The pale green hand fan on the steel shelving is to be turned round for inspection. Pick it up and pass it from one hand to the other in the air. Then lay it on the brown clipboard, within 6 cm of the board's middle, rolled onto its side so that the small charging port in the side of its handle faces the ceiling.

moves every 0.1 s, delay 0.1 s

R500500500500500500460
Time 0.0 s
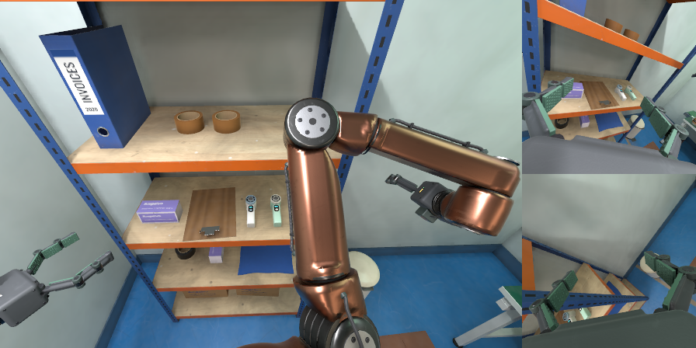C539 R614612366521559578578538450138e523547346 L391618328544516588590491457138e362652195

R496505497500498500460
R490513492500495501460
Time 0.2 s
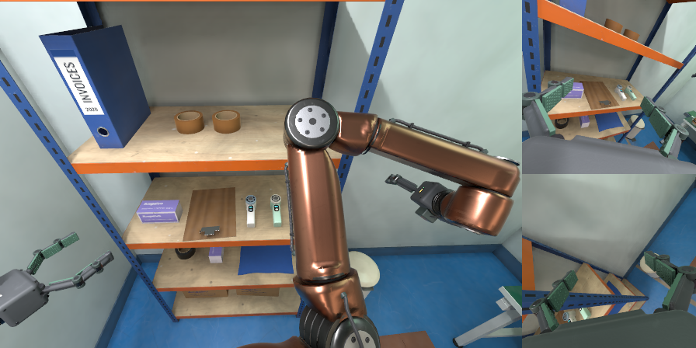C539 R614613366521559578578538450132e523547346 L391618328544516588590491457138e362652195

R479524488500489503460
R468534486499484504460
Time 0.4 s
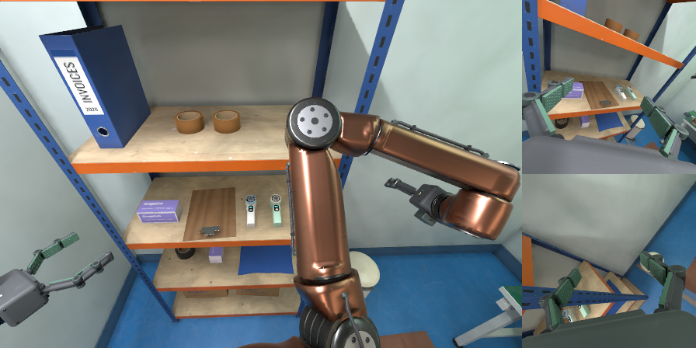C539 R612615365518559578579539452120e524547346 L391619328544516588590491457138e362652195

R458540487497480504464
R451542490495478504500
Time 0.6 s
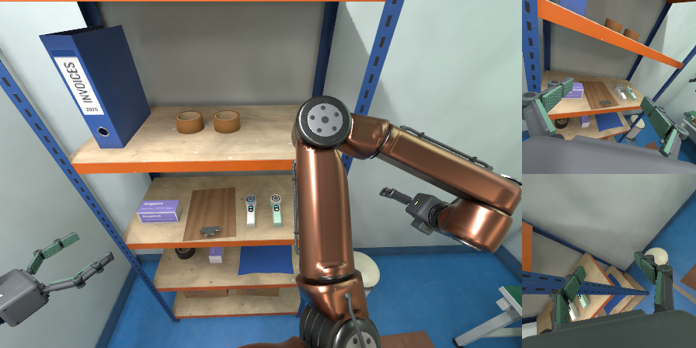C539 R604623362506560579583540462097e530546345 L391618328544516588590491456138e362652195

R446540495494477504500
R443539498494477504500
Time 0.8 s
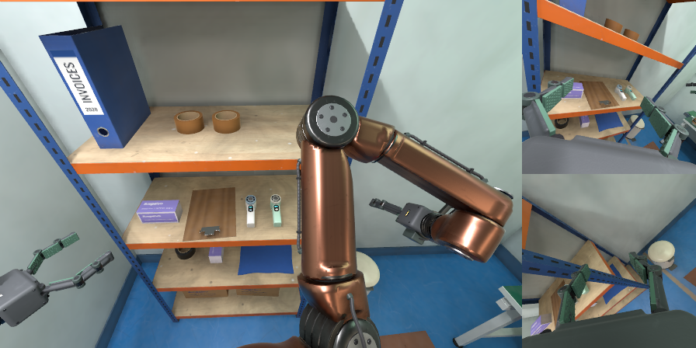C539 R598628361498562578586541470084e531546345 L391618328544516588590491457138e362652195

R442538501494477503500
R442537504494477502500
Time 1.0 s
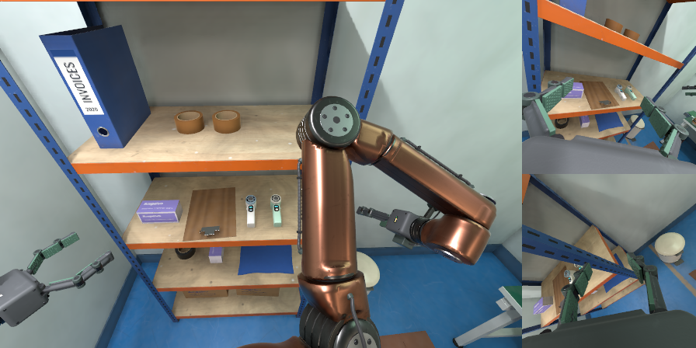C539 R586636361484565574589542483080e531547346 L391618328544516588590491457138e362652195

R441536507494478501500
R440535509494480500500
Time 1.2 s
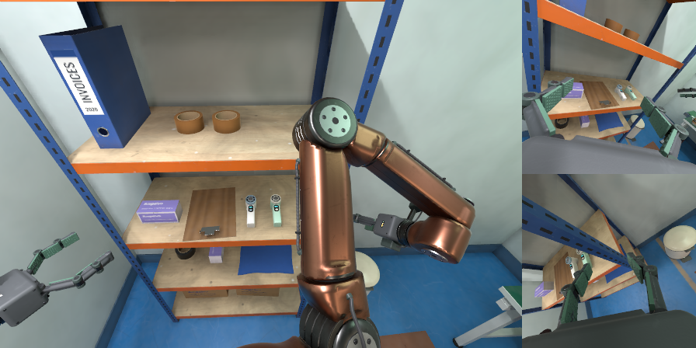C539 R578641362476567571590542490080e530548347 L391618328544516588590491457138e362652195

R440533511494481499500
R440532513494483498500
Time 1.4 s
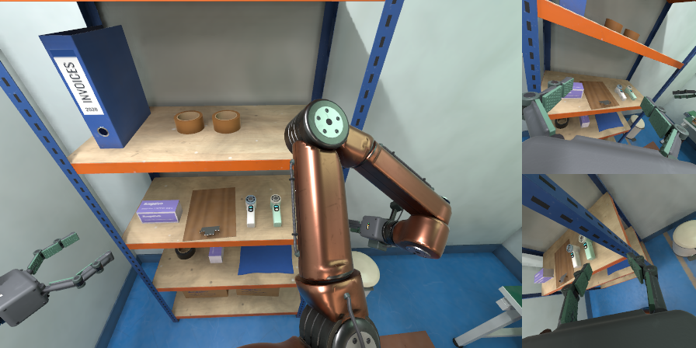C539 R568647364468569565591542500080e527549347 L391618328544516588590491457138e362652195

R441531515495484497500
R441531518496486496500
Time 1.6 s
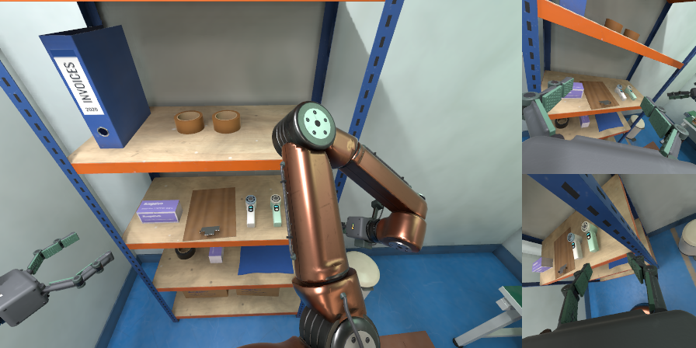C539 R558653366463571559591541507080e521550348 L391618328544516588590491457138e362652195

R442530520497489494500
R442529523499491493500
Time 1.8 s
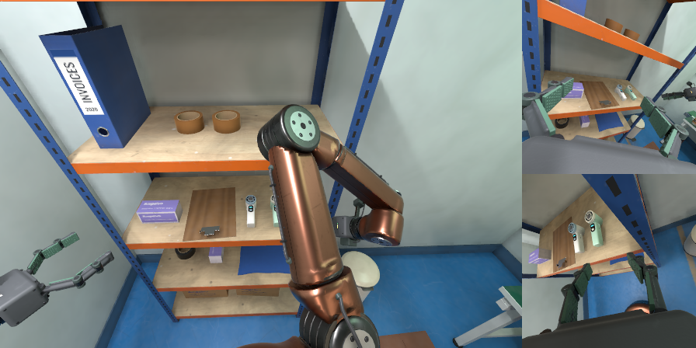C539 R548658369460574555591539514080e513551347 L391618328544516588590491457138e362652195

R444527526501494490500
R446526530503498488500
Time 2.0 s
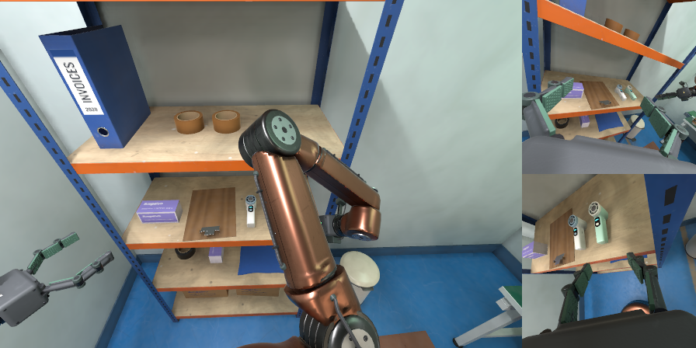C539 R539663374461576552592535518080e503553346 L391618328544516588590491457138e362652195

R451523533506503485500e422520463
R459520534508508484500e423525457
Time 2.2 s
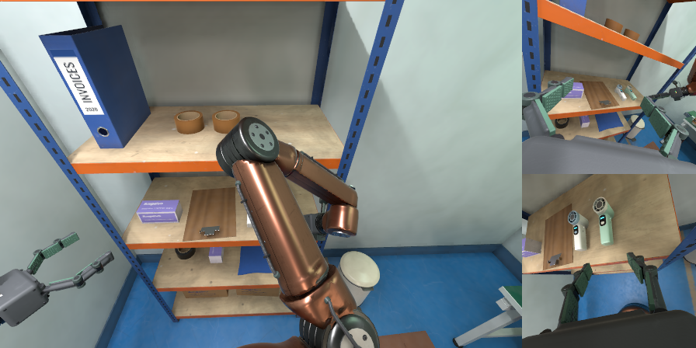C539 R530667379466577553594528520080e492556342 L391618328544516588590491457138e362652195

R469516533511511484500
R480512531512513485500
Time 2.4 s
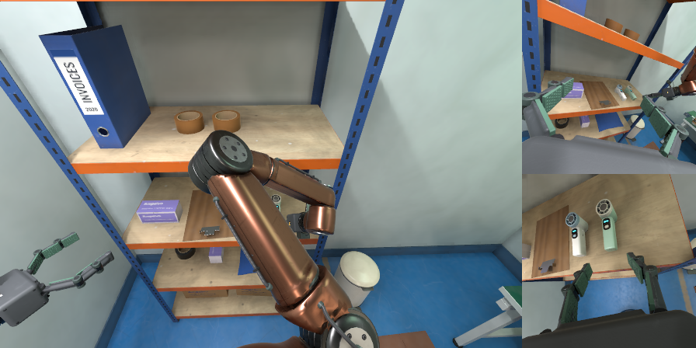C539 R523671385476578558597518517080e479560336 L391619328544516588590491457138e362652195

R489510527511513487500
R495508523509511490500
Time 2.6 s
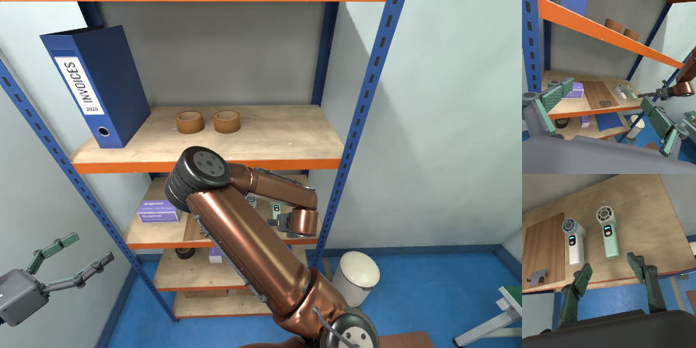C539 R519673390487575565599508511080e468565329 L391619328544516588590491457138e362652195

R498506516506508494500
R500503509504504497500
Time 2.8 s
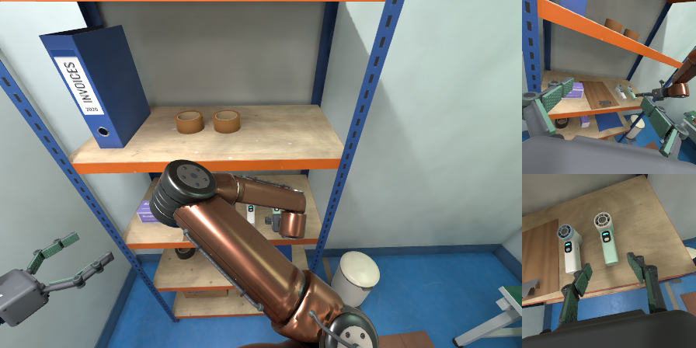C539 R518675394496573569600502505080e462569324 L391618328544516588590491457138e362652195

R501501504
hold
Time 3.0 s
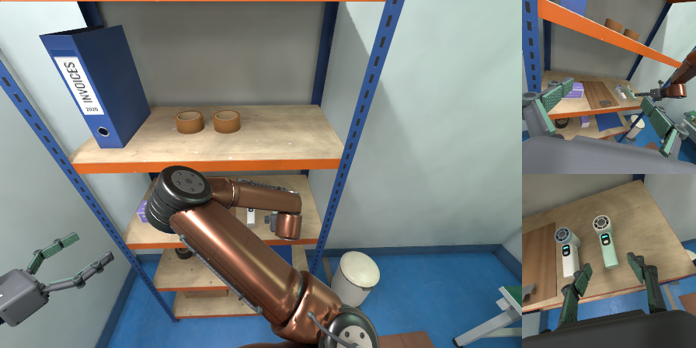C539 R518676395498571570600500502080e459571322 L391618328544516588590491457138e362652195

hold
hold
hold
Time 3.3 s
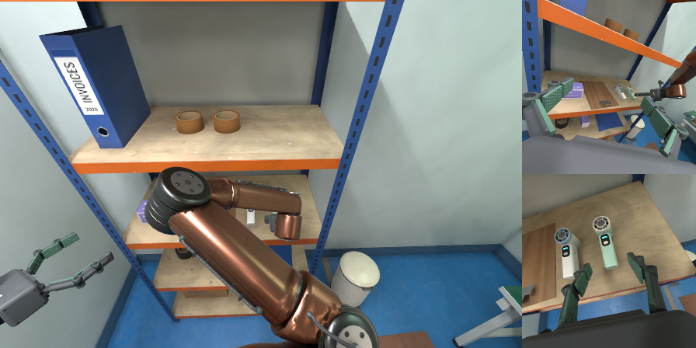C539 R518676395498571571600500502080e459572322 L391618328544516588590491457138e362652195

hold
R501499500
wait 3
R500506506
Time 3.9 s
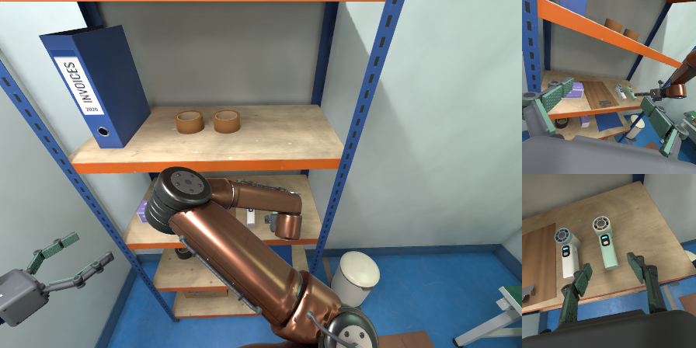C539 R519675396498571571600500502080e459572322 L391618328544516588590491457138e362652195

R500513513
R500524523
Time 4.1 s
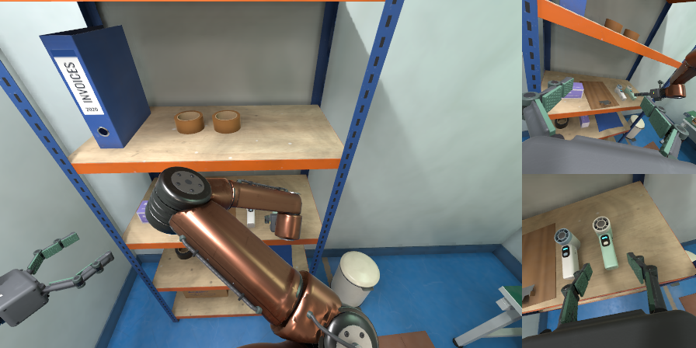C539 R518677397498571571600500502080e459573324 L391618328544516588590491457138e362652195

R500530528499500499484
R500530528
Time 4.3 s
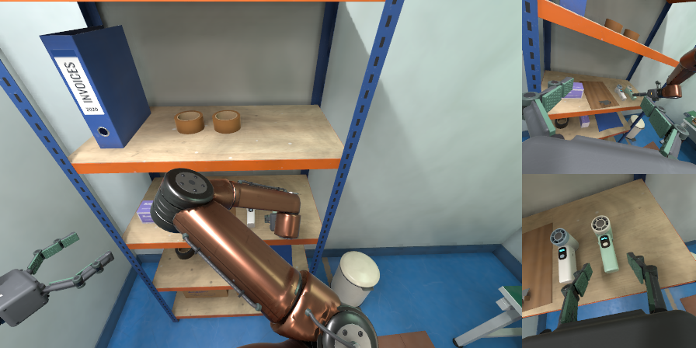C539 R518682402498571570600500502078e460578327 L391618328544516588590491457138e362652195

R500525524
R500519519
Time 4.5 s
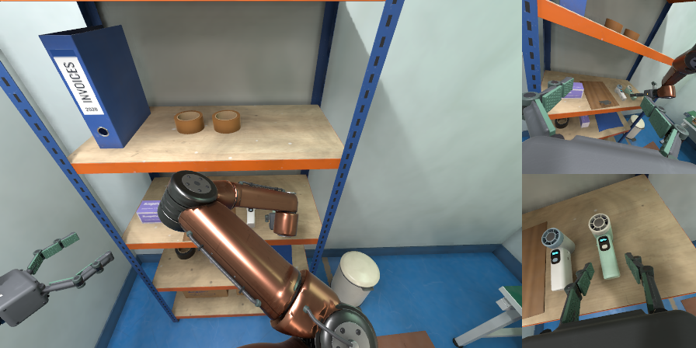C539 R518686405499572570600499502068e460580329 L391618328544516588590491457138e362652195

R500514514500500500460
R500509509500500500460
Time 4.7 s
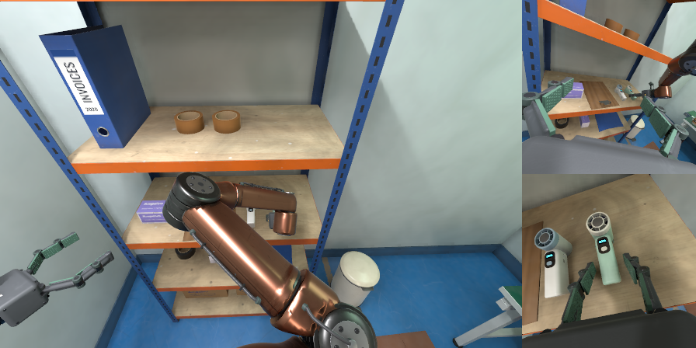C539 R518689409499571570600499502063e461583332 L391618328544516588590491457138e362652195

R500505505500500500460
R500502502500500500460
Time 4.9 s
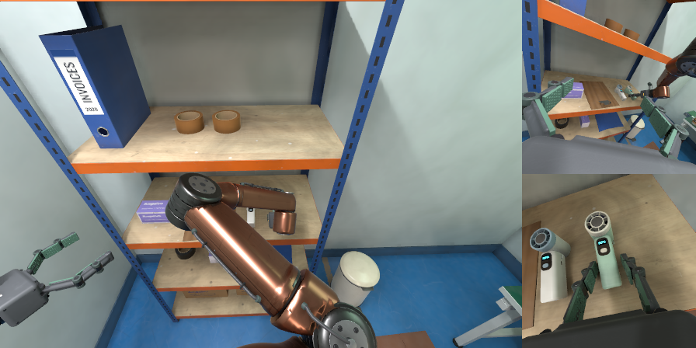C539 R518690410499572570600499502049e461585333 L391618328544516588590491457138e362652195

R500500500500500500460
R500500499500500500464
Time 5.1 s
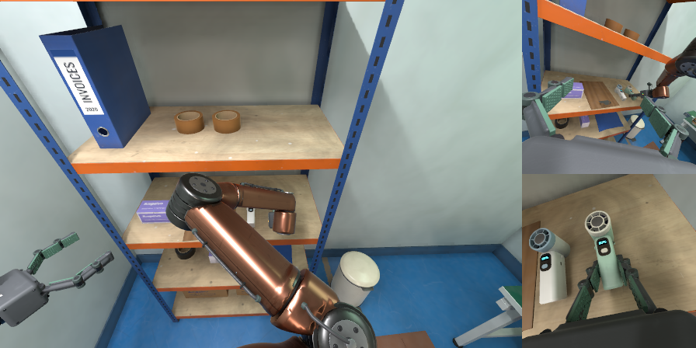C539 R518691411499572570600499502035e461585334 L391618328544516588590491457138e362652195

hold
hold
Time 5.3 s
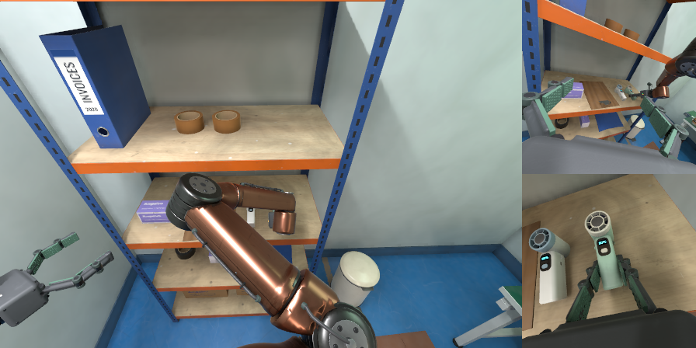C539 R518691410499572570600499502035e461585334 L391618328544516588590491457138e362652195

R500500500
R500499500 L501500500500500500467
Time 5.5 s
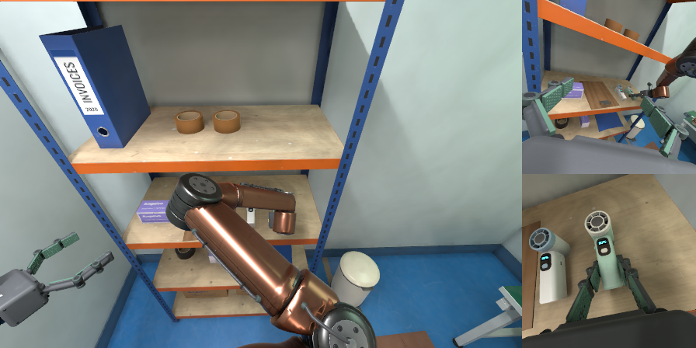C539 R518691410499572570600499502035e461585334 L391618328544516588590491457138e362652195

R501496500 L504501501498501501500
R501492499500499500500 L507503502495502501500
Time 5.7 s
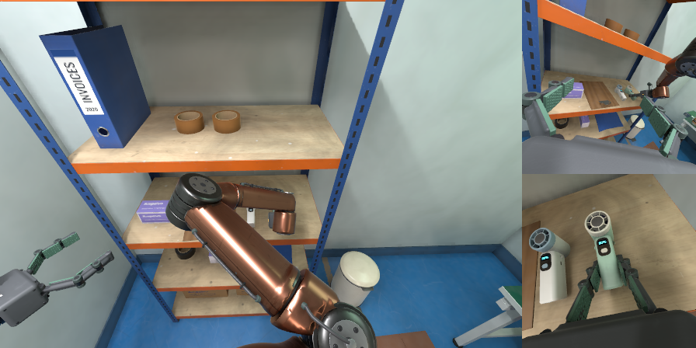C539 R518691410499572570600499502035e461585334 L392619328545516588589491456131e362652195

R501484496500498500500 L512506503491503502500
R501478491499495500500 L516509504488504502500
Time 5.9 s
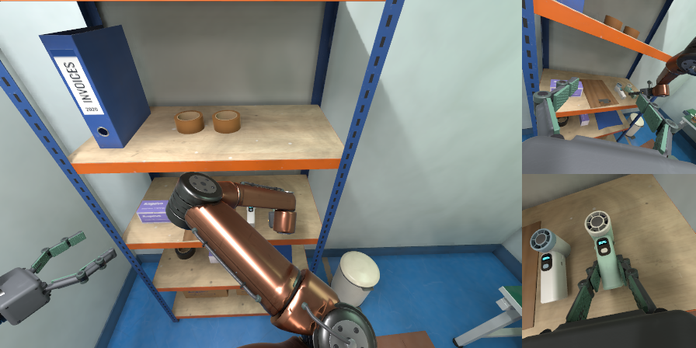C539 R518689410498572569600499503035e462584333 L393619329546519587589490456118e361651195

R501470482497490499500 L523512506484506503500
R502465474494485498500 L527514508482507503500
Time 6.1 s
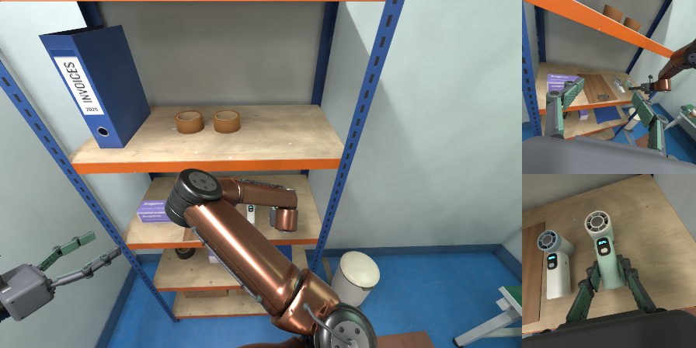C539 R519686409497572569600499506035e462581333 L396621329547526584588488454105e360647197

R502463469494481497500 L529514509482507503500
R503464466494479497500 L529513508483507502500
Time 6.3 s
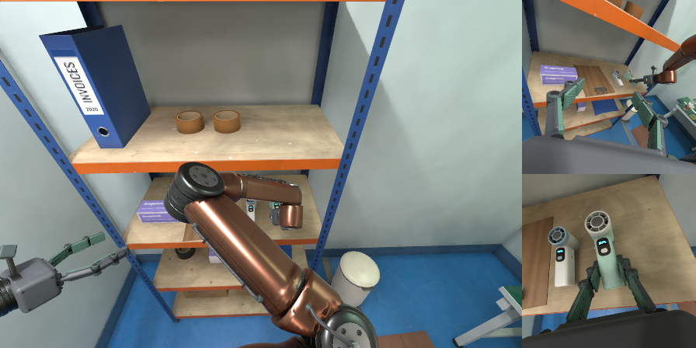C539 R519680404491575566599498515035e464576332 L400623331550535579586484452105e359642201

R502468464495477498500 L527512507485506501500
R502470465495477498500 L526511506486505500500
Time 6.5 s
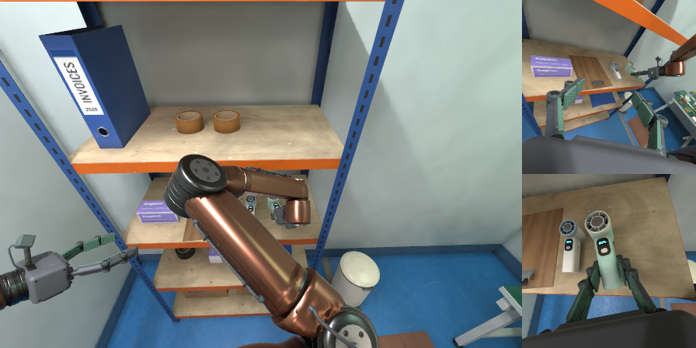C539 R519672397483578561595497531035e467568330 L406626333554545572584480450105e359636209

R501474466496476498500 L525510506488505500500
R501475467497476499500 L525508506489505499500
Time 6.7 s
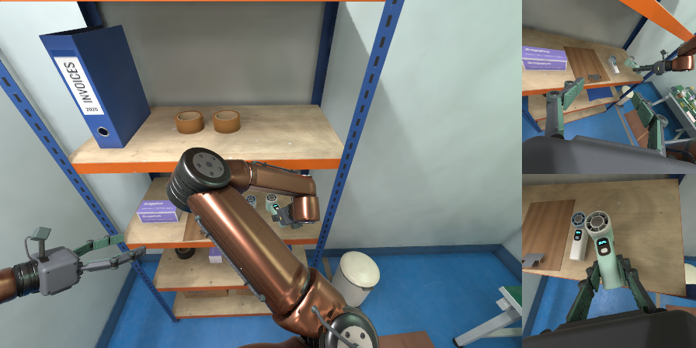C539 R519669392478579557591497540035e468566330 L409628333555549568583476449105e359634211

R500477468498476499500 L523508505490504499500
R500478469499476500500 L524507505490504499500
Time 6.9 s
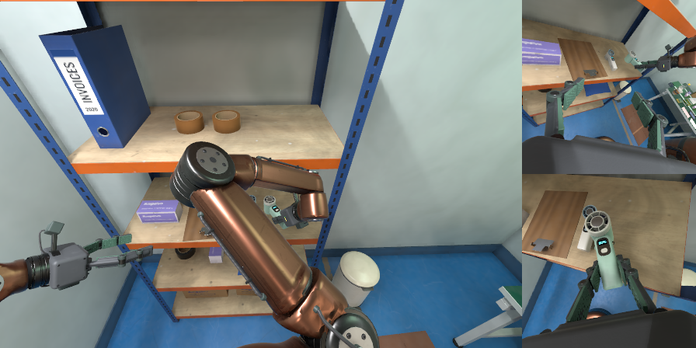C539 R519665387471580552585497553035e470563330 L413629334557553563581473449105e359632215

R500480471501476500500 L523507505491504499500
R499482472502476501500 L523507505491504498500
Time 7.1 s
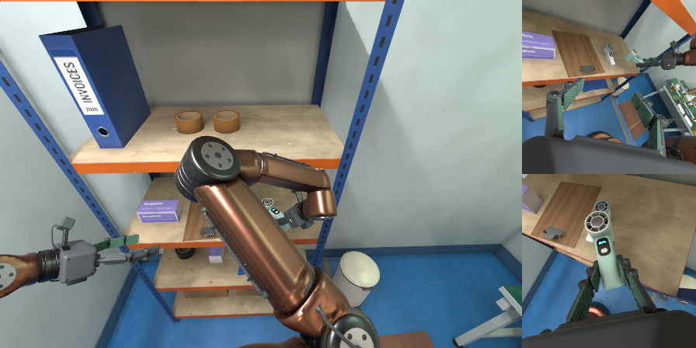C539 R519661382464581547577497564035e473560330 L417630335559556558580469448105e360631219

R499484474503476502500 L523507505492504498500
R497485475504476502500 L523507505492504497500
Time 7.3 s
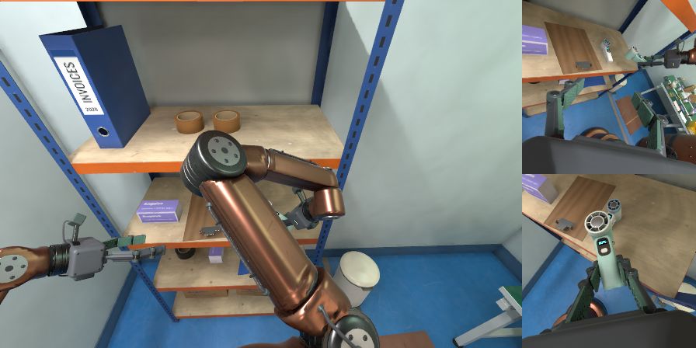C539 R519658377458580542567496574035e476557331 L421632336561558554578466448105e361629223

R497486477505476503500 L523506504493504497500
R496488479506476503500 L523505504493503497500
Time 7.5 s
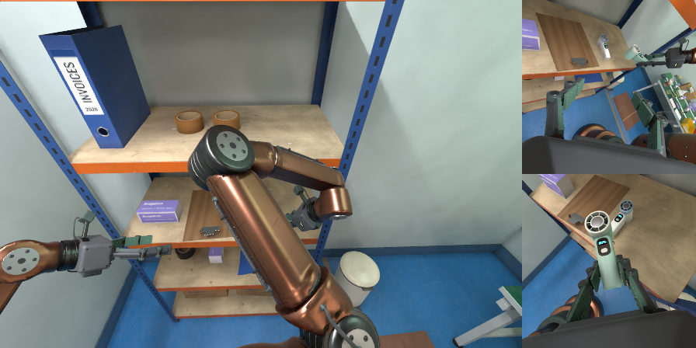C539 R519656373451579538556495582035e480555332 L425633337563559550577462448105e363629226

R495490481507477504500 L522506504493503497500
R495491482508478504500 L522506504493503496500
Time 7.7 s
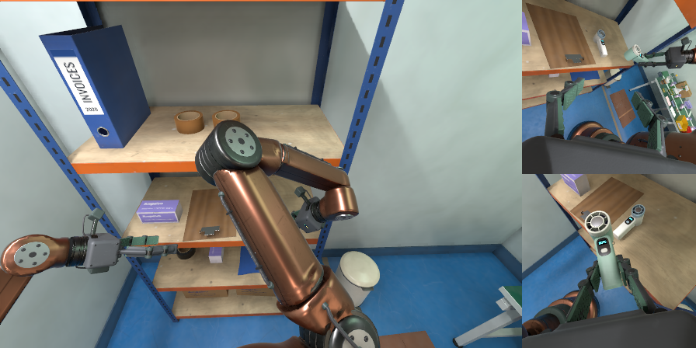C539 R518654369444576532541492591035e485553335 L430634338566560545574458448105e365628231

R494492484508478505500 L522505504493503496500
R492493485509478506500 L523505504493504496500
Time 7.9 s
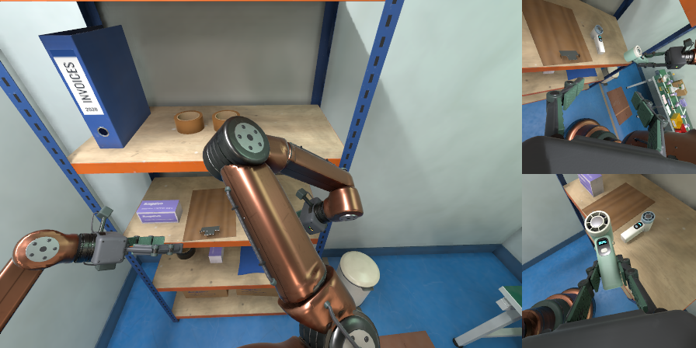C539 R517652366438573528530488595035e489552337 L433635339568561541572454449105e366629234

R491495487510479506500 L522505503493504496500
R490496488511480506500 L523505503493504495500
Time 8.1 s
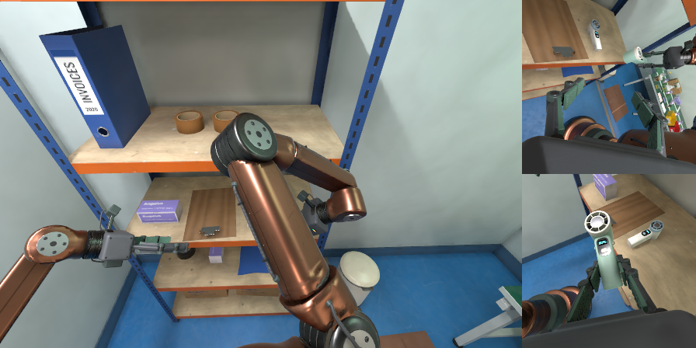C539 R516652364434571525521485597035e491552338 L436636339570561538571451449105e367628236

R489497490511480506500 L522505503494503495500
R488498490511480506500 L522505503494503495500
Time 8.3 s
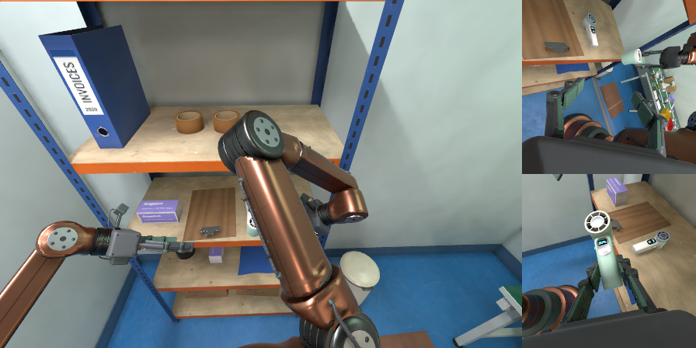C539 R513651362428566520507478597035e495551340 L441637340573560533567446450105e370629240

R487500492512480507500 L522505502494503495500
R486501493513481507500 L522504502493503495500
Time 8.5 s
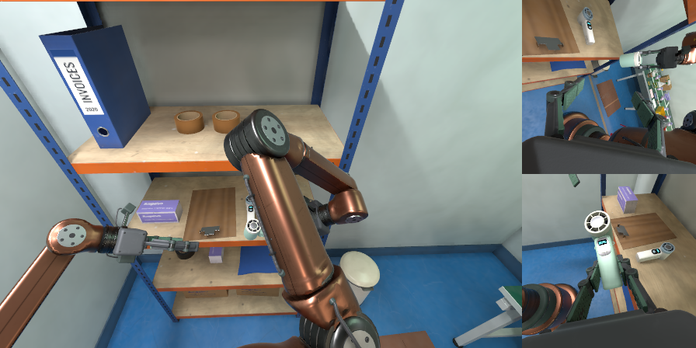C539 R512651361424563517499473596035e497551341 L444638340575559531566443450105e371630241

R484502493513481507500 L522504502493503495500
R483503493514482506500 L522504502493504495500
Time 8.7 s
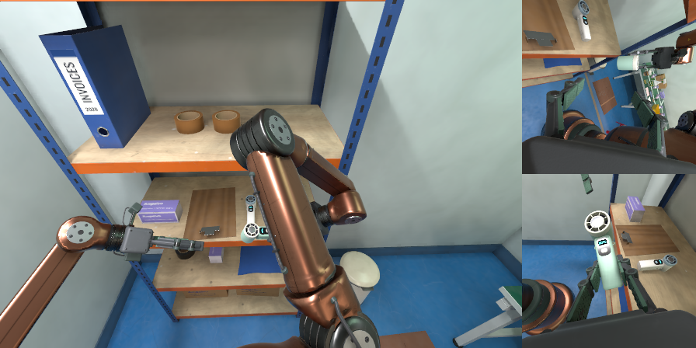C539 R509651360420559512489466593035e500552343 L447638341577558527563439452105e373630244

R481503493514482505500 L522504501493504494500
R479504493515482505500 L522504502493504494500
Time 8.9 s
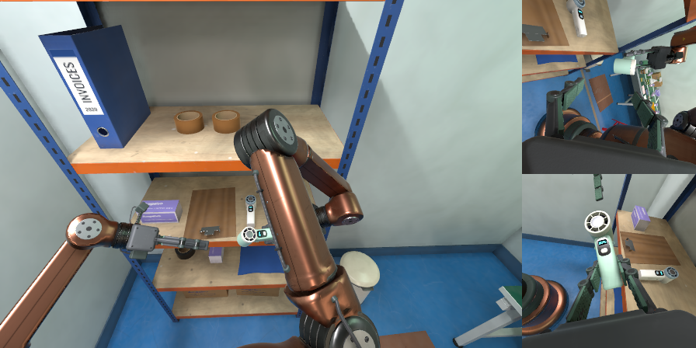C539 R506652359417555508481458589035e502552344 L451639341579557523560435453105e375631247

R477505492515482505500 L522504501493504494500
R476505492515483504500 L522504501493504494500
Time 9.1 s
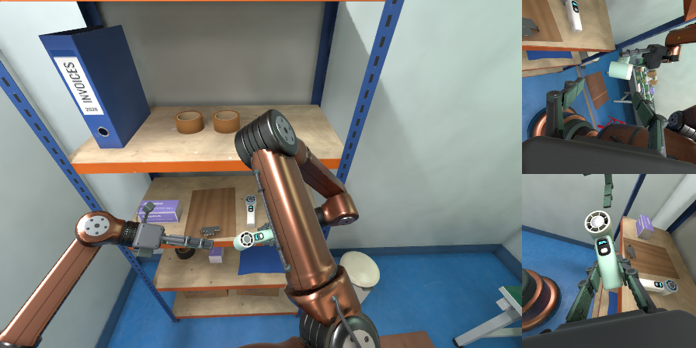C539 R503653358415553504473450582035e502553345 L455640341582555518556431454105e378632249

R479505492513486503500 L518503501494503494500
R483504493510489502500 L514503500495502495500
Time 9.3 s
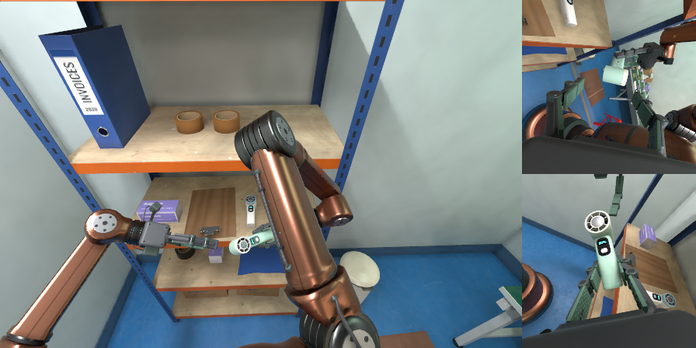C539 R498654356414551500466442574035e502553345 L459640342584553514553427456105e380633252

R489502495506493501500 L508502499
L504501499499501499500
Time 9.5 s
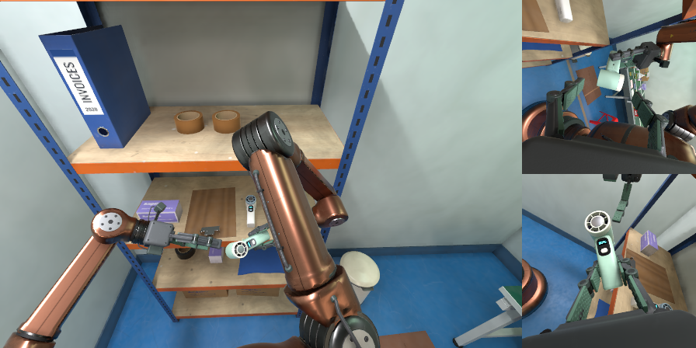C539 R496655355413550498462438568035e500554345 L461641342585551511550425458105e383634254

hold
hold
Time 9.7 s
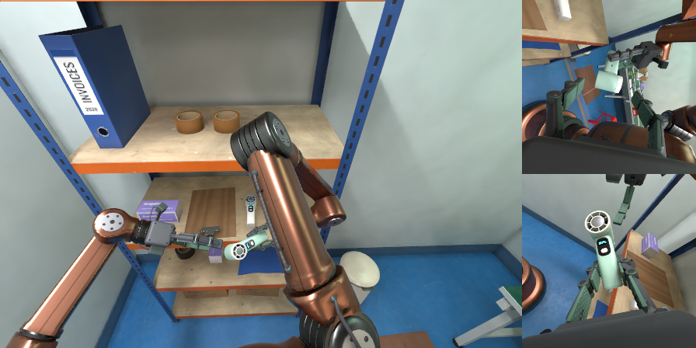C539 R495655355413550497461437567035e500554345 L461641342586550511550424458105e383635254

hold
L508504501
L517509502
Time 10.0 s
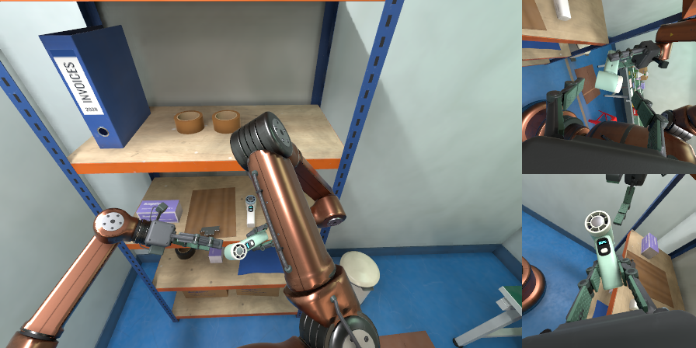C539 R495655355413550497461437567035e500554344 L461641342586550511550424458105e383635254

L529516503
L536520504500500499487
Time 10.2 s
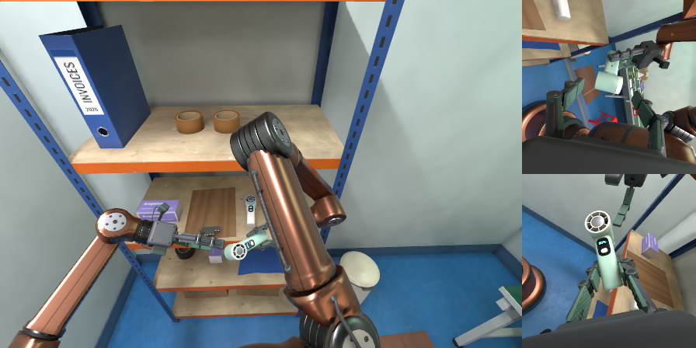C539 R495655355413550497461437567035e500554345 L465643342586550511550424457105e385636256

L536520504
L532517503
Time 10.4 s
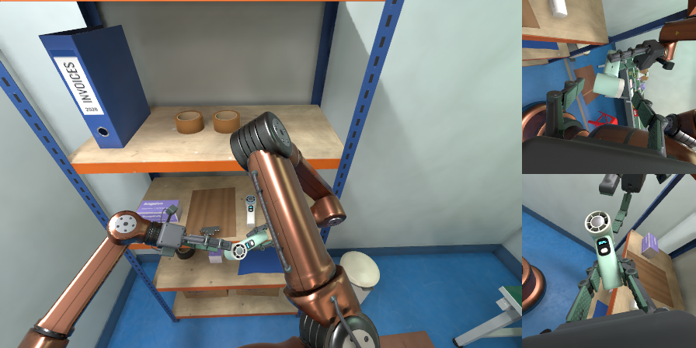C539 R495655355413550497461437567035e499554344 L471647343586550510549424457101e388639257

L524513502
L518510502500500500460
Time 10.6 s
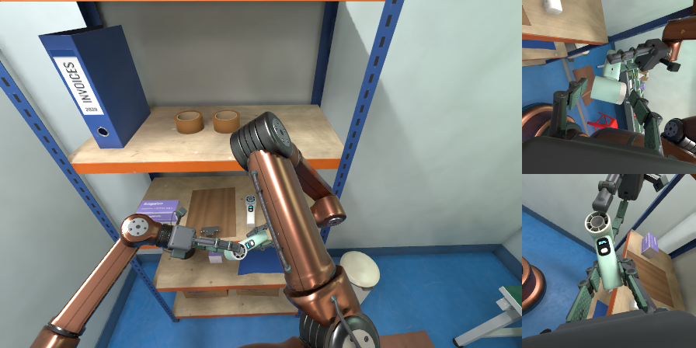C539 R495655355413550497461437567035e500554344 L476649343586550510549424458092e390640258

L511506501500500500460
L506503501500500500460
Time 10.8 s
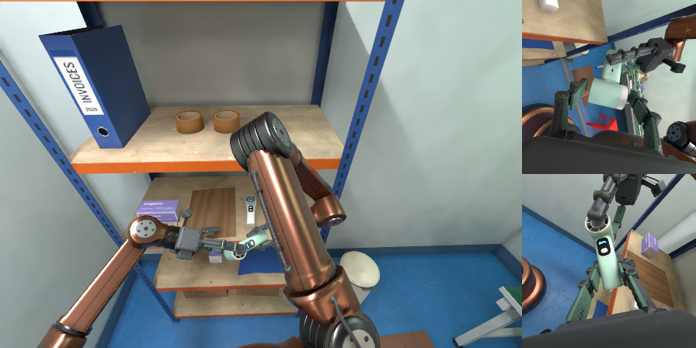C539 R495655355413550497461437567035e500554344 L479651344586550510549424458085e391641259

L502501500500500500460
L501500499500500500460
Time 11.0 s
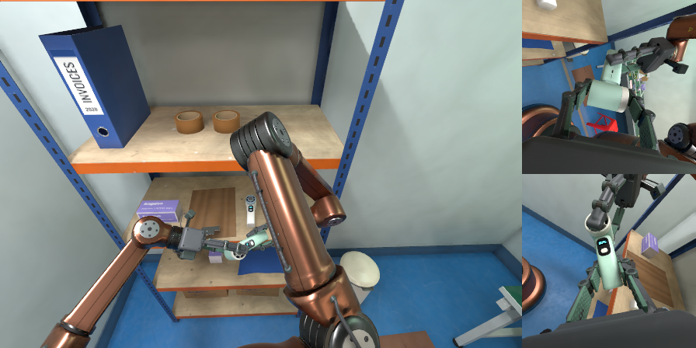C539 R495655355413550497461437567035e500554344 L480652344586550510549424458069e391641259

L501499499500500500490
L501500499500500500490
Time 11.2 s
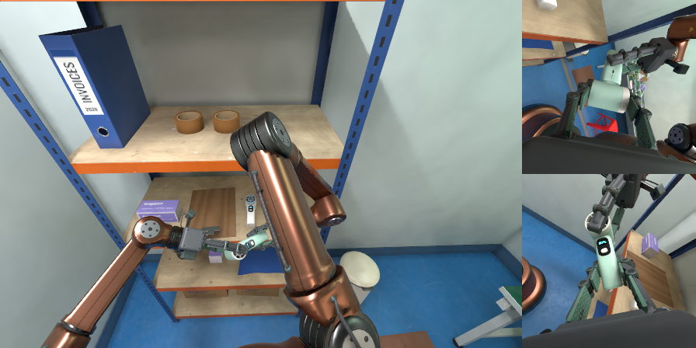C539 R495655355413550497461437567035e500554344 L480652344586550510549424458067e391641259

L501500499500500500490
hold
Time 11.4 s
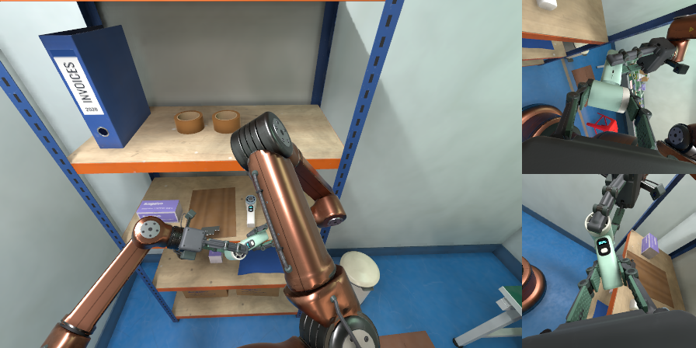C539 R495655355413550496461437567035e500554345 L480652344586550510549424458067e391641259

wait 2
R499500500500501500515
hold
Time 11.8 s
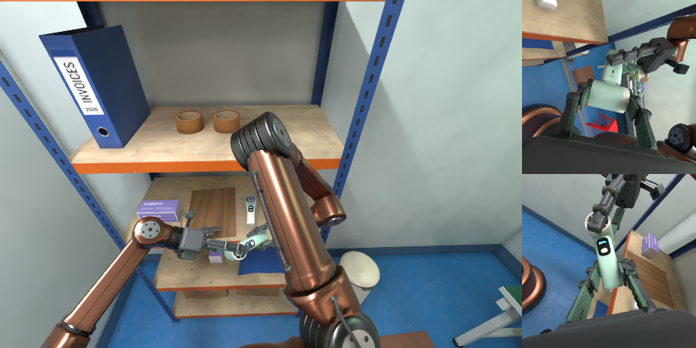C539 R495655355413550496461437567035e500554345 L480652344586550511549424458067e391641259

hold
hold
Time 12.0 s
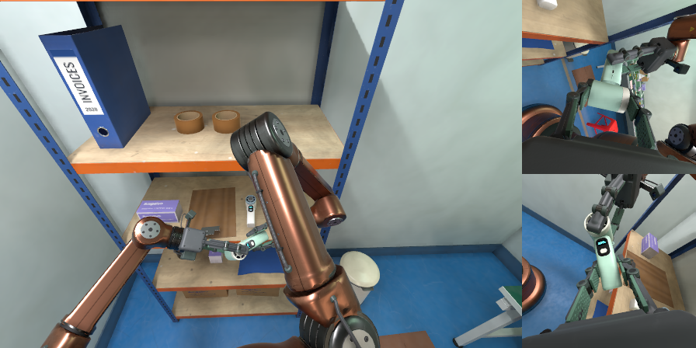C539 R495655355413550497461437567046e500554344 L480652344586550510549424458067e391641259

hold
hold
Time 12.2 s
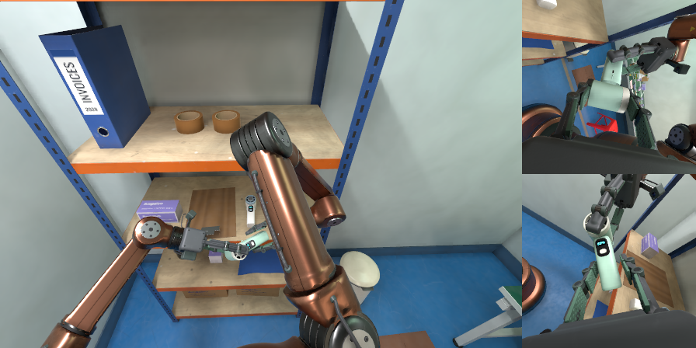C539 R495655355413550497461437567050e500554344 L480652344586550510549424458067e391641259

R504498499500500500530
R510494500
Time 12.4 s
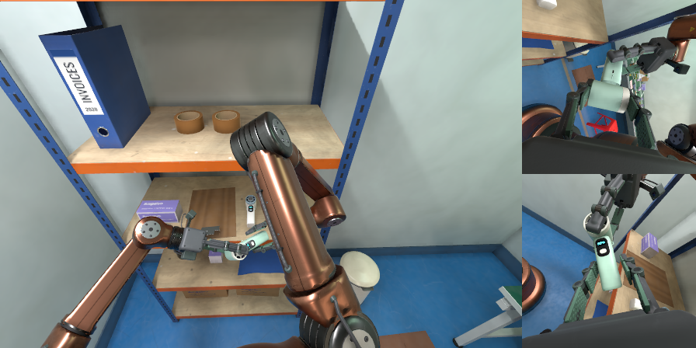C539 R495655355413550497461437567050e500554344 L480652344586550510549424458067e391641259

R520488500
R530483500
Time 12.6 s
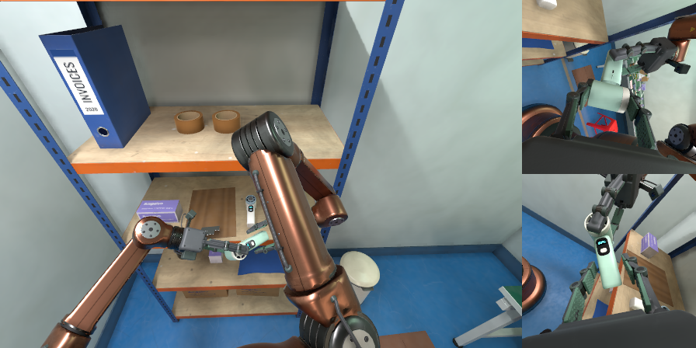C539 R498653355413550497461437567066e501553345 L480652344586550510549424458067e391641259

R538479499501501499500e528485498
R542479497502502498500e536477493
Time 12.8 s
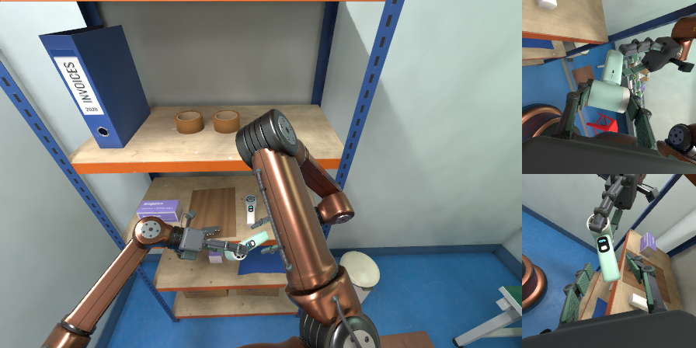C539 R502651355413550497461437567079e502553345 L480652344586550510549424458067e391641259

R537483494503503497500e531478491 L498500502501499501500
R526491492504503496500e517485492 L494501507503497503500
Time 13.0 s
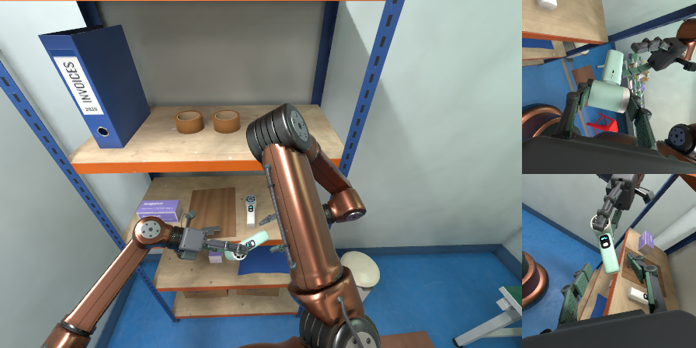C539 R510647355414552500461436566080e511547343 L480652344586550510549424458067e391641259

R514498493503503496500 L487504517505494507500
L480508526507490510500
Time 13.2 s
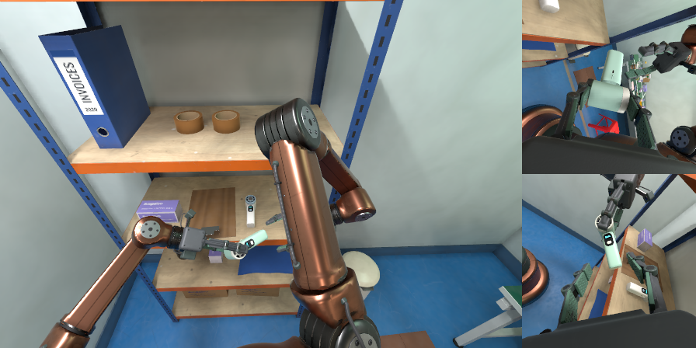C539 R513646354415553502461436566080e512546343 L479652346585552513552426458067e390641259

L476511533509488513500
R501500499 L474512537511486514500
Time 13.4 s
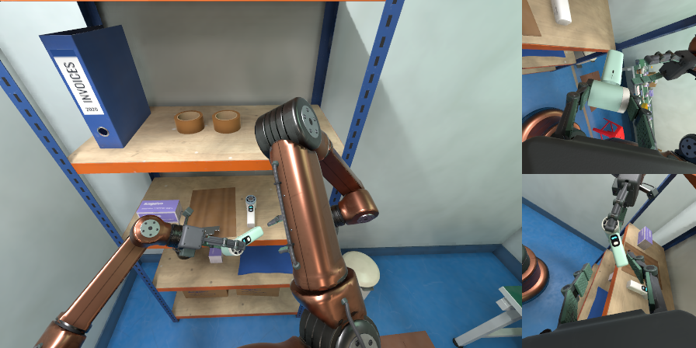C539 R514646353416554503461436566080e513545342 L476654350581556519558431458067e390638259

L472513540511486514500
L470514543512485514500
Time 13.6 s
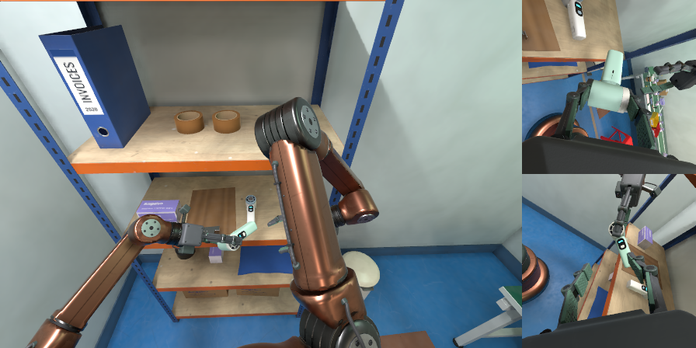C539 R514646353416555503461436566080e512545342 L472656357574561529567439459067e389635259

L470515545511485514500
L470515547511485514500
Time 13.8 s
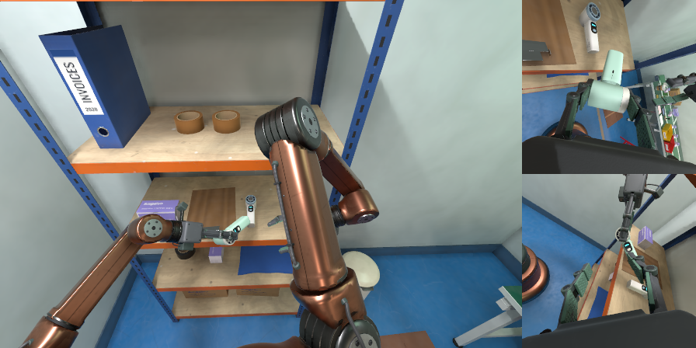C539 R514646353416555503461436566080e512545342 L467659364566564539575447461067e388633260

R500499499 L471516548511485515500
L471516549511485515500
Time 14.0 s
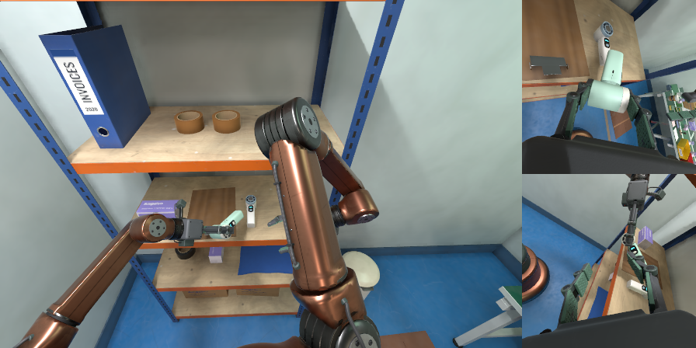C539 R514646353416555503461436566080e512545342 L461662374554567550584458466067e390629262

L472517549510484515500
L472517549510484514500
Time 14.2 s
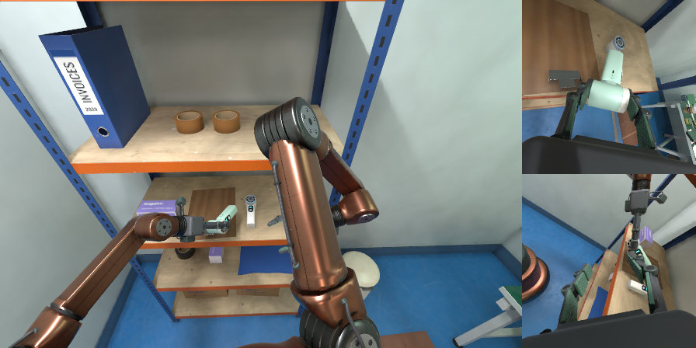C539 R514646353416555503461436566080e512545342 L456665383544568559590467471067e392627264

L473517550509484514500
L473517550509484515500
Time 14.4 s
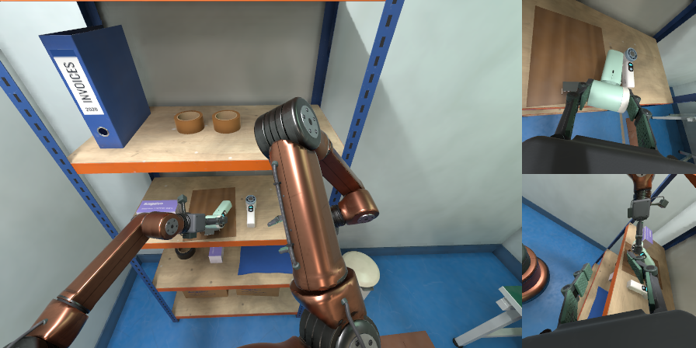C539 R514646353416555503461436566080e512545342 L453668389536568564593474476067e394625266

L474519550508484515500
L475521549508484515500
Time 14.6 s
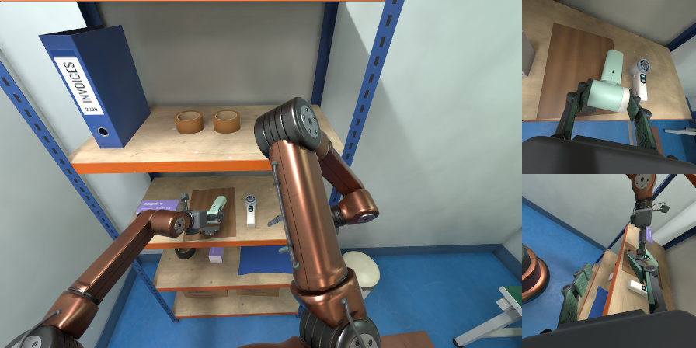C539 R514646353416555503461436566080e512545342 L447672400521567571598485486067e402623271

L478522543507485514500
L483522533505488511500
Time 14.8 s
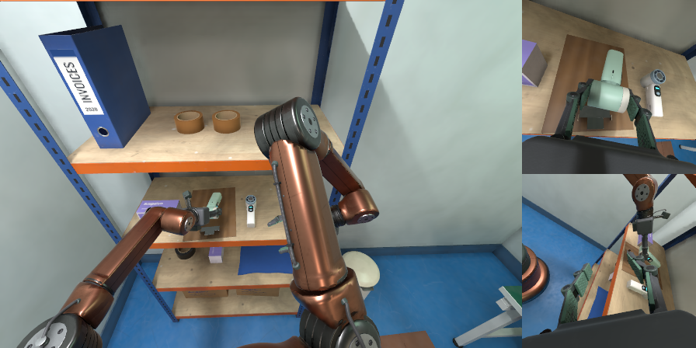C539 R514646353416555503461436566080e512545342 L443676408509566575600493494067e411622275

L489517521504492508500
hold
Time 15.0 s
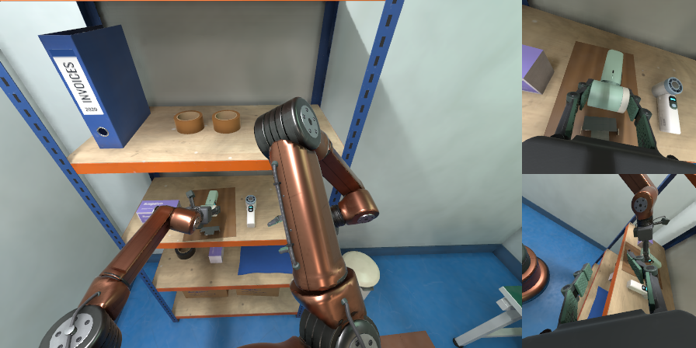C539 R514646353416555503461436566080e512545341 L441678411503564576600497498067e415623277

L498504503501498502500
hold
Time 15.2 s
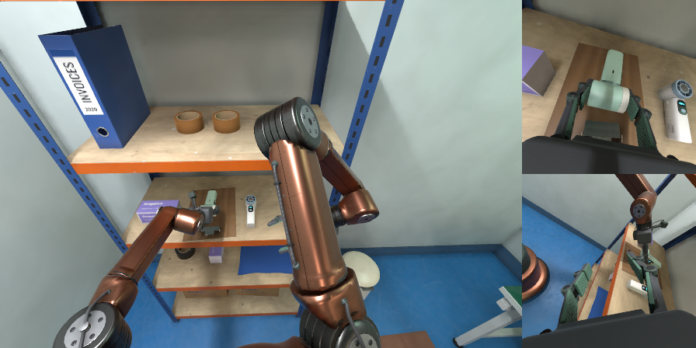C539 R514646353416555503461436566080e512545342 L440680413500563577600500500067e419624278

hold
hold
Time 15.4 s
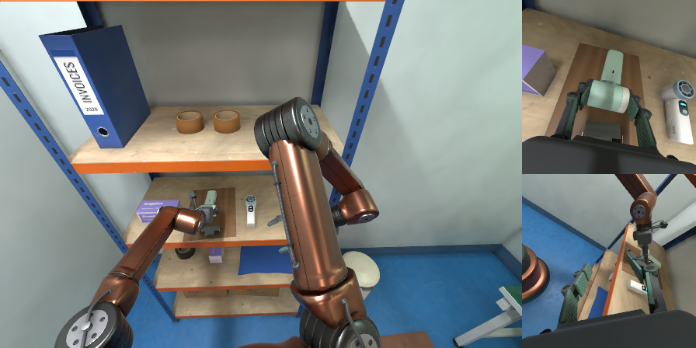C539 R514646353416555503461436566080e512545342 L440680413499564577600500501067e420624279

hold
hold
hold
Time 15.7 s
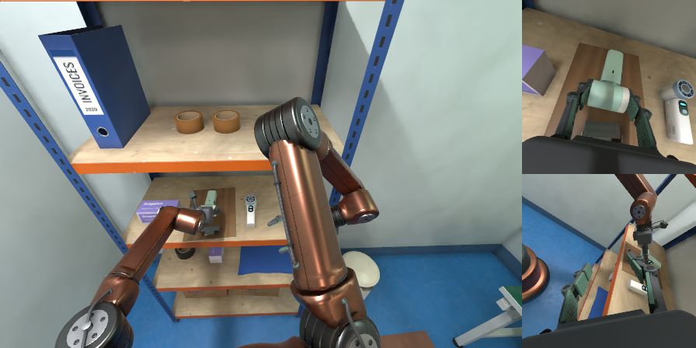C539 R514646353416555503461436566080e512545342 L440680413499564577600500501067e420624279

R499500499
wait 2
L499507500
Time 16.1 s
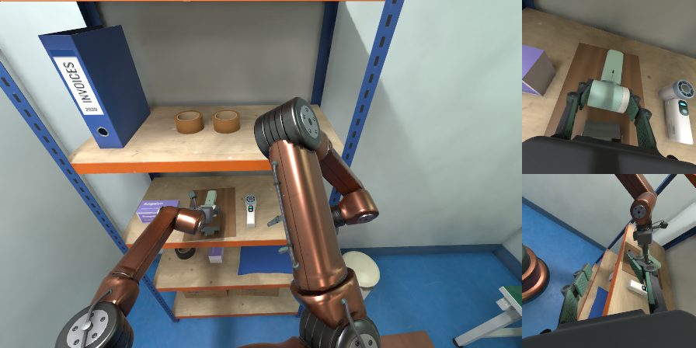C539 R514646353416555503461436566080e512545342 L440681413499564577600500501067e420624279

L500515500
L500521500501500500500
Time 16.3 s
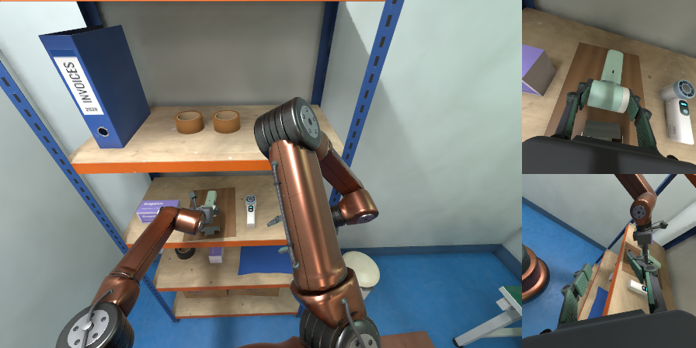C539 R514646353416555503461436566080e512545342 L440682413499564577600500501067e421625279

L500521500
L499518500
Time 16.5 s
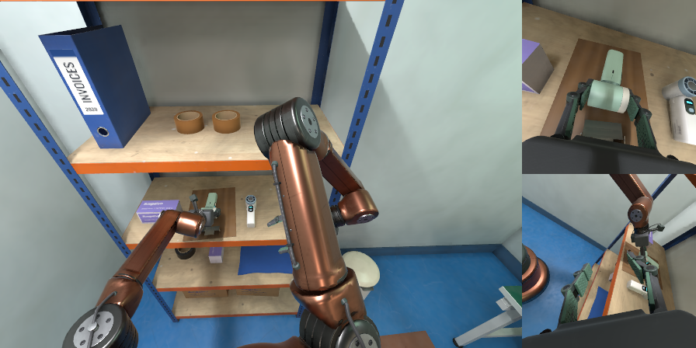C539 R514646353416555503461436566080e512545342 L440686413499564577600500501067e421626279

L499514500
L500509499
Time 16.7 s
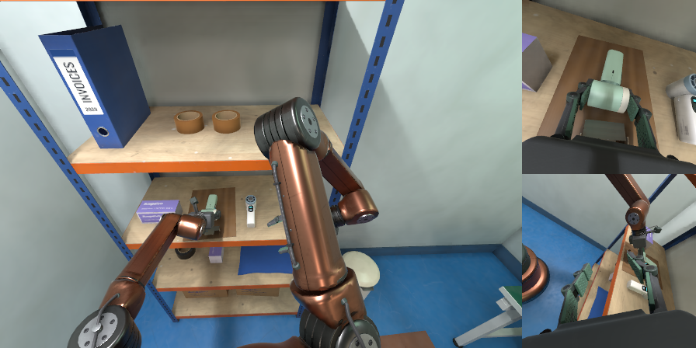C539 R514646353416555503461436566080e512545342 L440689413500563577600500501067e423629279

hold
hold
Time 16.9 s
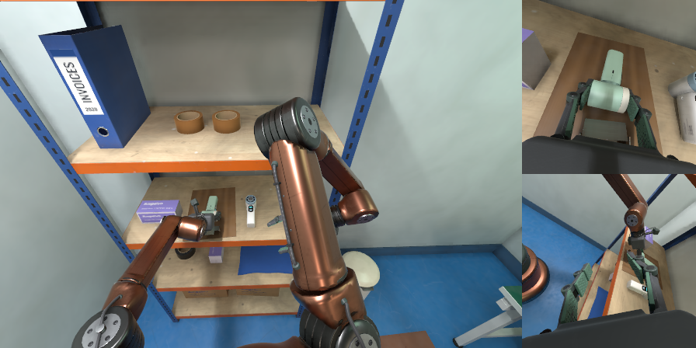C539 R514646353416555503461436566080e512545342 L440690413499563577600500501067e423630279

hold
L500500500500499500517
hold
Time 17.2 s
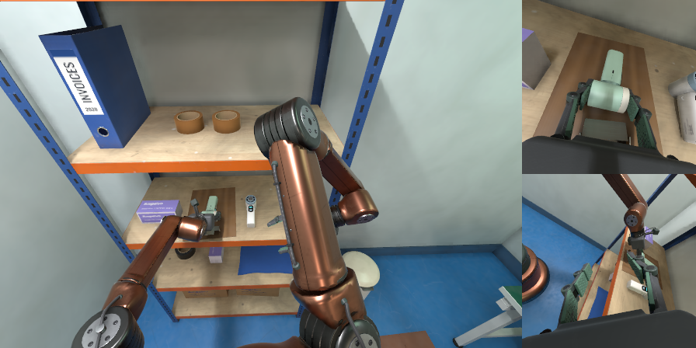C539 R514646353416555503461436566080e512545342 L440690413499563578600500501067e423630279

hold
L500499499
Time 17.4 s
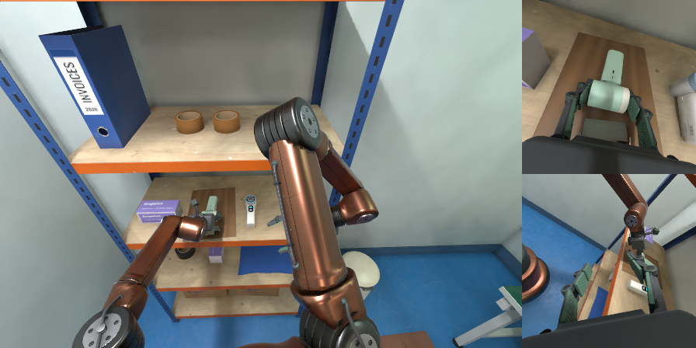C539 R514646353416555503461436566080e512545342 L440690413499563577600500501074e424630279

hold
hold
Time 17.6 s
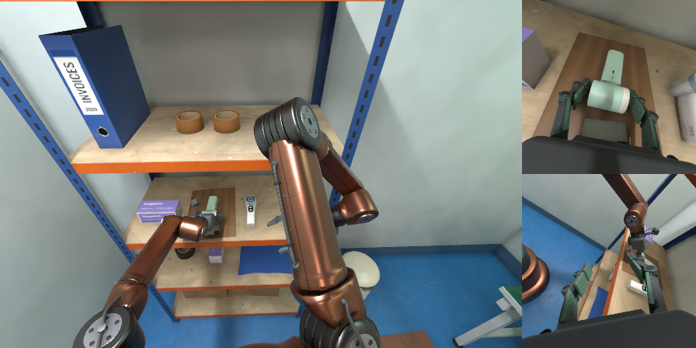C539 R514646353416555503461436566080e512545342 L440690413499563577600500502084e424630279

L500495495500500500521
L500488487
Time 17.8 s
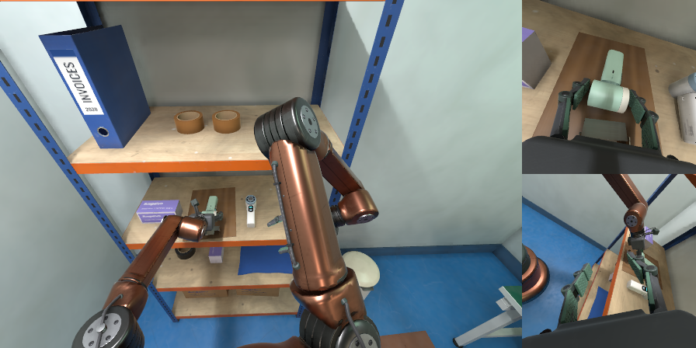C539 R514646353416555503461436566080e512545342 L440690413499563577600500502084e423629279

L500478475
L500469462500501500500
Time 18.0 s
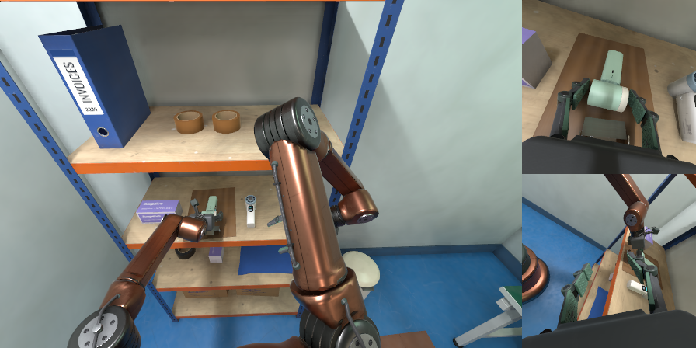C539 R514646353416554503461436566080e512545342 L440688411498563578600500502092e417625277

L500461452e442456477
L501457447e446456474
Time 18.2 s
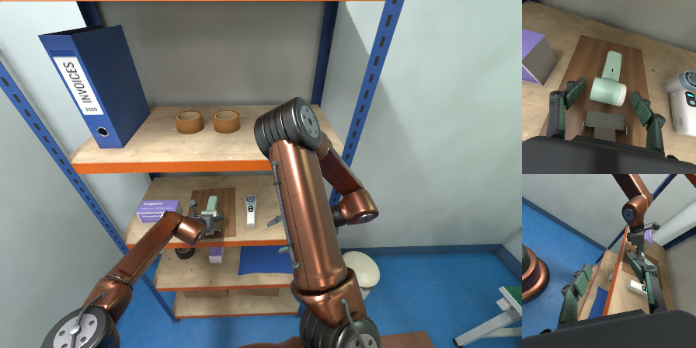C539 R514646353416554503461436566080e512545342 L440683405499562578600500502105e407617274

L502459451498500499500e457462475
L502465460497500499500e470468480
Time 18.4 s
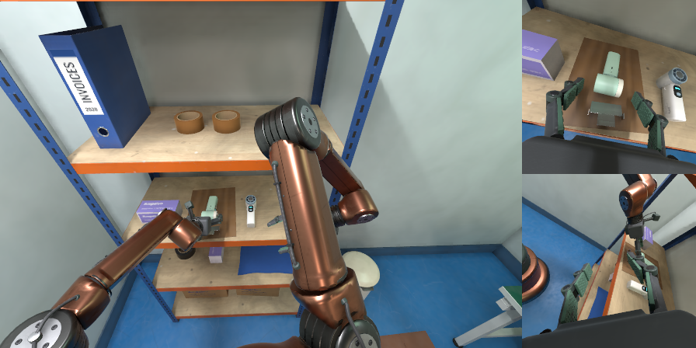C539 R514646353416554503461436566080e512545342 L441676396499562578600500501105e399610270

L501476473e482476486
L501487485e491488493
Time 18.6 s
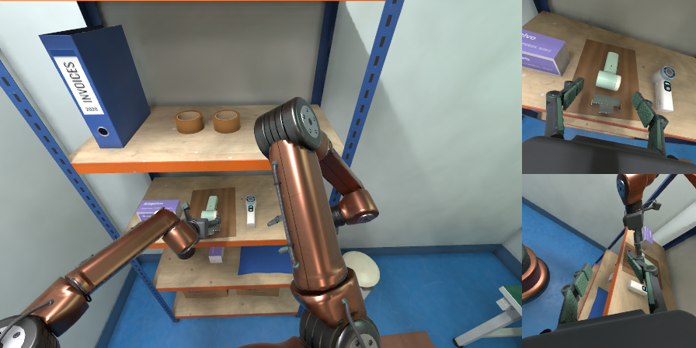C539 R514646353416554503461436566080e512545342 L441670390499563578600500501105e395606267

Le497494497
R500500499
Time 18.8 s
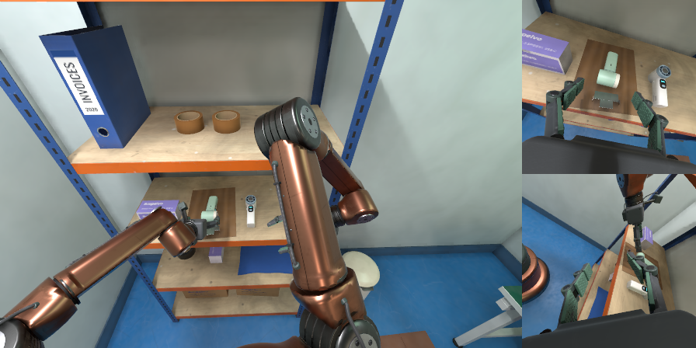C539 R514646353416555503461436566080e512546342 L441668388499564577600500501105e394605266

hold
hold
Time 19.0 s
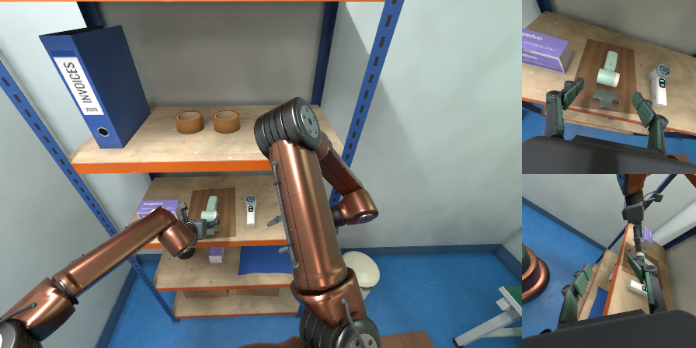C539 R514647353416555503461436566080e512546342 L441668387499564577600500501105e394605266

hold
hold
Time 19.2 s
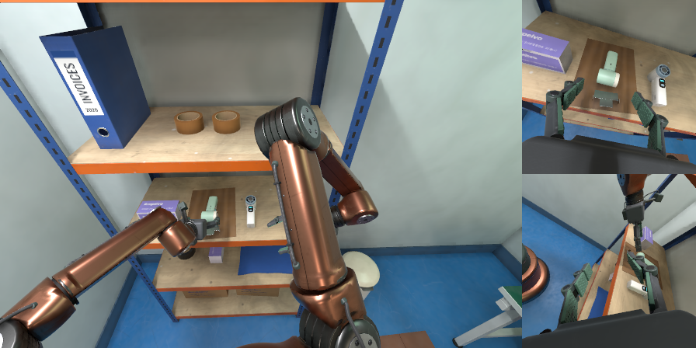C539 R514647353416555503461436566080e512546342 L441668387499564577600500501105e394605266

hold
hold
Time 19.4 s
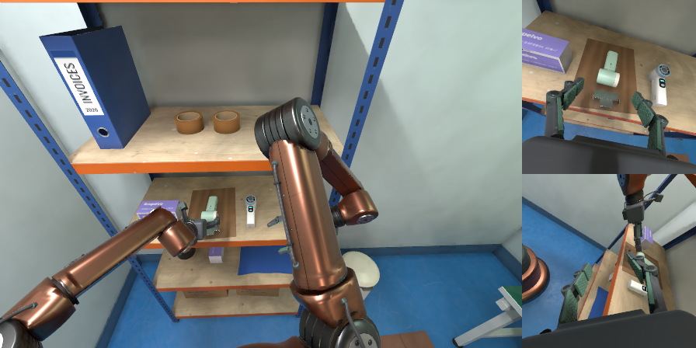C539 R514647353416555503461436566080e512546342 L441668387499564577600500501105e394605266

hold
hold
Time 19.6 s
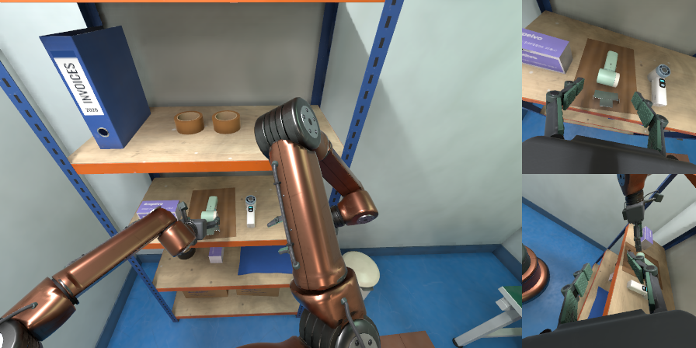C539 R514647353416555503461436566080e512546342 L441668387499564577600500501105e394605266

hold
hold
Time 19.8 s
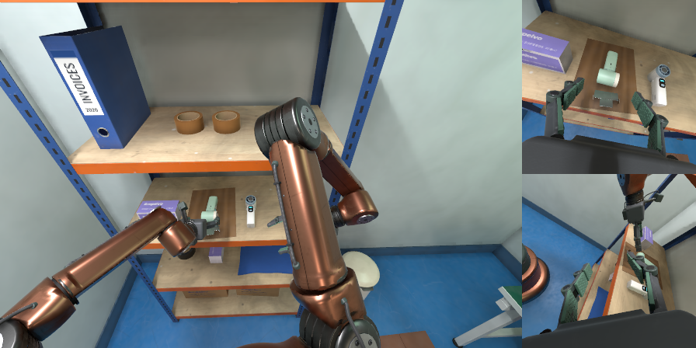C539 R514647353416555503461436566080e512546342 L441668387499564577600500501105e394605266

done
